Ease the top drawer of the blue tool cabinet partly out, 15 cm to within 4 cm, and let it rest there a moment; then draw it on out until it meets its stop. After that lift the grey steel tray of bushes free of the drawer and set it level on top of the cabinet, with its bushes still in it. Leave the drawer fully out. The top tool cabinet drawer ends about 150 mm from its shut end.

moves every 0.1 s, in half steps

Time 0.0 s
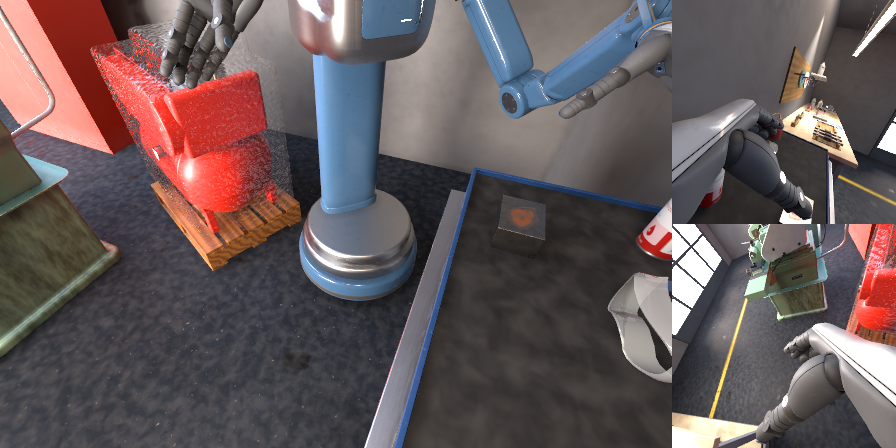C544 R444544394484560422421540547136t521485675i530648677m506649678r482650673l460647646e377480455 L607559368427554457467528590136t521515675i530352677m506351678r482350673l460353646e644608506

R500498504 L500498504
R501510492503496492500t500503501i500497501m500496500r500496500l500497501e491508509
R499530472508488481500t500507501i500493501m500493500r500493500l500495503e471532526
R497544458509482473500t500510501i500490501m500490500r500490500l500493504e454566536
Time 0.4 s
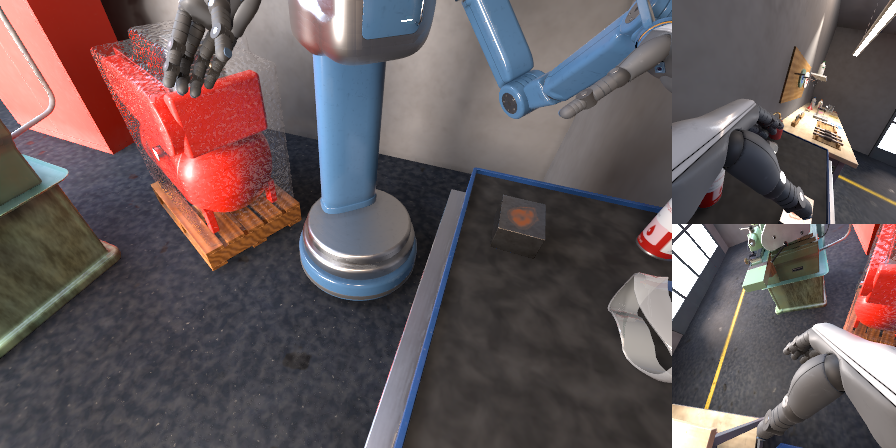C544 R445548390493564423423545544132t521490677i530642678m506644678r482644673l460644648e374483458 L607559368427554457467527590136t521515675i530352677m506351678r482350673l460353646e643608506

R497552454510478469500t500511500i500490500m500490500r500490500 L500496502
R499554454510478467500t500510500i500491500m500489500r500490500l501494503
R501554454510480467500t500510500i500490500m500489500r500490500l501494503
R505554455508480469500t500510500i500490500m500489500r500489500l500492503
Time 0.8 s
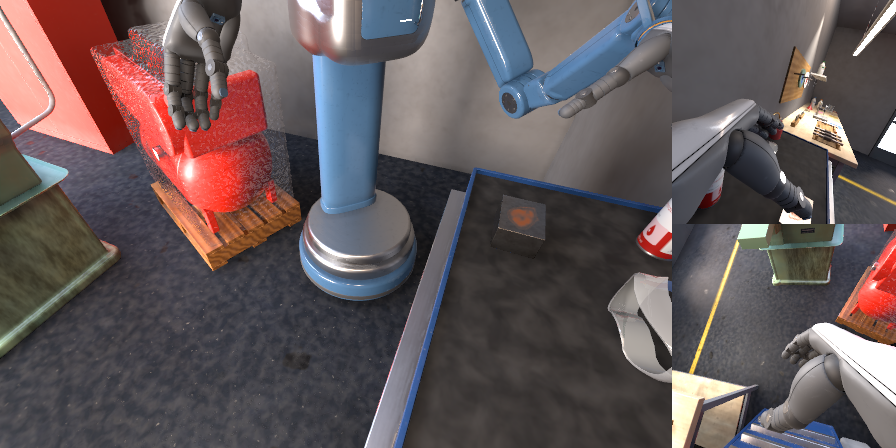C544 R446559380519568429429559538105t521503677i530629678m506630678r482631673l461635652e365509465 L607559367427554457467527590136t521515675i530352677m506351678r482350673l460353646e644608505

R507556457506478469500t500511500i500489500m500489500r500489500l500491503
R511558458506478467500t500511500i500490500m500489500r500489500l500493503
R511560460504478467500t500511500i500489500m500489500r500489500l500493502
R517560460502478468500t500510500i500489500m500490500r500489500l500491501e503590524 L500498504
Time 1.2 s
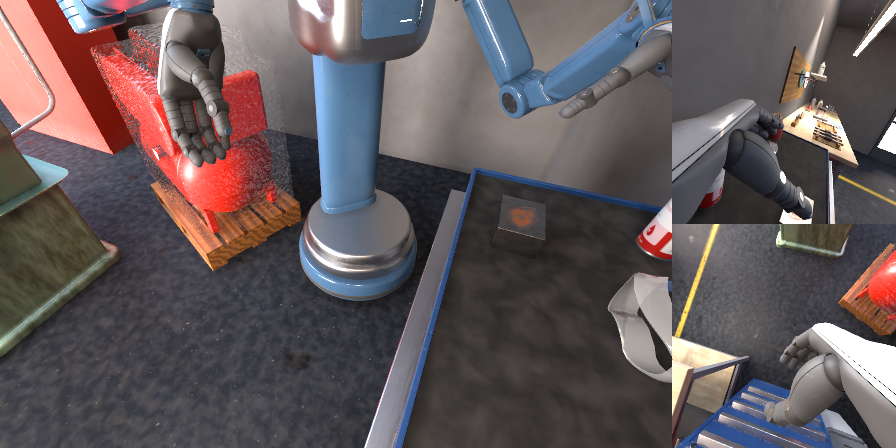C544 R450571371544564437438573530077t521517677i530615678m506615678r482616673l461624655e363536470 L607559368427554457467527590136t521515675i530352677m506351678r482350673l460353646e644608505

R524564463502478470500t500510500i500489500m500490500r500489500l500490500e505576522
R532566466501478470500t500509500i500490500m500489500r500490500l500490499e508566517
R541568469499476470500t500509500i500495500m500495500r500495500l500490500e510564515
R549570472497474470500t500502500i500495500m500495500r500495500l500490500e511554509
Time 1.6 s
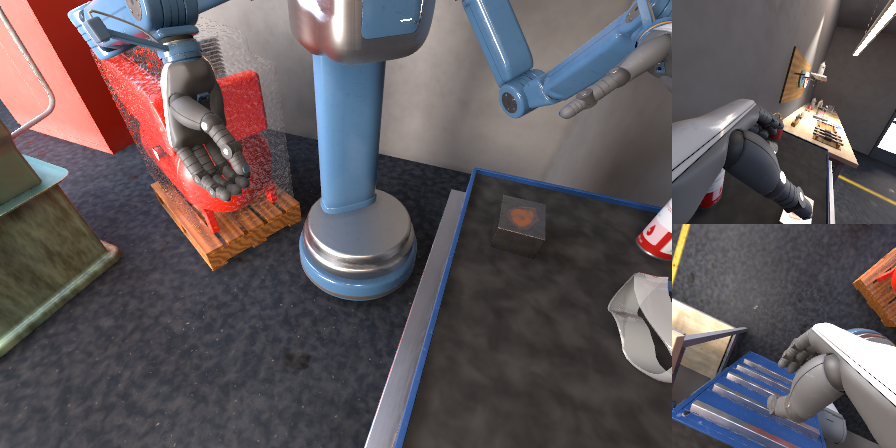C544 R458584364566552446451584522055t521528677i530605678m506605678r482606673l461611655e364550473 L607560368427554457467527590136t521515675i530352677m506351678r482350673l460353646e644608506

R560570475495472472500t500502500m500497500l500495500e516548498
R570570478495470474500t500498500i500499500m500499500l500497500e523552487
R580568479493470475500t500509499i500495499m500498499l500499500
R584566478493470477500t500501500i500499500m500499500
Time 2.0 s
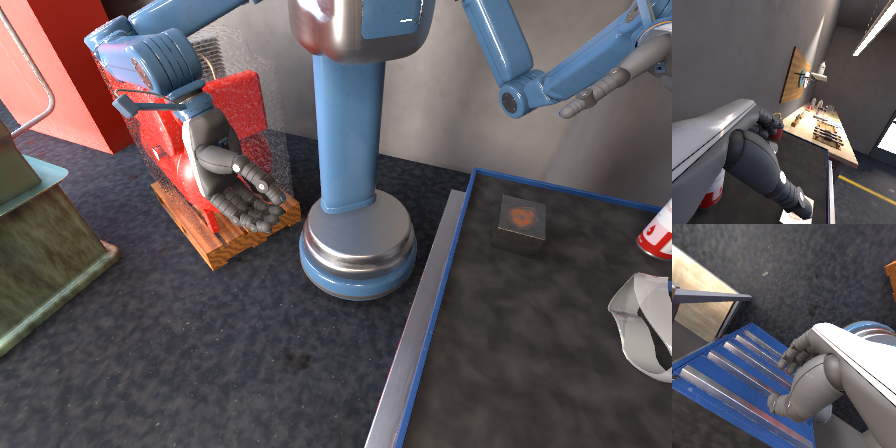C544 R473597359584537460464593510048t521531676i530600678m506602677r482603673l461606655e369561472 L607559368428554457467527590136t521515675i530352677m506351678r482350673l460353646e644608506

R588562476493470479500t500502500i500499500
R591558471496468480500i500502500
R593558469498468480500e589596447
R594556463498470480500e600594442
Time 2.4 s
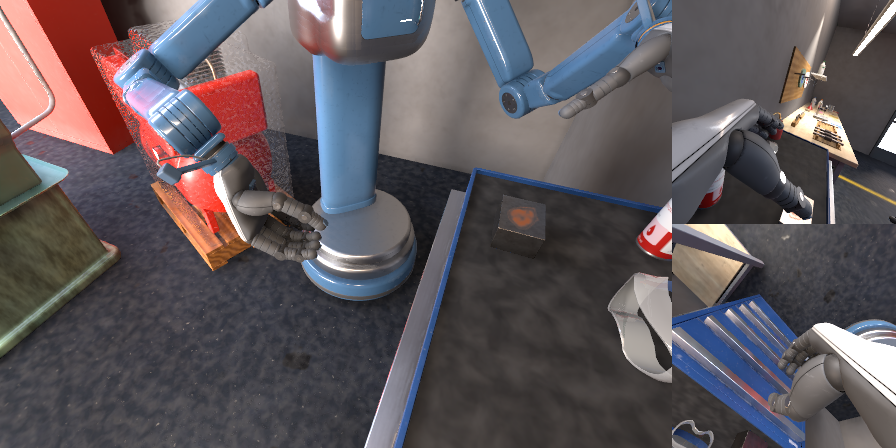C544 R491609353595523479476597501050t521531676i530601678m506602678r482603673l461606655e381577464 L607559368428554457467527590136t521515675i530352677m506351678r482350673l460353646e644608506

R594556459500470480500e609584437
R593554453502470480500e616568428
R591552449504468479500e628556423
R589550447504470481500
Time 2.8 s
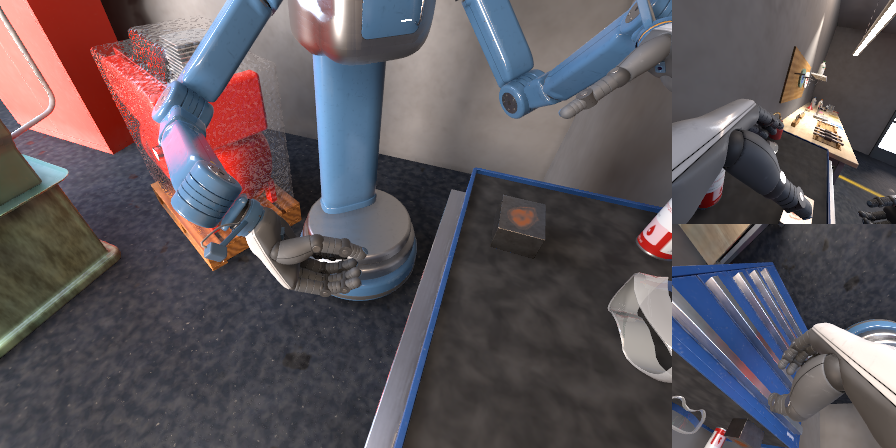C544 R509619344600509502491600499050t521531676i530602678m506602678r482603673l461606655e403592450 L607559368428554457467527590136t521515675i530352677m506351678r482350673l460353646e644608506

R587548448504472481500
R572536457504478485500
R540518479501490492500
R512502497
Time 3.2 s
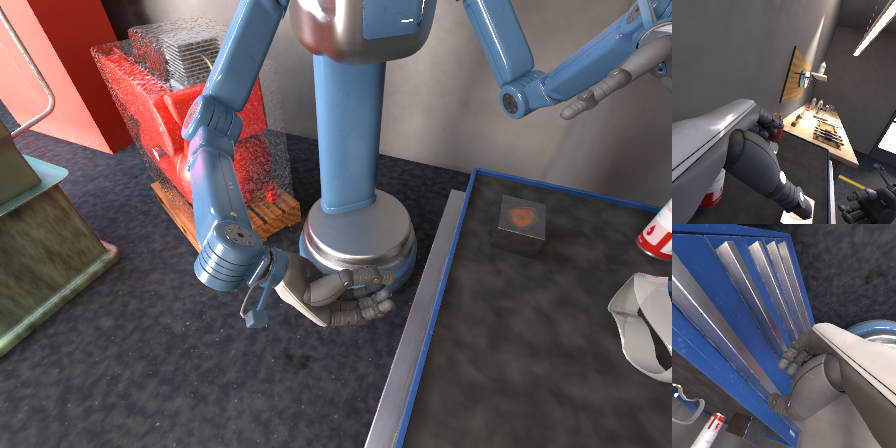C544 R520626337599499515501600500050t521531676i530602678m506602678r482603673l461606655e424595437 L608560367427554457467527590136t521515675i530352677m506351678r482350673l460353646e644608506

R497498506498502502500
R498496504
L502498502
hold
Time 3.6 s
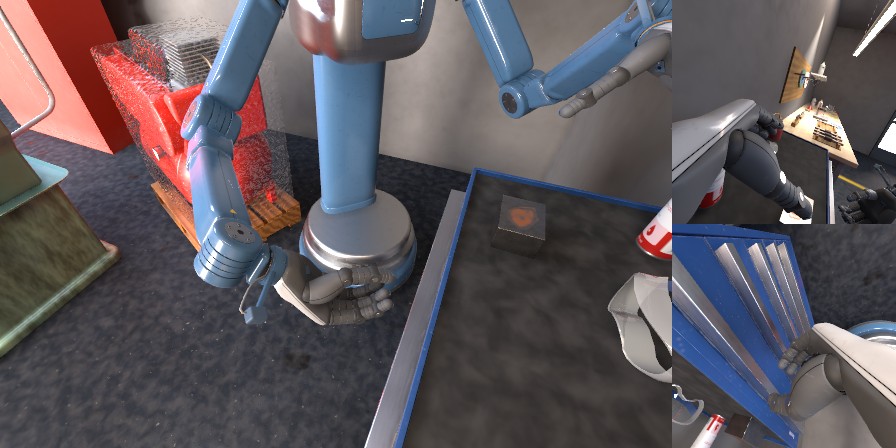C544 R520626337599500515500600500050t521531676i530602678m506602678r482603673l461606655e424595437 L607559368428554457467527590136t521515675i530352677m506351678r482350673l460353646e644608506

R502498502
R502496504 L500498504
R503494506
hold
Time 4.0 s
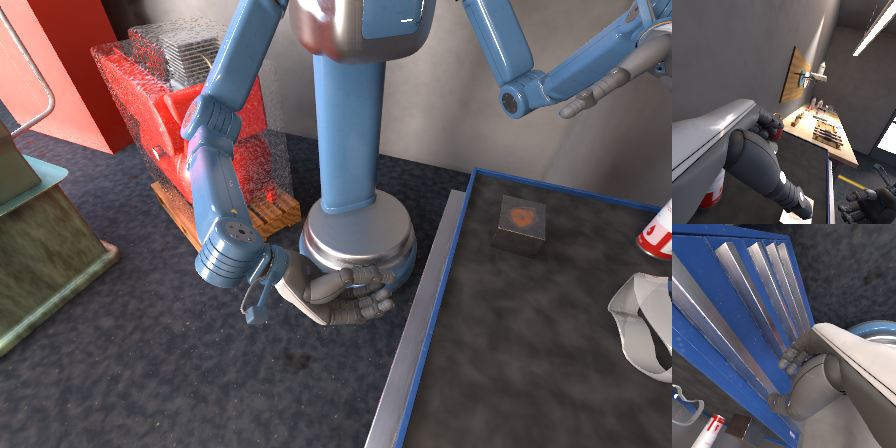C544 R520625337599500514500600500050t521531676i530602678m506602678r482603673l461606655e424595438 L607559368427554457467527590136t521515675i530352677m506351678r482350673l460353646e644608506

hold
hold
R531500488
R560502475t500501500i500499500m500498500r500498500l500498500
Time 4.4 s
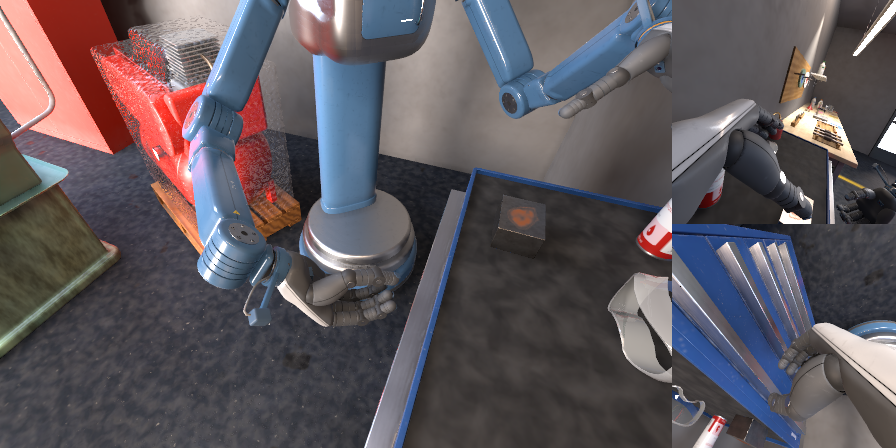C544 R523626336599500514500600500050t521531676i530602678m506601678r482603673l461606655e425595437 L607559368427554457467527590136t521515675i530352677m506351678r482350673l460353646e644608506

R571500474t500503500m500499500r500497500l500497500 L502498502
R556498479t501512498i500494499m500497499r500494500l500494500
R537496488t500502500i500498500m500498500r500498500l500498500
R521494493t500502500i500496500m500495500r500496500l500496500
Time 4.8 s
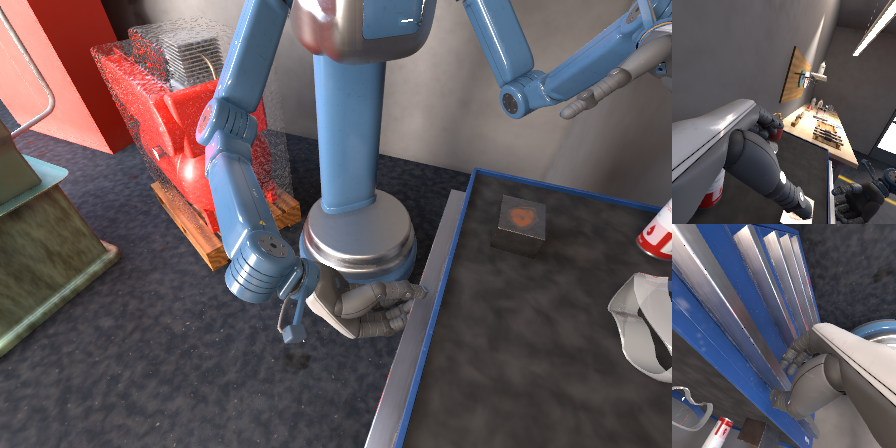C544 R533626331599500515500600500040t522537676i530598678m506598678r482598673l461601655e435594431 L607560367427554457467527590136t521515675i530352677m506351678r482350673l460353646e644608506

R512494499t499500501
Rt500501500i500499500m499500500
Rt501516497i500493499m500497499
Rt500500501i500500501m500499500r500499500l500499500
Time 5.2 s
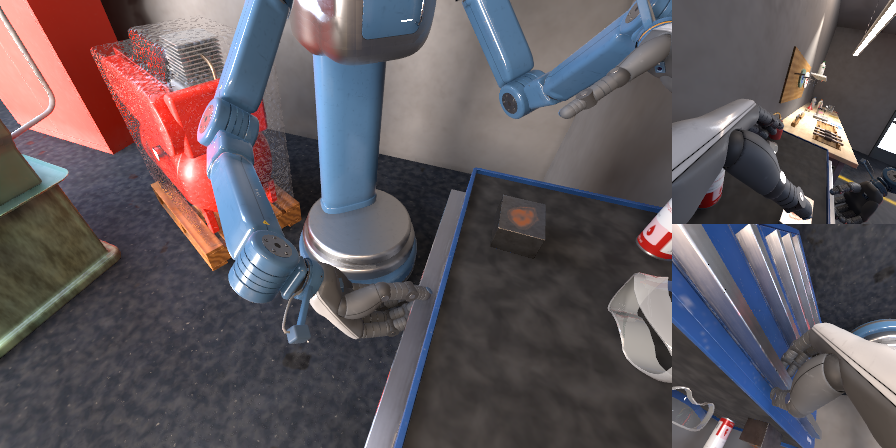C544 R534626331599500514500600500028t522545675i530593677m506595677r482595673l461599655e436593430 L607559368427554457467527590136t521515675i530352677m506351678r482350673l460353646e644608506

Rt499500501i500498501m500496501r500495500l500495500
Rt499499502i500497501m500496501l500495500
Rt500504500i500494500m500495500r500495500l500495500
Rt500505500i500493500m500494500r500495500l500495500
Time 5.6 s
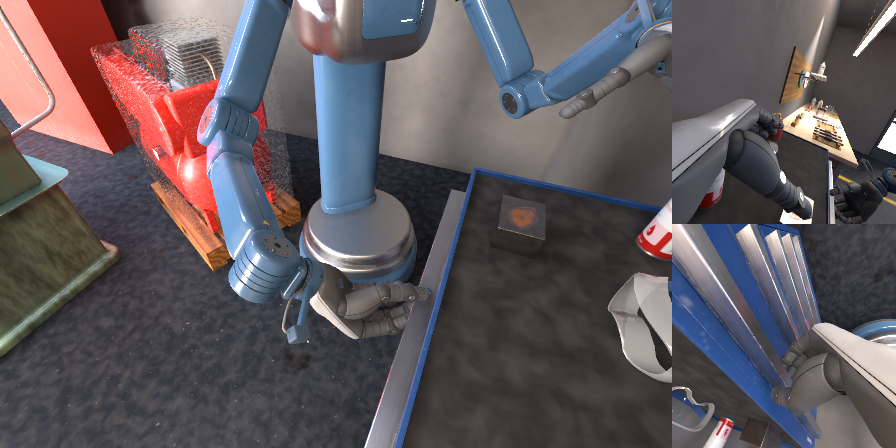C544 R534626331599500514500600500025t521544677i530589678m506591678r482590673l461593655e436593430 L607559368427554457467527590136t521515675i530352677m506351678r482350673l460353646e644608506

Rt500505500i500493500m500499500r500495500l500495500
Rt500505500i500493500r500495500l500495500
Rt500505500i500493500r500495500l500494500
R500496504t500505499i500493499r500495500l500494500
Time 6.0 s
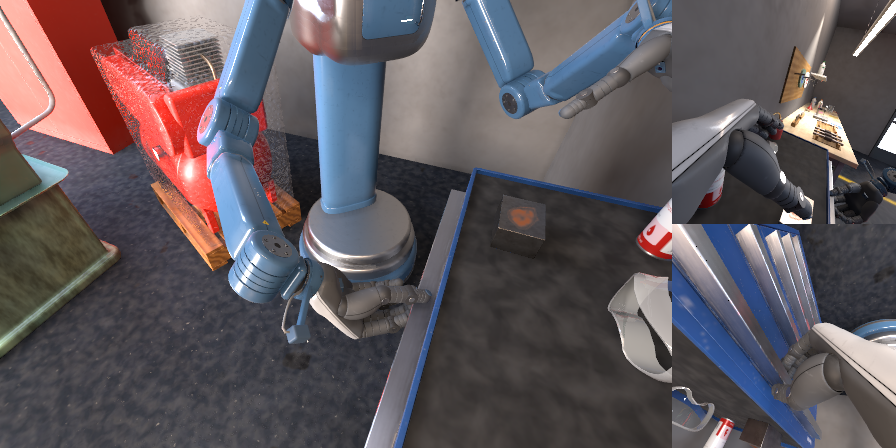C544 R534626331599500514500600500017t522549677i530582679m506591679r482584673l461586655e436593430 L607559367427554457467527590136t521515675i530352677m506351678r482350673l460353646e644608506

Rt500502499i500497499m500497499r500499500
Rt501517494i499491496m500494497r500497499
Rt503532488i499484494m500490496r500494498
Rt504540482i499480491m501488495r501493497
Rt505539483i499481492r501492497
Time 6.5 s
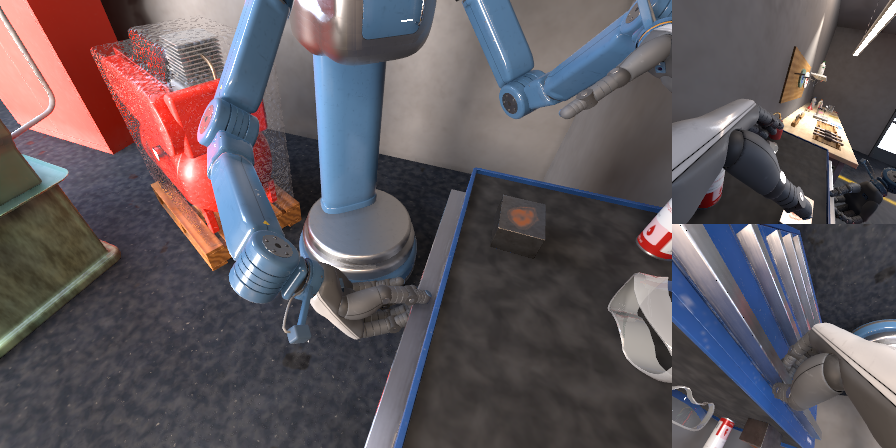C544 R534626331599500515501600499012t521551676i530578677m505590678r482584673l461583655e436593430 L607559367427554457467527590136t521515675i530352677m506351678r482350673l460353646e644608506

hold
Ri498484494
hold
hold
R493498507
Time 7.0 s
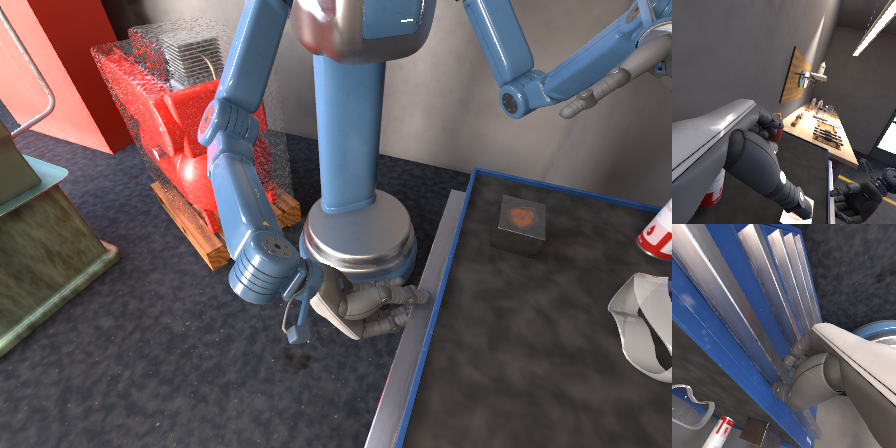C544 R534626331599499515501600499011t522552676i529578677m506590678r482585673l461583655e436594431 L607559367427554457467527590136t521515675i530352677m506351678r482350673l460353646e644608506

R485498510
R481498510
R477498513
R474498515
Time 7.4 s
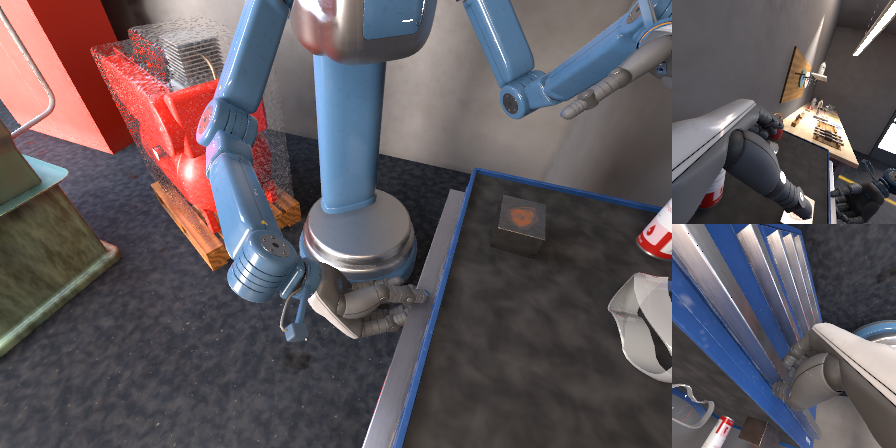C544 R534626331599499515501600498012t522552676i529579677m506590678r482585673l461583655e434594432 L608560367427554457467527590136t521515675i530352677m506351678r482350673l460353646e644608506

R466498516i499480492r501493497
R460498519
R456498519
R454498521e479502512 L502496504
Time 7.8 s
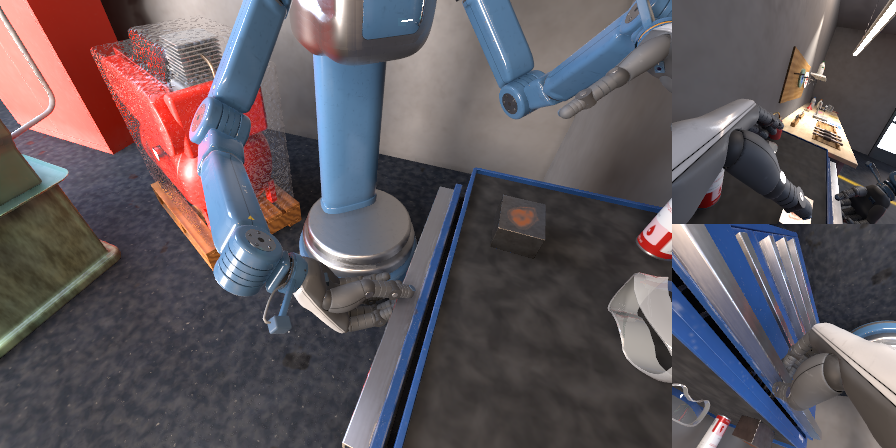C544 R527626334599499515501600499011t522552676i529578677m506590678r482585673l461583655e429594435 L607559368427554457467527590136t521515675i530352677m506351678r482350673l460353646e643608506

R448498524
R437498527
R427498533 L500498504
R422498535
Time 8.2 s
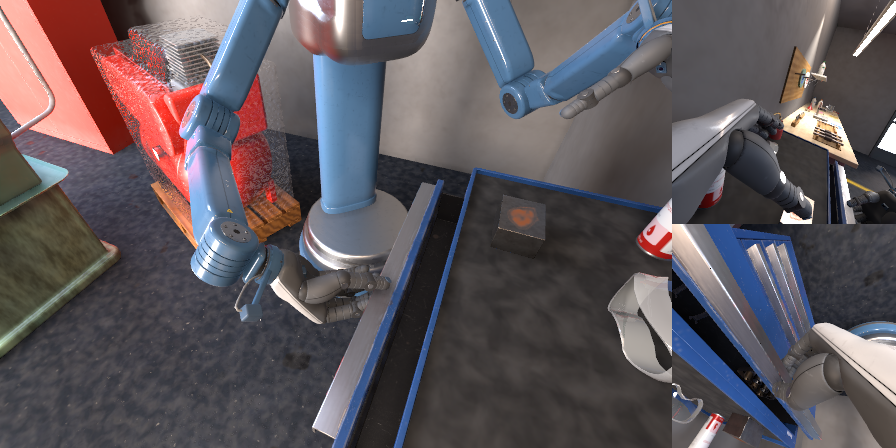C544 R517626339599499515501600499011t522552676i529578677m506590678r482585673l461583655e421595440 L608559367427554457467527590136t521515675i530352677m506351678r482350673l460353646e644608506

R424498535 L498498504
R431498532
R441498527
R454498521
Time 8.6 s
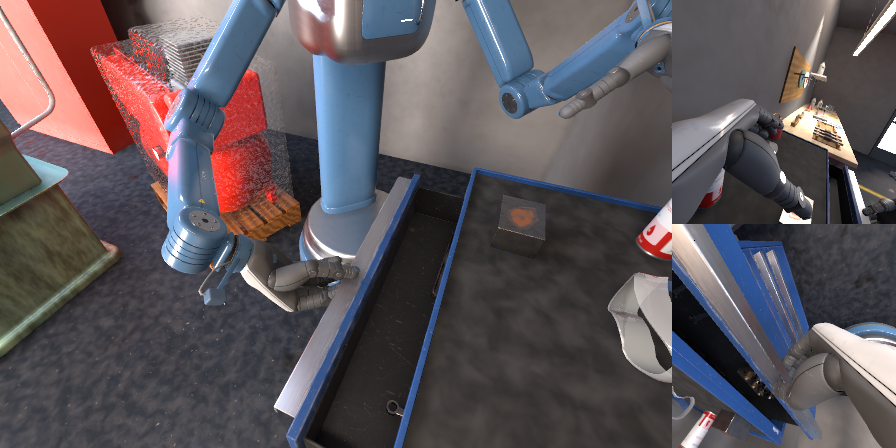C544 R503626345599499514501600499011t522552676i529578677m506590678r482585673l461583655e410594447 L607559368427554457467527590136t521515675i530352677m506351678r482350673l460353646e644608506

R466498516
R479498510
hold
hold
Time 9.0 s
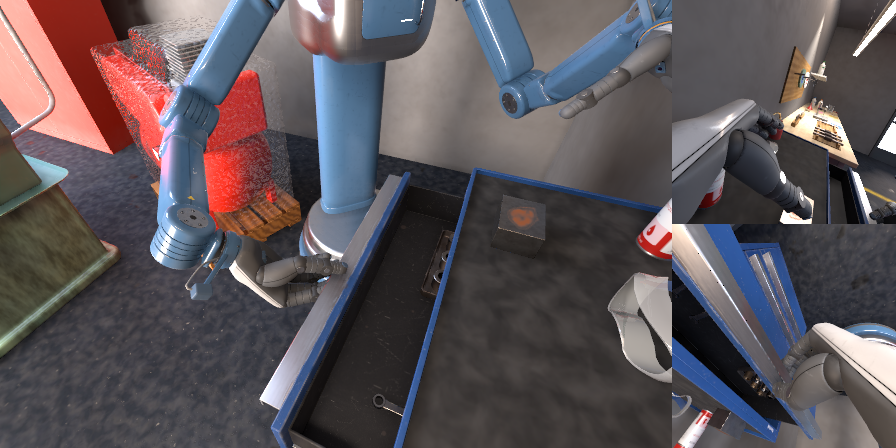C544 R499626347599499515501600499011t522552676i529578677m506590678r482585673l461583655e407594449 L607560367427554457467527590136t521515675i530352677m506351678r482350673l460353646e644608506

hold
hold
R496498502
hold
hold
R496498502502502504500
hold
hold
hold
hold
hold
Rt506538483i499481492r501494498
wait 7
R483498508
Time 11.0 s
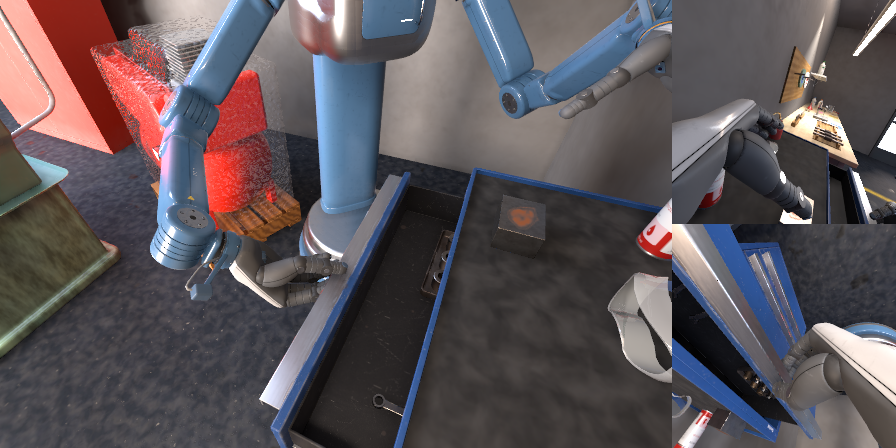C544 R499626347599499515501600499011t522552676i530578677m506590678r482585673l461583655e407594449 L607560368427554457467527590136t521515675i530352677m506351678r482350673l460353646e644608506

R466498516
R442498525e472496521
R425498533
R408498541
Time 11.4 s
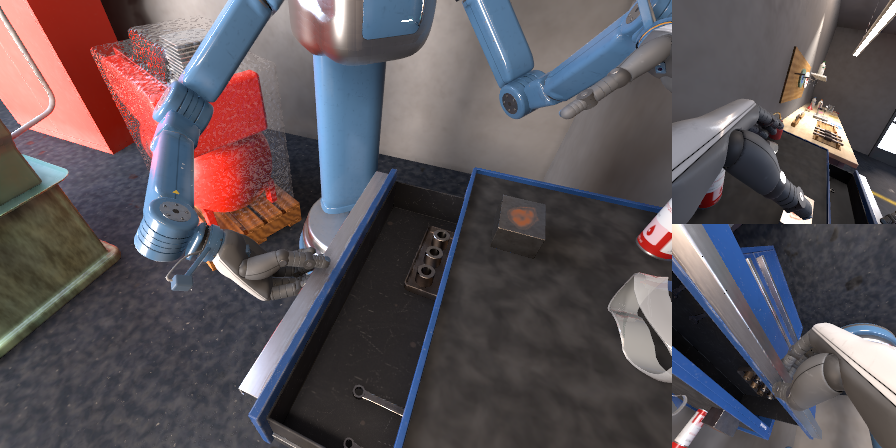C544 R489626352599499514501600499011t522552676i530578677m506590678r482585673l461583655e402593453 L607560368427554457467527590136t521515675i530352677m506351678r482350673l460353646e644608506

R395500546
R387500549
R387500549
R391500549
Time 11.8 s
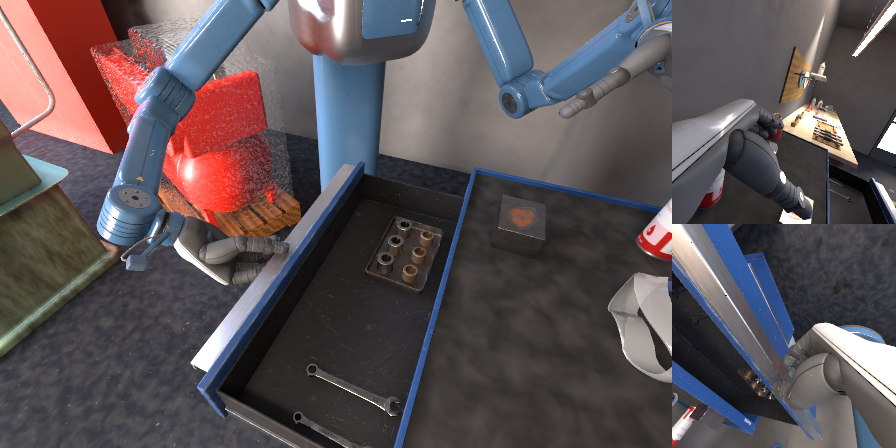C544 R468626361599499514501600499011t522551676i530578677m506590678r482585673l461583655e389588464 L607559368427554457467527590136t521515675i530352677m506351678r482350673l460353646e644608506

R399500546
R410500539t507539483i499482493 L500498502
R425500533e475484525
R444500525e486490516
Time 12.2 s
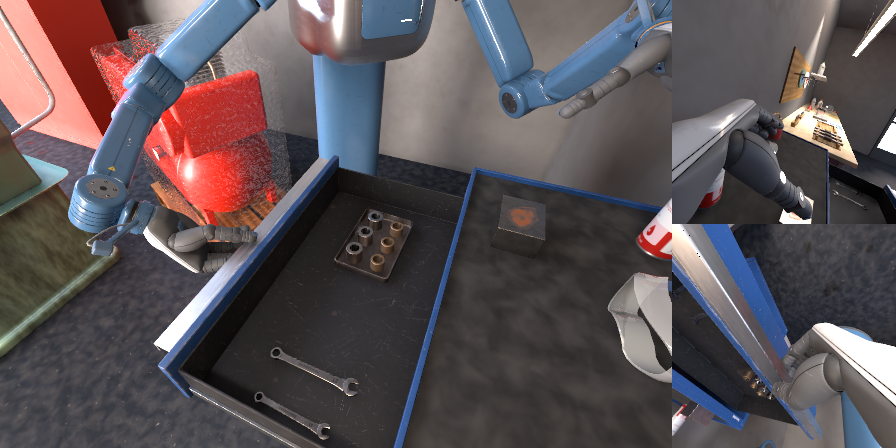C544 R453626368599499514501600499011t522551676i531578677m506590678r482585673l461583655e380583473 L607559368427554457467527590136t521515675i530352677m506351678r482350673l460353646e644608506

R462500517e491492509
R473500511
R477500511
R479500509
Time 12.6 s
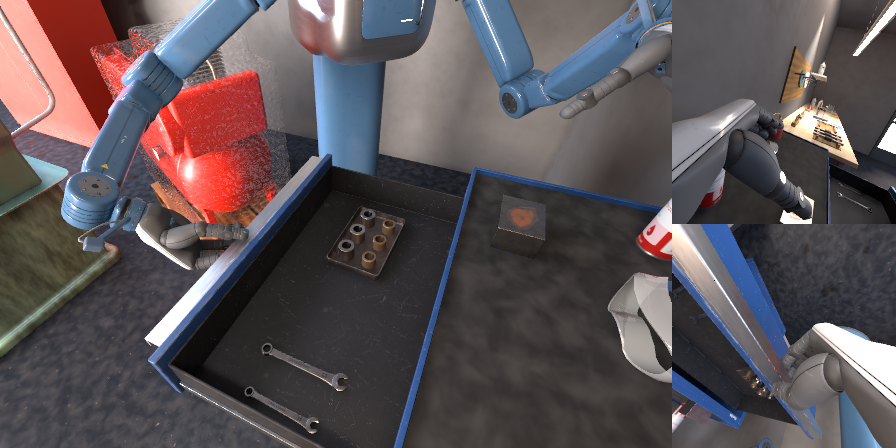C544 R449626370599499514501600499011t523551676i531578677m506590678r483585673l461583655e378582475 L608560367427554457467527590136t521515675i530352677m506351678r482350673l460353646e644608506

R477500509 L500496504
Rt503538483i497481492
R477500509
hold
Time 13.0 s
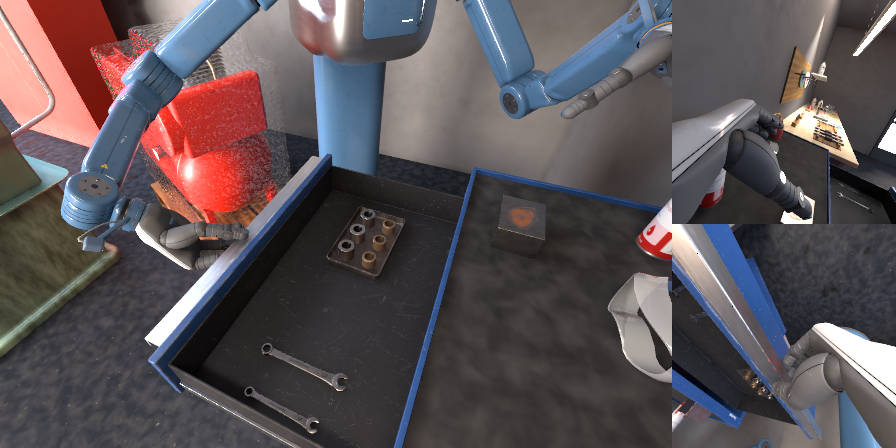C544 R449626370599499514502600499012t523551676i529579678m506590678r482585673l461583655e378582475 L608560367427554457467527590136t521515675i530352677m506351678r482350673l460353646e644608506

hold
hold
Rt500525490i499487494m500491496r500494498
Rt499506500i501519501m499504499r500501499l500501500
Rt497459504i502564495m499544496r498532501l496519502 L498496504
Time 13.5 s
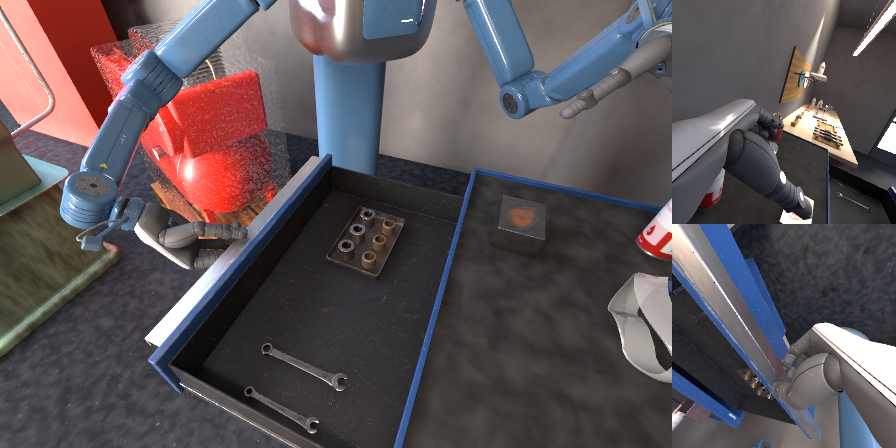C544 R447626371599499514501600499020t523550677i530590678m506594678r482584672l461584655e378581476 L607559367427554457467527590136t521515675i530352677m506351678r482350673l460353646e644608506

R483500506t504410485i504594477m499571486r499573491l492549497 L500496504
Rt499406475i499577472m500582472r500586477l492575478
Rt497444475r502566470l499569466
R512496499t496476481l503540472
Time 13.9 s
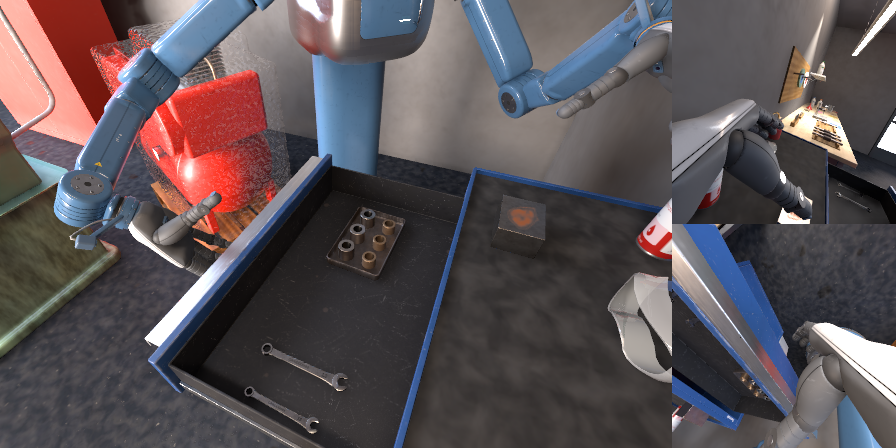C544 R445626371599500514500600500136t519455657i530679652m505681652r482679649l453667631e377580476 L607559367427554457467527590136t521515675i530352677m506351678r482350673l460353646e643608505

Ri500506494m500507494r501512490l503520479 L511498505
Rr500504497l501509489 L503498506
Rt501507507i500499502m500498503r500498503l503499502 L495498505
R484496514t500512511i500493508m500493507r500494507l504492510 L492496503
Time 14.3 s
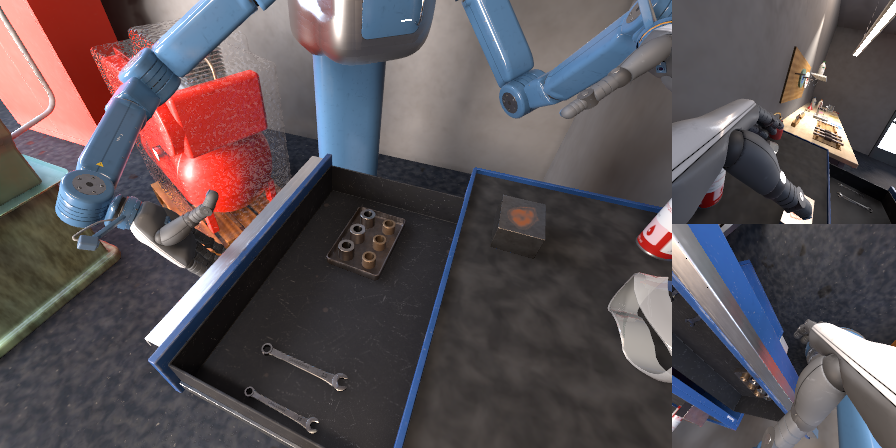C544 R446626371599500514500600500136t521452654i530682650m505683651r483684645l457676621e377580476 L608560368427554457467527590136t521515675i530352677m506351678r482350673l460353646e644608506

R478492519502502498500t500511510i500490511m500490510r500490510l504490512
R468484520513506488500t500509506i500489510m500489510r500489510l502491509
R464480520524510479500t500509505i500489510m500489510r500489510l501491509
R462480519531512474500t500509505i500489509m500489509r500489509l500491508
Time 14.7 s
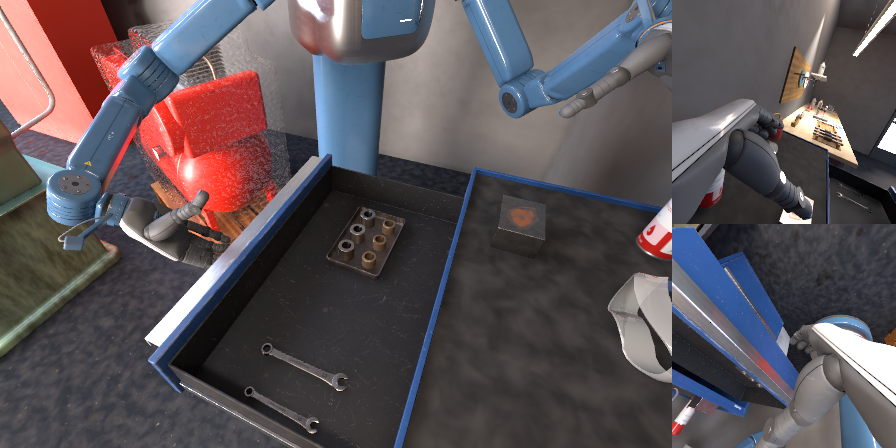C544 R439623374599490508509599510136t521465663i530669664m506670664r483671659l460662635e375580479 L607559368427554457467527590136t521515675i530352677m506351678r482350673l460353646e644608506

R462480519531512474500t500506504i500489509m500489509r500489509l500494505
R464478518531512474500t500503502i500489508m500489508r500489508l500494504
R466476518531512476500t500502501i500495503m500496503r500495504l500495504
R470478518533510476500t500502501i500495503m500496503r500495503
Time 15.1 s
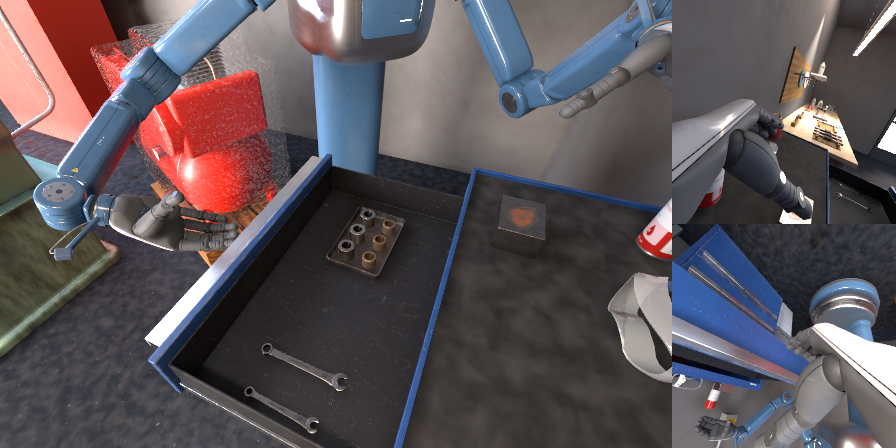C544 R432618376596473494527591531136t521471667i530657672m506659672r483659667l460654641e375581482 L607559368427554457467527590136t521515675i530352677m506351678r482350673l460353646e644608506

R472476515534510478500t500503502m500497502
R476474515534510478500t500506504
R479474512534510478500t500503502m500498501
R485474514534510478500t500504502
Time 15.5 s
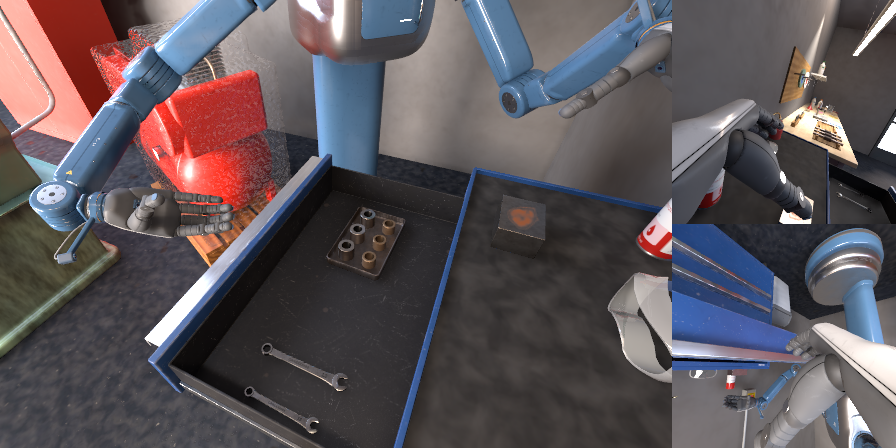C544 R426613378590462479543576548136t521476671i530655673m506656674r483657669l460653642e375582484 L607559368427554457467527590136t521515675i530352677m506351678r482350673l460353646e644608506

R491472511534512480500i500498500
R497472510534512482500t500506502i500496502m500498501
R503472508534512482500t500500501i500501500m500500501
R511470505534512482500t500499500
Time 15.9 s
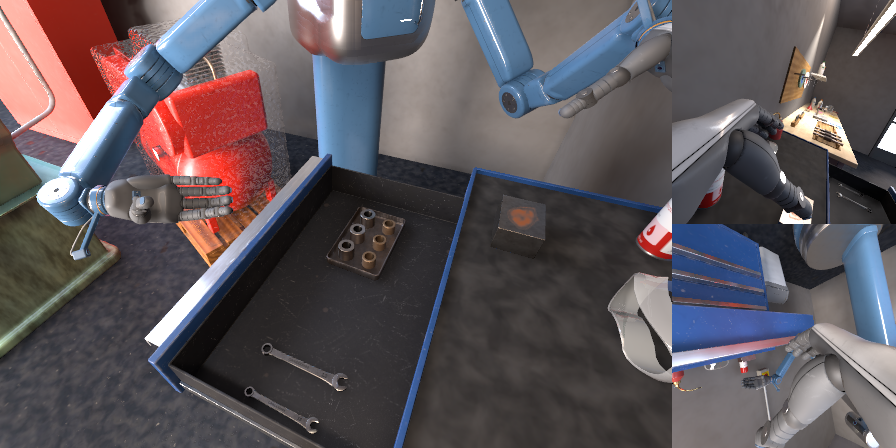C544 R425608378582459461557556560136t521479672i530654674m506655675r483657669l460653642e373582490 L607559368427554457467527590136t521515675i530352677m506351678r482350673l460353646e644608506

R518470502536514484500m500501500
R526468499537514486500
R534468498535516486500
R542468497535516486500
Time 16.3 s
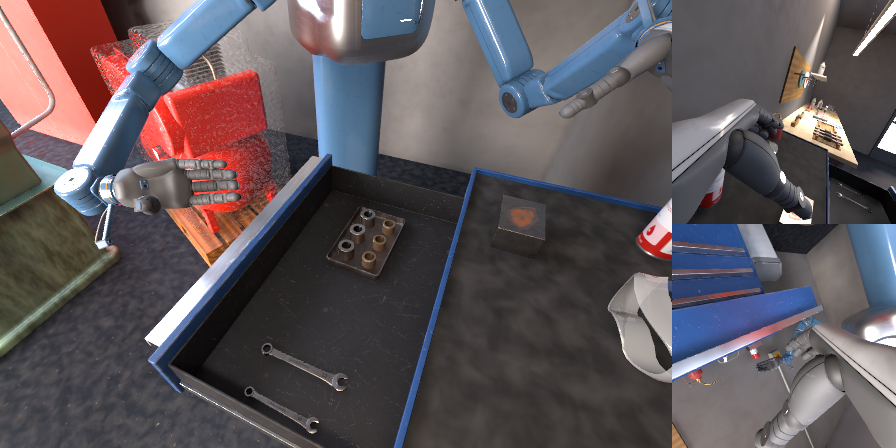C544 R430602376573463442568533565136t521478672i530655674m506656675r483657669l460653642e371582498 L607559368427554457467527590136t521515675i530352677m506351678r482350673l460353646e644608506

R552468496535518488500
R561468491535518490500
R569468490535518492500
R577468489535518492500
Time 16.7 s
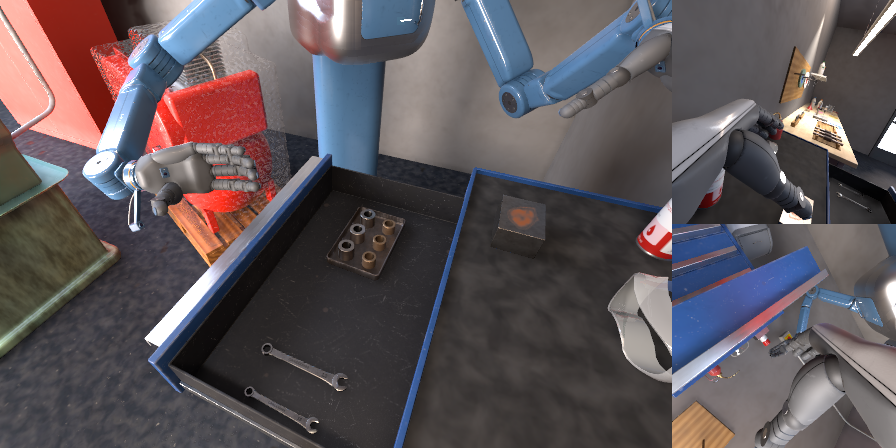C544 R442597372562475425578512561136t521478672i530655674m506656675r483657669l460653642e369580506 L607559368427554457467527590136t521515675i530352677m506351678r482350673l460353646e644608506

R583468488535520492500
R589470486534522494500
R595472487534522494500
R601472488534520494500
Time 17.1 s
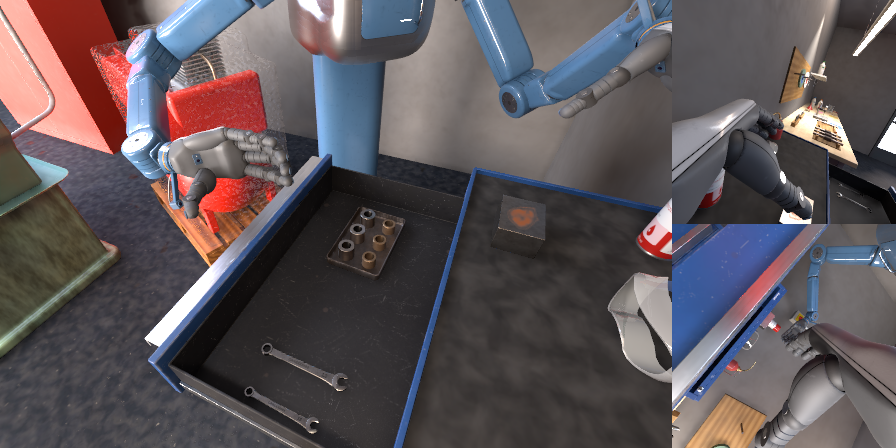C544 R459593367547492412588494548136t521478672i530655674m506656675r483657669l460653642e368578509 L607559368427554457467527590136t521515675i530352677m506351678r482350673l460353646e644608506

R603474488534520496500
R606476490534520496500
R606480492534520496500
R604482496536520496500
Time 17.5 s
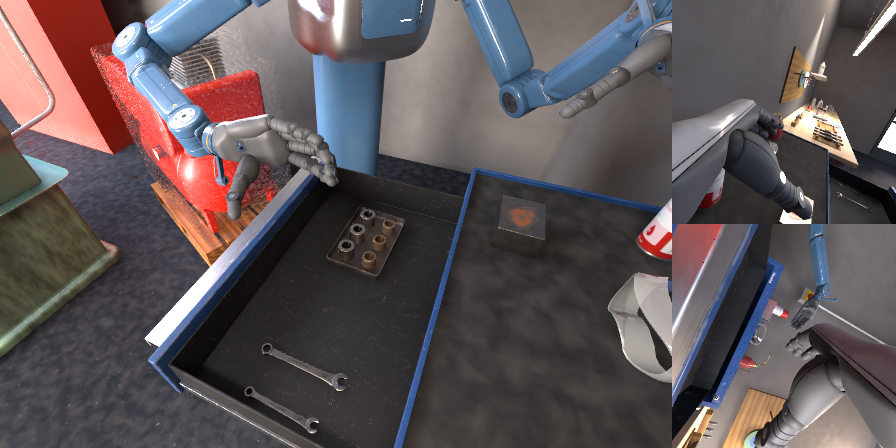C544 R479591364533513407593481530136t521478672i530655674m506656675r483657669l460653642e365572500 L607559368427554457467527590136t521515675i530352677m506351678r482350673l460353646e644608505

R599482501534518496500
R583488506530514497500
R567492508526510497500
R559492509526510499500e509464424 L500498504
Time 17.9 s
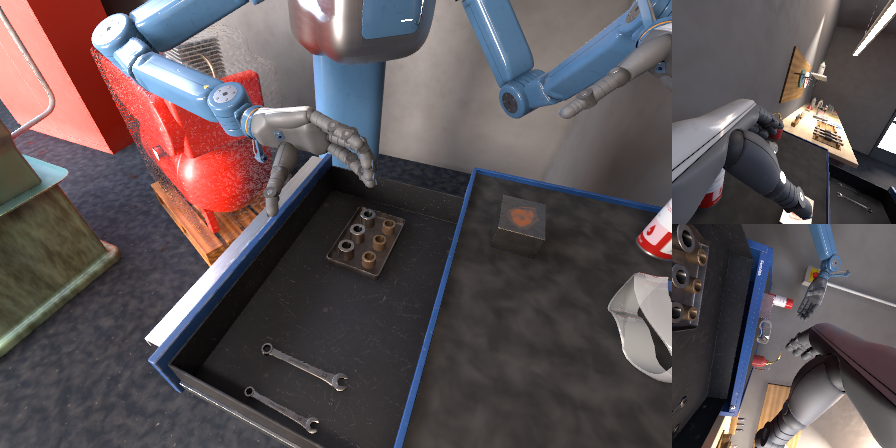C544 R494591363522533408596475514136t521478672i530655674m506656675r483657669l460653642e365563484 L607559367427554457467527590136t521515675i530352677m506351678r482350673l460353646e644608505

R556494514526510499500
R552498516526508499500
R549500521528508499500e522496445
R547502527534508498500e526510451
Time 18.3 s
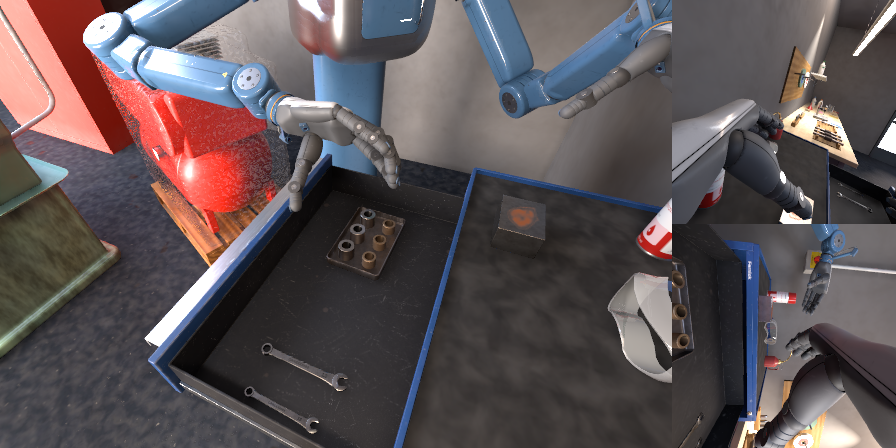C544 R503592366515550415596473501136t521478672i530655674m506656675r483657669l460653642e368560472 L607559367428554457467527590136t521515675i530352677m506351678r482350673l460353646e644608506

R544508535538508500500e529514452
R535510542540508501500
R524514548540506501500
R514518553542506501500
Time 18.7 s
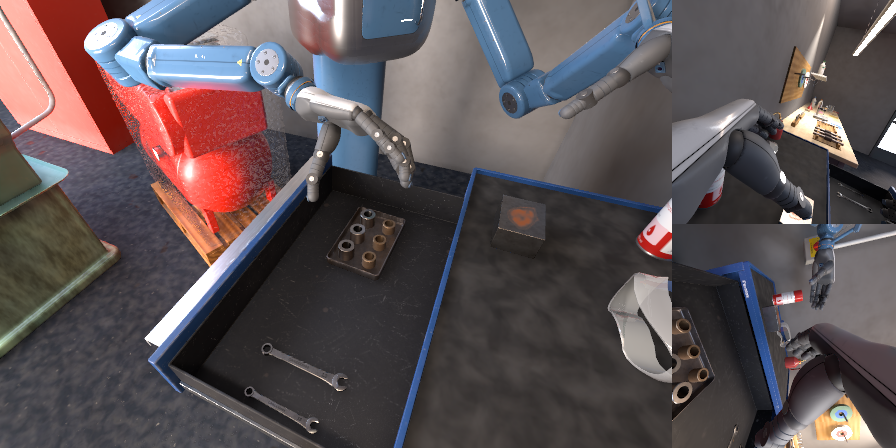C544 R509597375510572431596475487136t521478672i530655674m506656675r483657669l460653642e373561463 L607560367427554457467527590136t521515675i530352677m506351678r482350673l460353646e644608506

R506520554543506503500
R501522556541506505500
R497524559541504507500
R493526559541506509500
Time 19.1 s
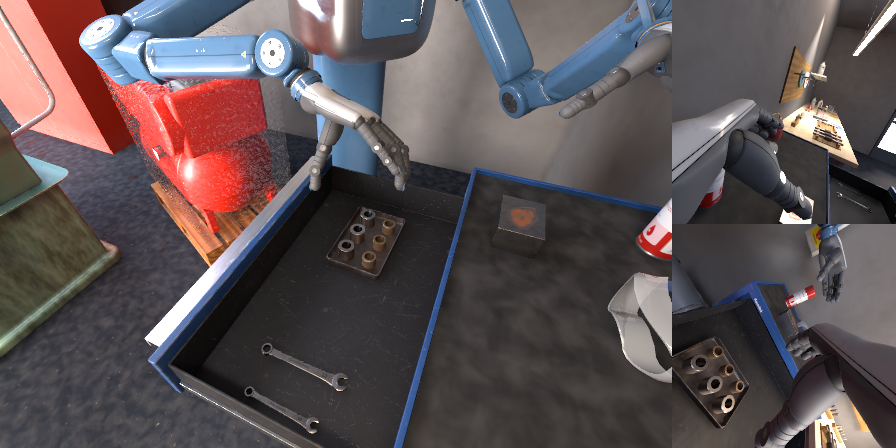C544 R509603388504589454596484477136t521478672i530655674m506656675r483657669l460653642e374558459 L607559368427554457467527590136t521515675i530352677m506351678r482350673l460353646e644608506

R492520549535506508500
R496512531521504506500
hold
hold
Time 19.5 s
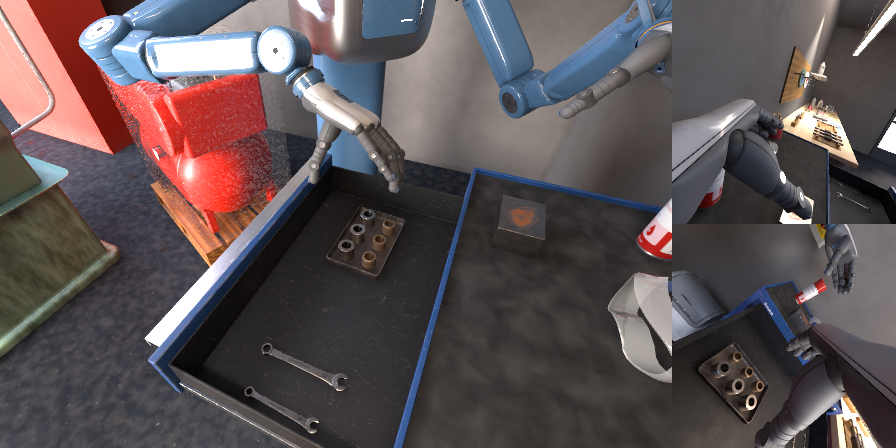C544 R508606394500594466596491473136t521478672i530655674m506656675r483657669l460653642e375558457 L607559368427554457467527590136t521515675i530352677m506351678r482350673l460353646e644608506

hold
R508514499508502497500
R516532496518506496500
R523554491528510495500
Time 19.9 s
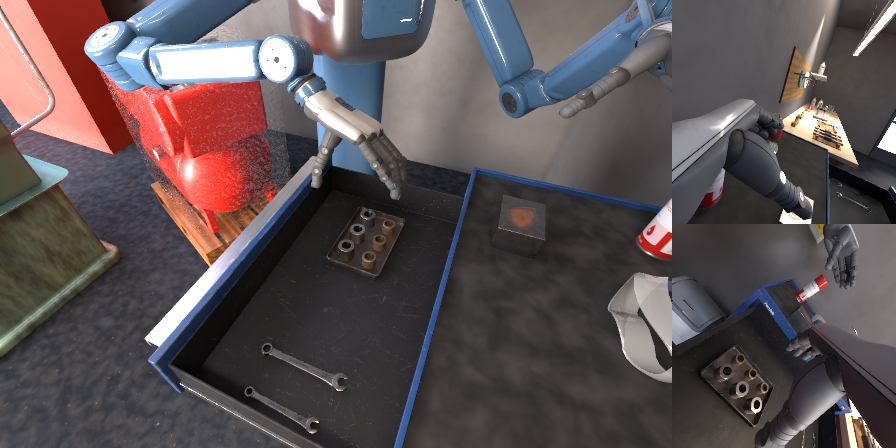C544 R509610393501596474595491470136t521478672i530655674m506656675r483657669l460653642e377561456 L607559368428554457467527590136t521515675i530352677m506351678r482350673l460353646e644608506

R527564489532512494500
R529570489534514494500
R527568489534514494500
R523568491532514494500
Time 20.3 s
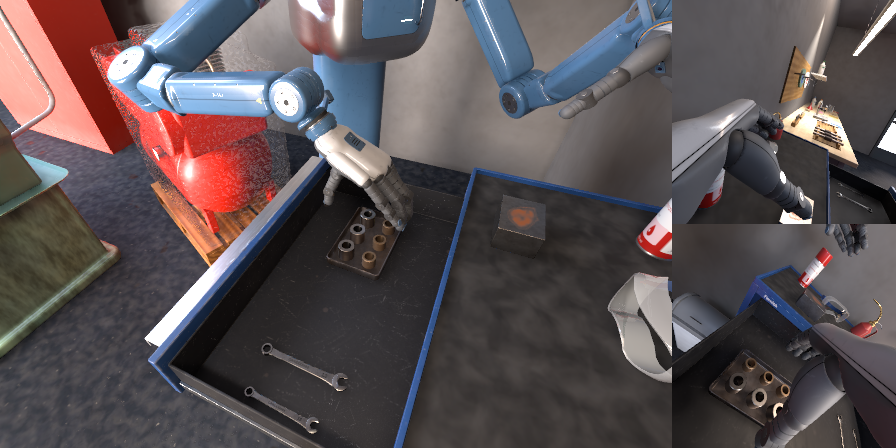C544 R515625392503600498591496460136t521478672i530655674m506656675r483657669l460653642e386573453 L607559367427554457467527590136t521515675i530352677m506351678r482350673l460353646e644608506

R517568492525512493500
R514574496516508496500
R508582501
R504576504
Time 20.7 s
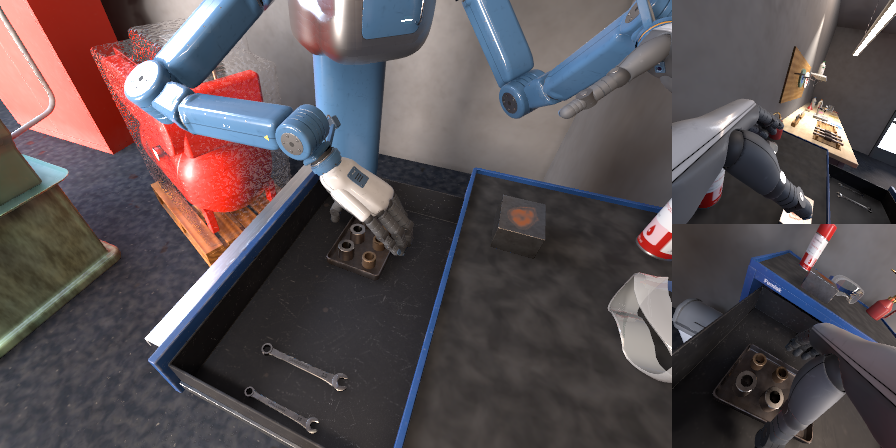C544 R517641391506599508589499455136t521478672i530655674m506656675r483657669l460653642e391581453 L607559368427554457467527590136t521515675i530352677m506351678r482350673l460353646e644608506

R502560504
R500538502
R500524502
hold
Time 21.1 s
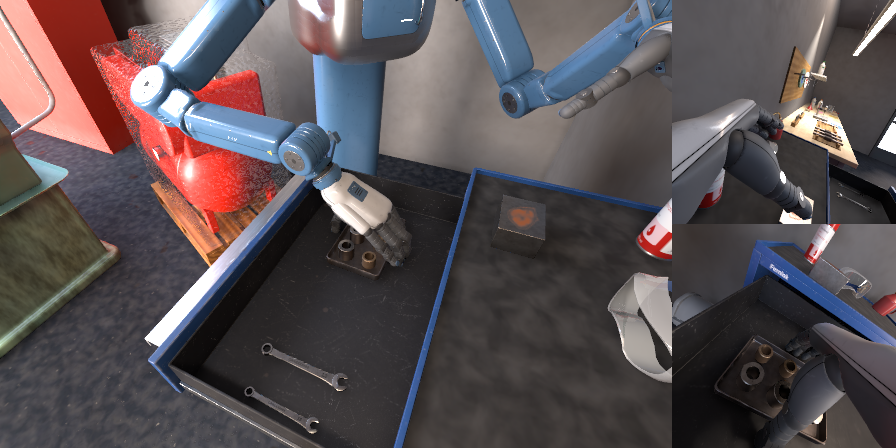C544 R517648391506600507589498455136t521477671i530655674m506656675r483657669l460653642e392584455 L607559368427554457467527590136t521515675i530352677m506351678r482350673l460353646e644608506

R500504502
hold
hold
Rt500501501
R498498502m499500500
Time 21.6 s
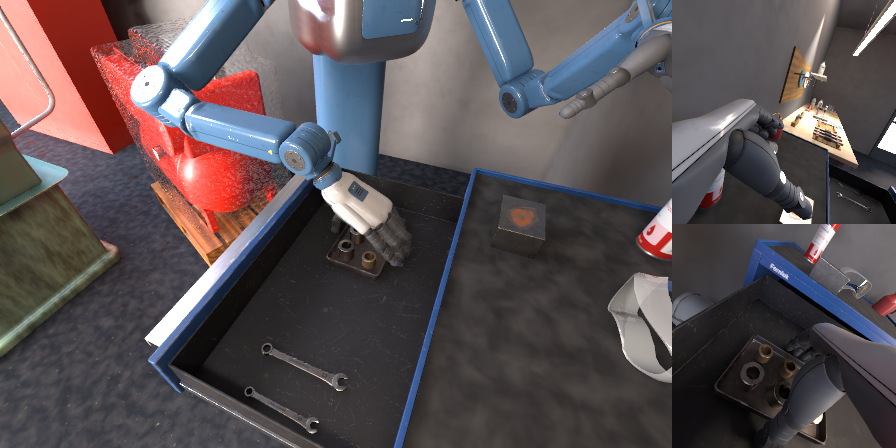C544 R517648391506600507589498455136t522477672i530655674m506655675r483657669l460653642e392584455 L607559368427554457467527590136t521515675i530352677m506351678r482350673l460353646e644608506

R496488502
R496482502t500505502i500494503m500496502r500497502l500493505
R498484502t500507503i500491504m500492503r500494504l500490506
Rt500510504i500489504m500490503r500491504l501489506
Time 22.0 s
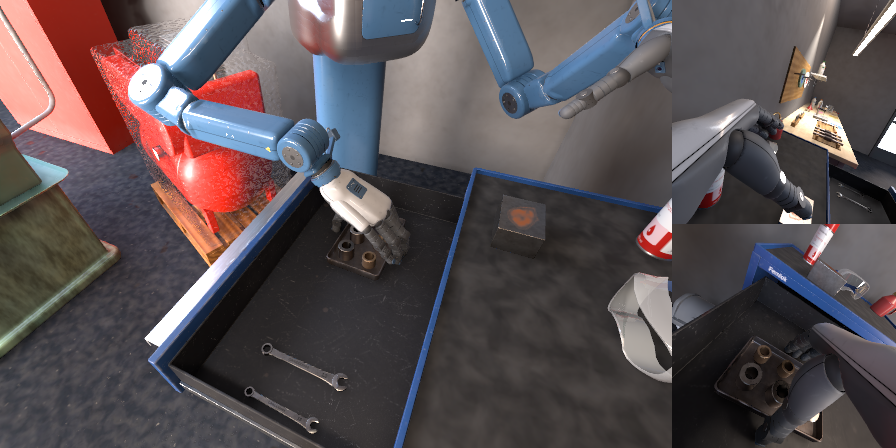C544 R517646391506600507589498455136t522483675i530649677m505650677r483653671l460645647e392583455 L607559367427554457467527590136t521515675i530352677m506351678r482350673l460353646e644608506

Rt500510503i500489502m500489502r499489502l501493504
Rt500510502i500491501m500490501r499489500
Rt500508500i500494500m500489500r500489500
Rt499500500i500499500m500501500r500494500l500497502
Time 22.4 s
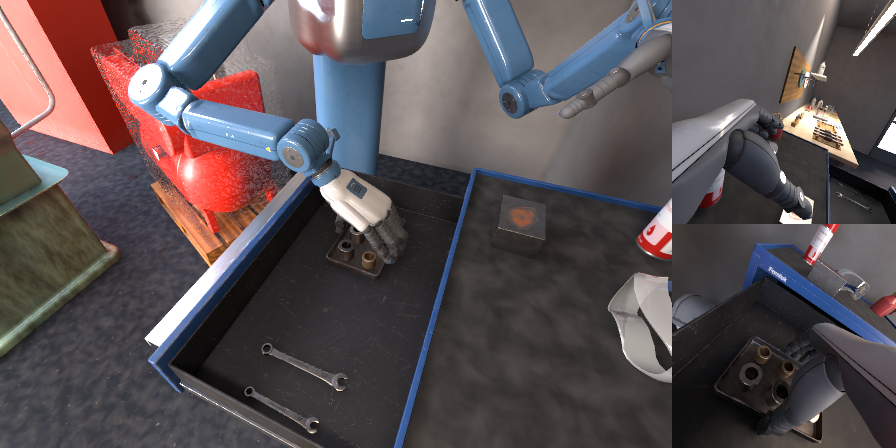C544 R517646391506600507589498455127t522491676i529640678m505640678r482640672l461640650e392583455 L607559367427554457467527590136t521515675i530352677m506351678r482350673l460353646e644608506

Rt500515503i500492502m500498500r500497501
Rt500533504i500484503m500494500r500496501
Rt501546502i500477503m500489500r500494501
Rt501544502
R502498502t501543501i499476502m500488500
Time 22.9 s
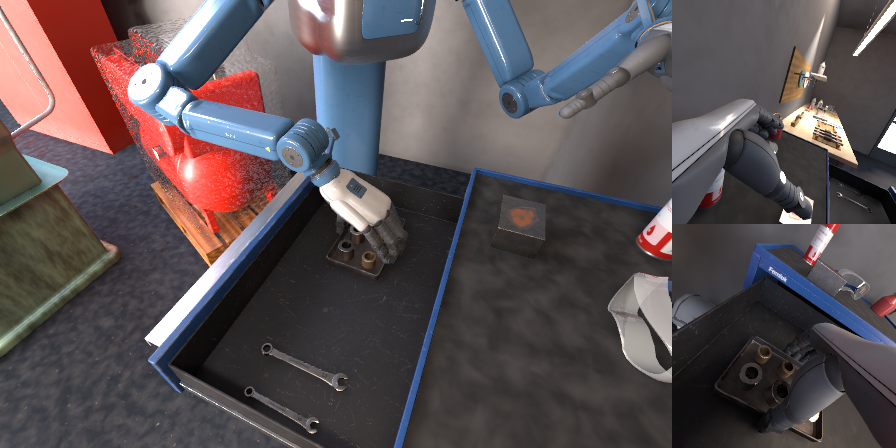C544 R517646391506600507590498455124t522494677i529640678m505640678r482640673l461637651e391583455 L607559368427554457467527590136t521515675i530352677m506351678r482350673l460353646e644608506

hold
R502500502
hold
R500502502
hold
R500504502
hold
hold
R500506502
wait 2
R500498502
R500490502
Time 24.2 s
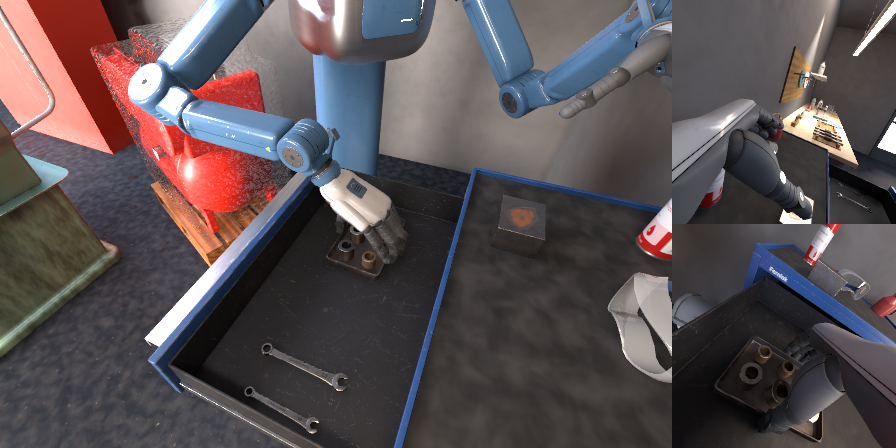C544 R517646391506600507590498456124t522494677i529639678m505640678r482640672l461637651e392583455 L607560368427554457467527590136t521515675i530352677m506351678r482350673l460353646e644608506

R502480502
R502472502
R502472504
hold
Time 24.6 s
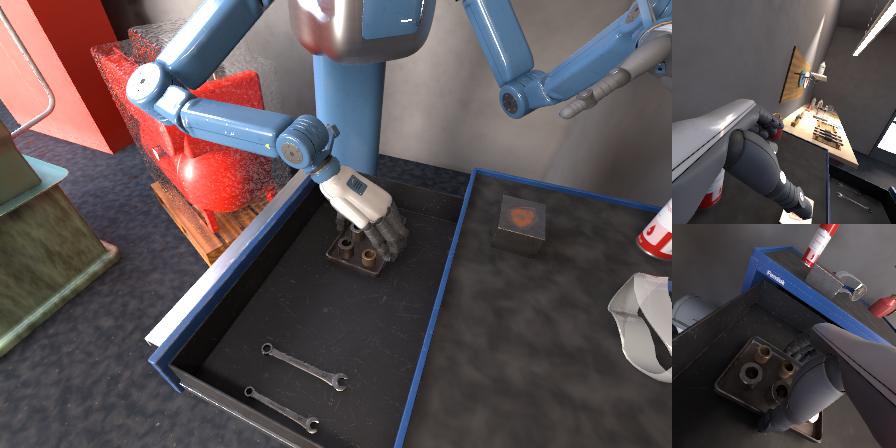C544 R517644391506600507589498455124t522494677i529639678m505640678r481640673l461637651e391582455 L607559367427554457467527590136t521515675i530352677m506351678r482350673l460353646e644608506

R500480504t499543502i500476503r501493501
hold
hold
R498484500
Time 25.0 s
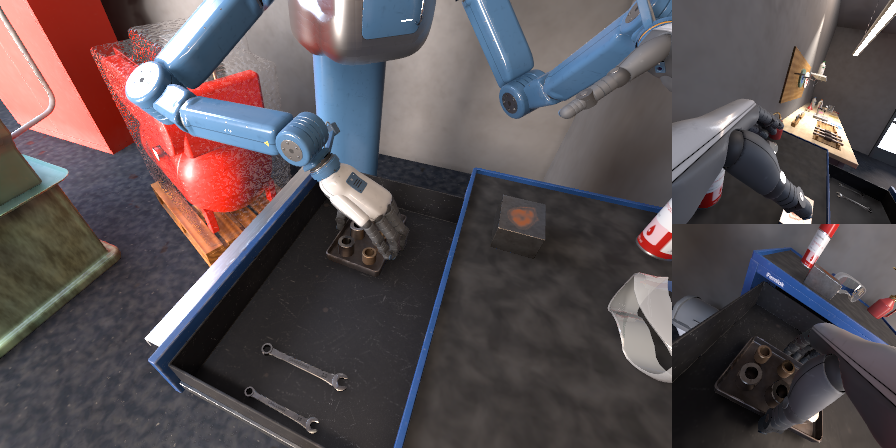C544 R517642391506600507589498455124t522494678i529640678m505640678r482640673l461637651e391582454 L607559367427554457467527590136t521515675i530352677m506351678r482350673l460353646e644608506

R498474496
R495462491
R492456487
R487448477
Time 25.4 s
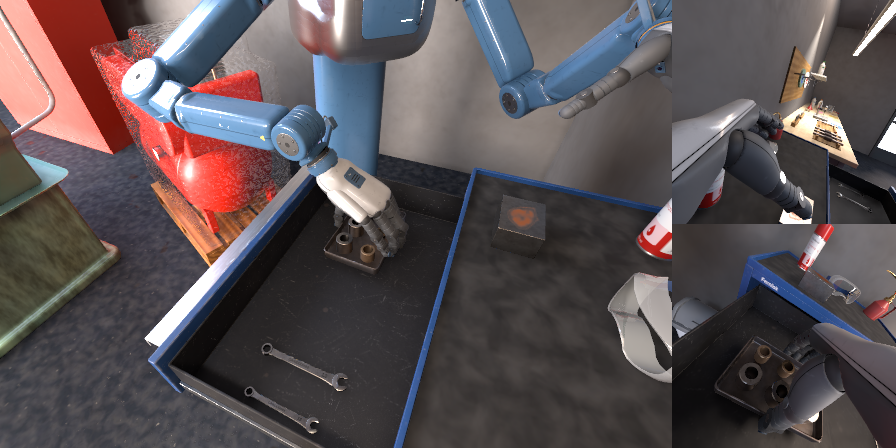C544 R515637389506600507589498455124t522494678i529640678m505640678r482640673l461637651e390580453 L607559367427554457467527590136t521515675i530352677m506351678r482350673l460353646e644608506

R484440470
R479434458
R476434450
R473434441
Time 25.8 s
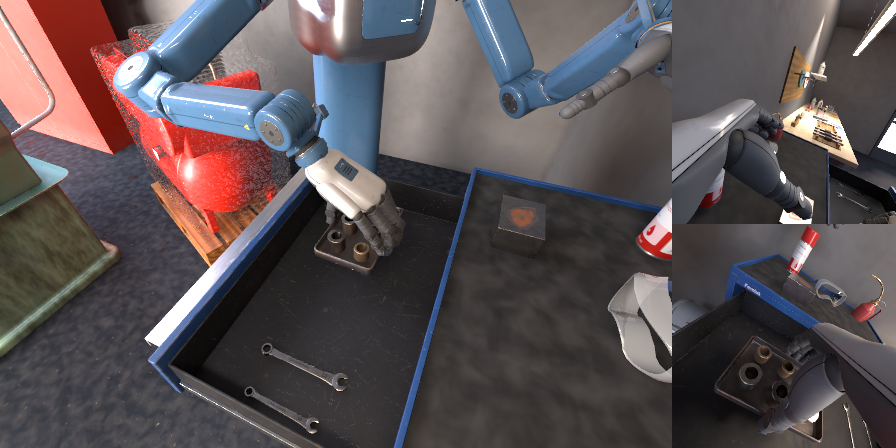C544 R511626380506600507589498455124t522494678i529640678m505640678r482640673l461637651e389575450 L607559367427554457467527590136t521515675i530352677m506351678r482350673l460353646e644608506

R473436437
R470436435
R471438437t499542501m501488500r501493501
R471436437
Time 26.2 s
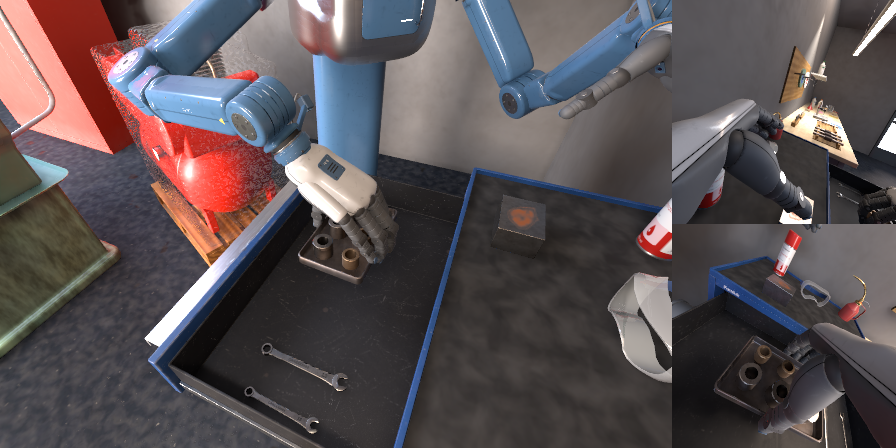C544 R505616366506600508590498456124t522494677i529640678m505640678r482640673l461637651e391571445 L607560367427554457467527590136t521515675i530352677m506351678r482350673l460353646e644608506

R474436435
R482436434498498502500
R492440432
R514446432
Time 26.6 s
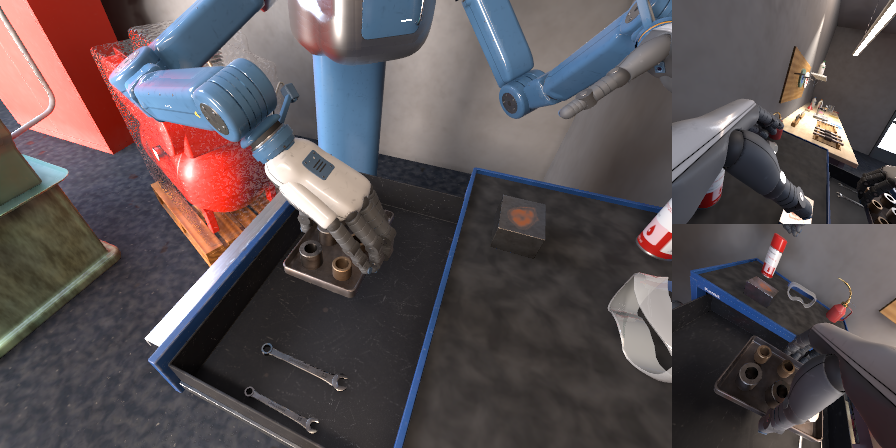C544 R501605352506600508590498457124t522494677i530640678m506640678r482641673l461637651e396568438 L607560367428554457467527590136t521515675i530352677m506351678r482350673l460353646e644608506

R535454434
R560466445
R573474453
R582484464
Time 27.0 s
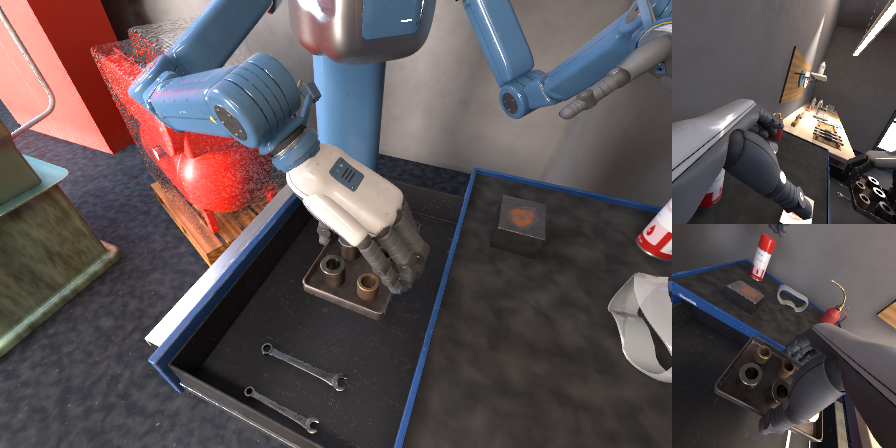C544 R513601340506599508590498457124t521494677i530640678m506640678r482641673l461637651e410569427 L607560367428554457467527590136t521515675i530352677m506351678r482350673l460353646e644608506

R585486468496500500500
R585490470
R585488468
R585490468
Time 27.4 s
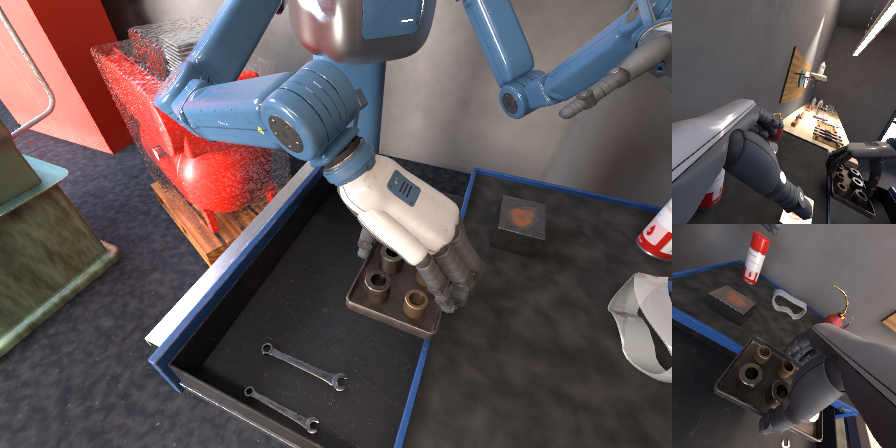C544 R529601332506600508590499457124t521494677i530640678m506640678r482641673l461637651e426570419 L607560367428554457467527590136t521515675i530352677m506351678r482350673l460353646e644608506

R587488470498498500500
R587490470
R587488468
R585488468
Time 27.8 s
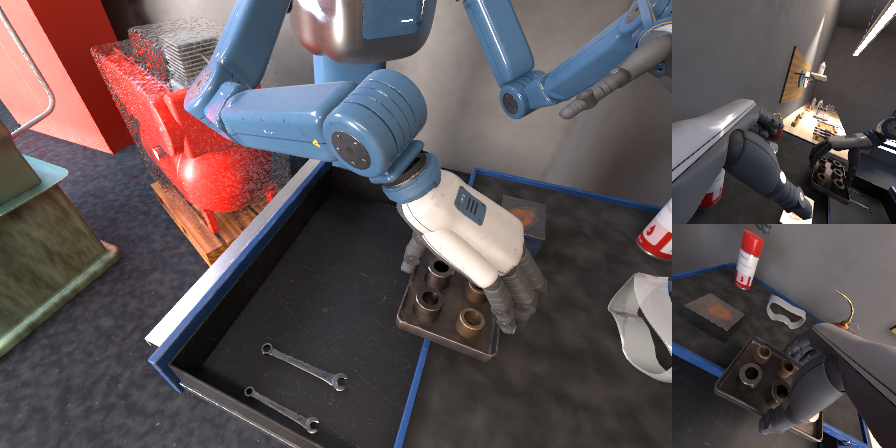C544 R546601325505599509591499458124t521494677i530640678m506640678r482641673l461637651e444568412 L607560367428554457467527590136t521515675i530352677m506351678r482350673l460353646e644608506

R585488468
R585490470
R581492472
R570502476t501542502
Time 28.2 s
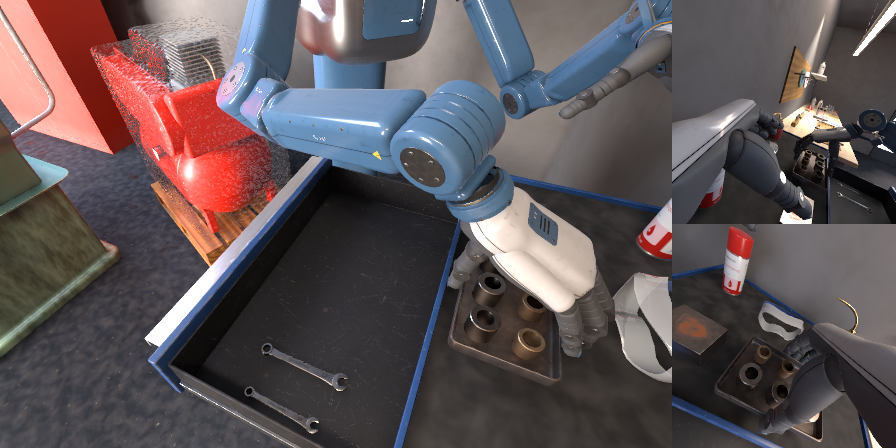C544 R562601318505599509591499458124t521494677i530640678m506640678r482641673l461637651e462564407 L607560367427554457467527590136t521515675i530352677m506351678r482350673l460353646e644608506

R558512481
R541522487496500498500
R527524493
R512520497496500500500
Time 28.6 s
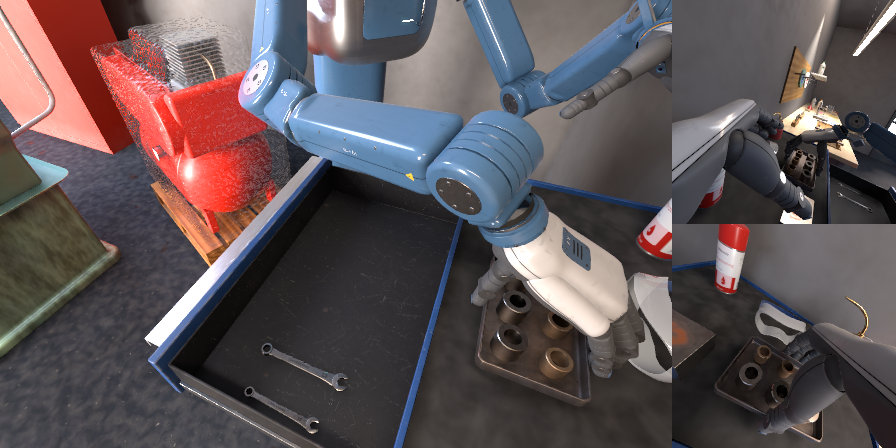C544 R570608314506599508591498458124t522494677i530640678m506640678r482641673l461637651e472563406 L608560367427554457467527590136t521515675i530352677m506351678r482350673l460353646e644608506

R506514501
R500508504
R500506504
R500500504
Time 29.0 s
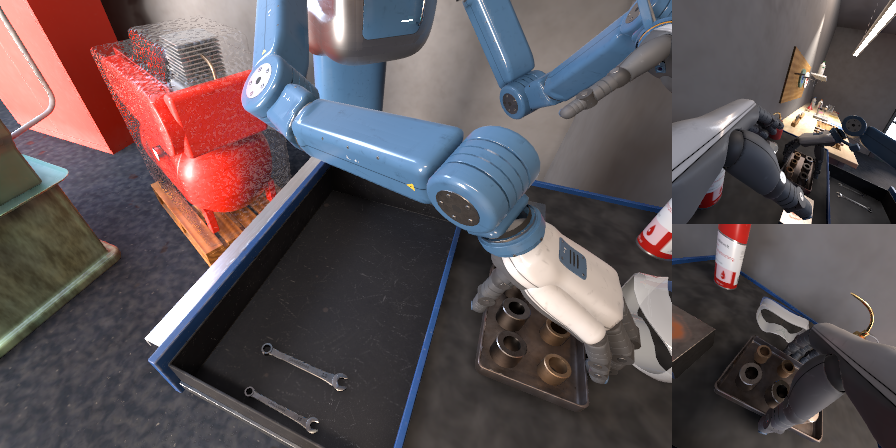C544 R570611314506600507591498458124t522494677i530640678m506640678r482640673l461637651e473564407 L607559368427554457467527590136t521515675i530352677m506351678r482350673l460353646e644608506

R498498504
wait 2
R498494504
R498496504500500500500t500531502i500482502m500491500r500495501
Rt500510501i500494501m500497500r500498500
Rt500499500i500501500m500501500r500501500
Rl500501499
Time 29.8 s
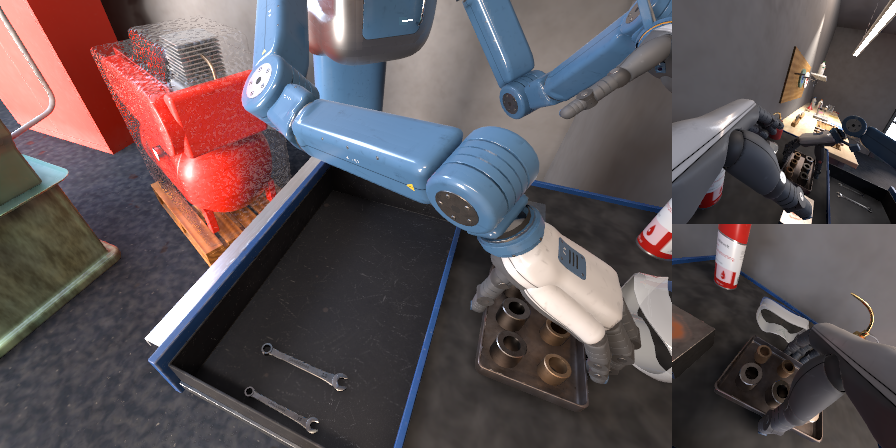C544 R570611314506600507591498458127t522493677i530641678m506641678r482641672l461637651e473564407 L608560368427554457467527590136t521515675i530352677m506351678r482350673l460353646e644608506

Ri500501500m500501500r500501500l500502499
Rt500500501m500501500r500501500
Rt500498500i500501501m500503500r500503500l500504498
Rt500494498i500506499m500508500r500508500l500510495
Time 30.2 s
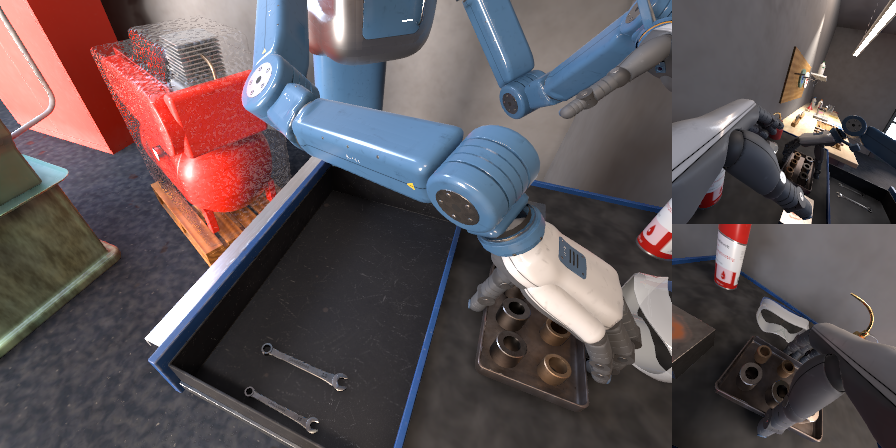C544 R570611314506600507591498458132t522490677i530643678m505643678r482643672l461640649e473564407 L608559368427554457467527590136t521515675i530352677m506351678r482350673l460353646e644608506

Rt500490497i500508498m500508499r500509499l500513493
Rt500493498l500511493
Rt500497499i500505498l500506496
hold
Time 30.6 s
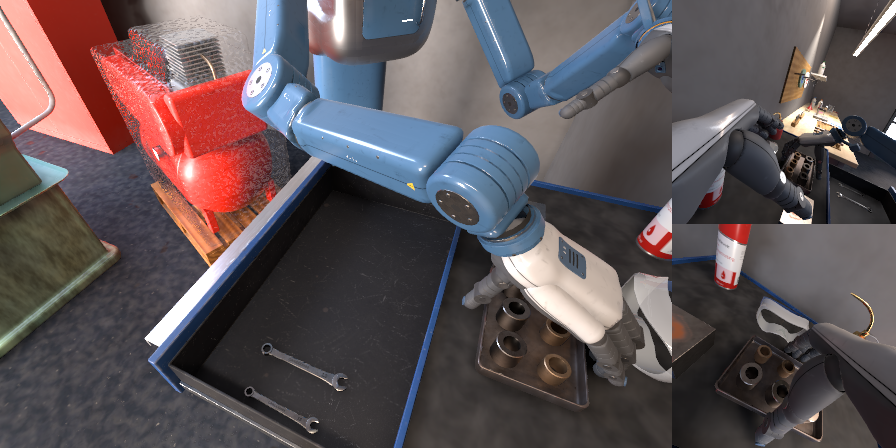C544 R570611314506600507591498458136t522482675i530650676m505651677r482652672l461654641e473564407 L607560368427554457467527590136t521515675i530352677m506351678r482350673l460353646e644608506

R500494504
R500480504t500496498i500504498m500504498r500503498l500503498
R500464502
R498442502t500497498l500501499
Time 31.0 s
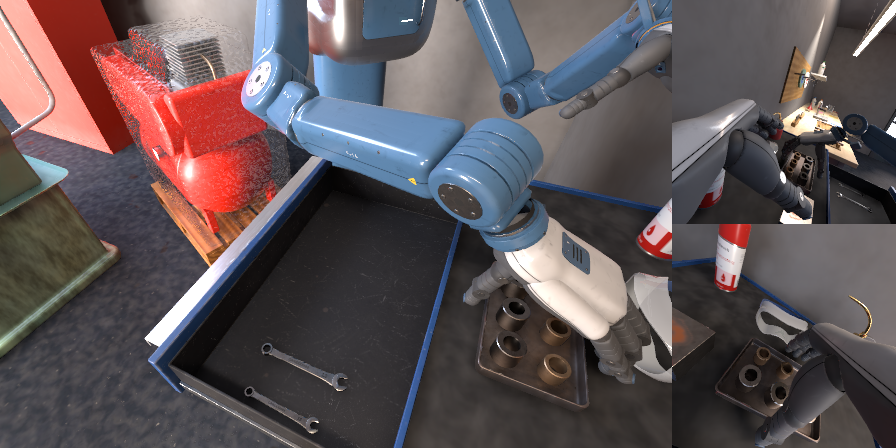C544 R570608314506600507591498458136t521480673i530653675m505654675r482654670l461657639e473563407 L608560368427554457467527590136t521515675i530352677m506351678r482350673l460353646e644608506

R496428504i500501499l500499501e506462485
R493414513e496462486
R488410521498500498500l499499500e484470488
R482420536487500495500l499498501
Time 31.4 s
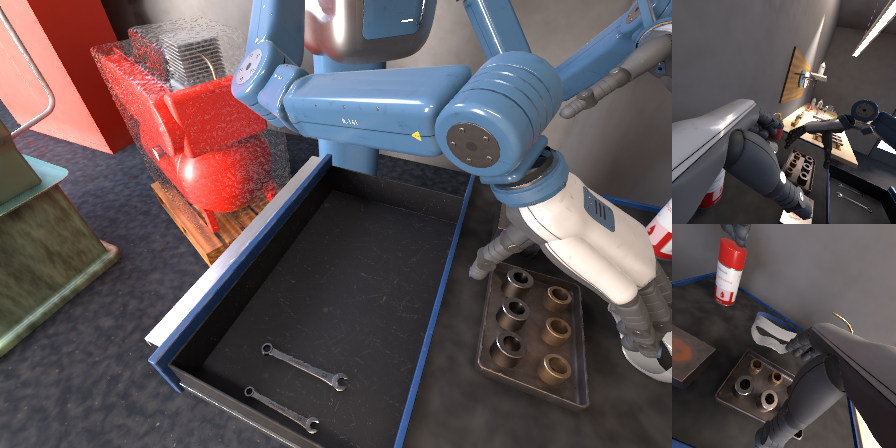C544 R569592316506600506591497458136t522479672i530654674m505655675r482655670l461655641e469558405 L608560368427554457467527590136t521515675i530352677m506351678r482350673l460353646e644608506

R474436549477500495500l500498501
R467450566473500493500l500499501
R464452575471500491500
R464456575473500491500
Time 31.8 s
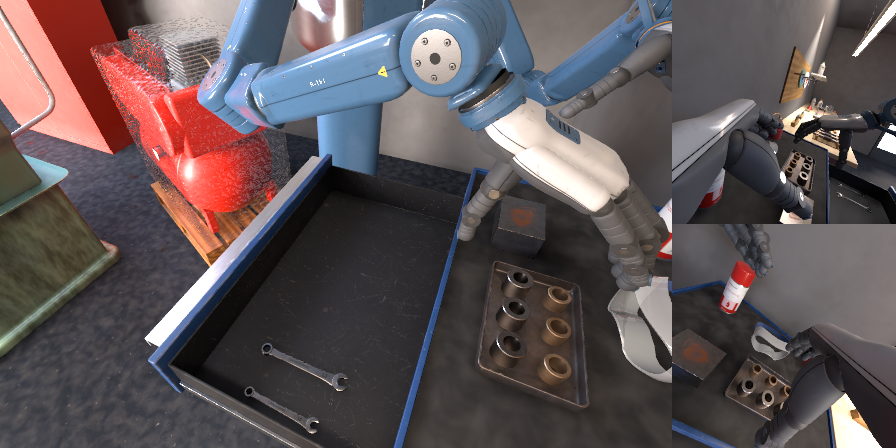C544 R564581327510599487590485459136t522479672i530654674m505655675r482655670l460653642e450564409 L607559368427554457467527590136t521515675i530352677m506351678r482350673l460353646e644608506

R466460572475500491500
R471466562479500494500
R478474551483498496500
R487482530492498497500
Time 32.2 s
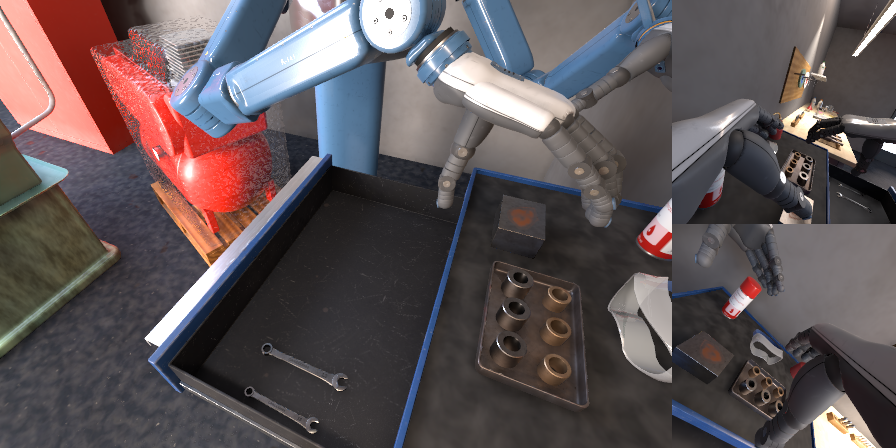C544 R558573338515594470589474462136t522479672i530654674m505655675r482655670l460652642e435569415 L607559368427554457467527590136t521515675i530352677m506351678r482350673l460353646e644608506

R496494515
hold
R502500502
hold
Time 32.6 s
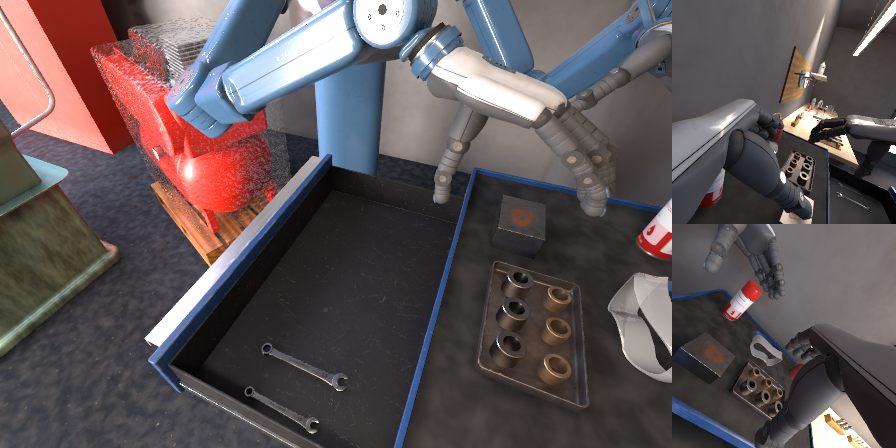C544 R558573339516594470589473463136t522479672i530654674m505655675r482655670l460652642e434569415 L607560367427554457467527590136t521515675i530352677m506351678r482350673l460353646e644608506

hold
hold
hold
hold
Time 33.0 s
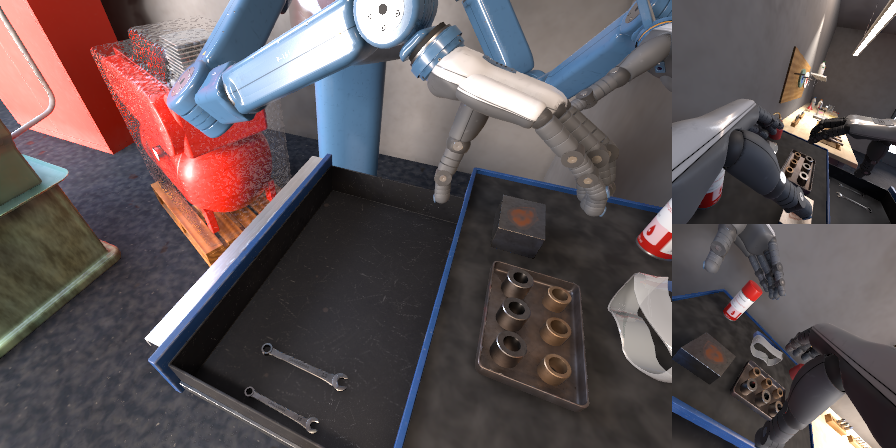C544 R558573339516594470589473463136t522479672i530654674m505655675r482655670l460652642e434569415 L607559368427554457467527590136t521515675i530352677m506351678r482350673l460353646e644608506

R500498502
hold
hold
hold
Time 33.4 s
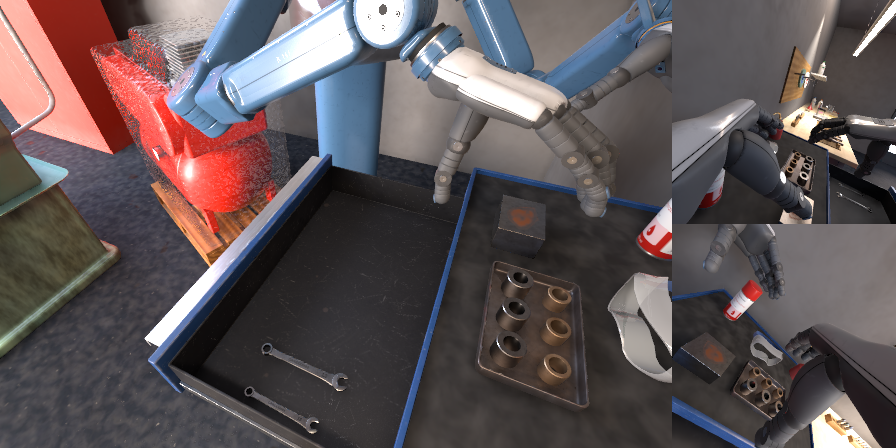C544 R558573339516594470589473463136t522479672i530654674m505655675r482655670l460652642e434569415 L607559368427554457467527590136t521515675i530352677m506351678r482350673l460353646e644608506

done
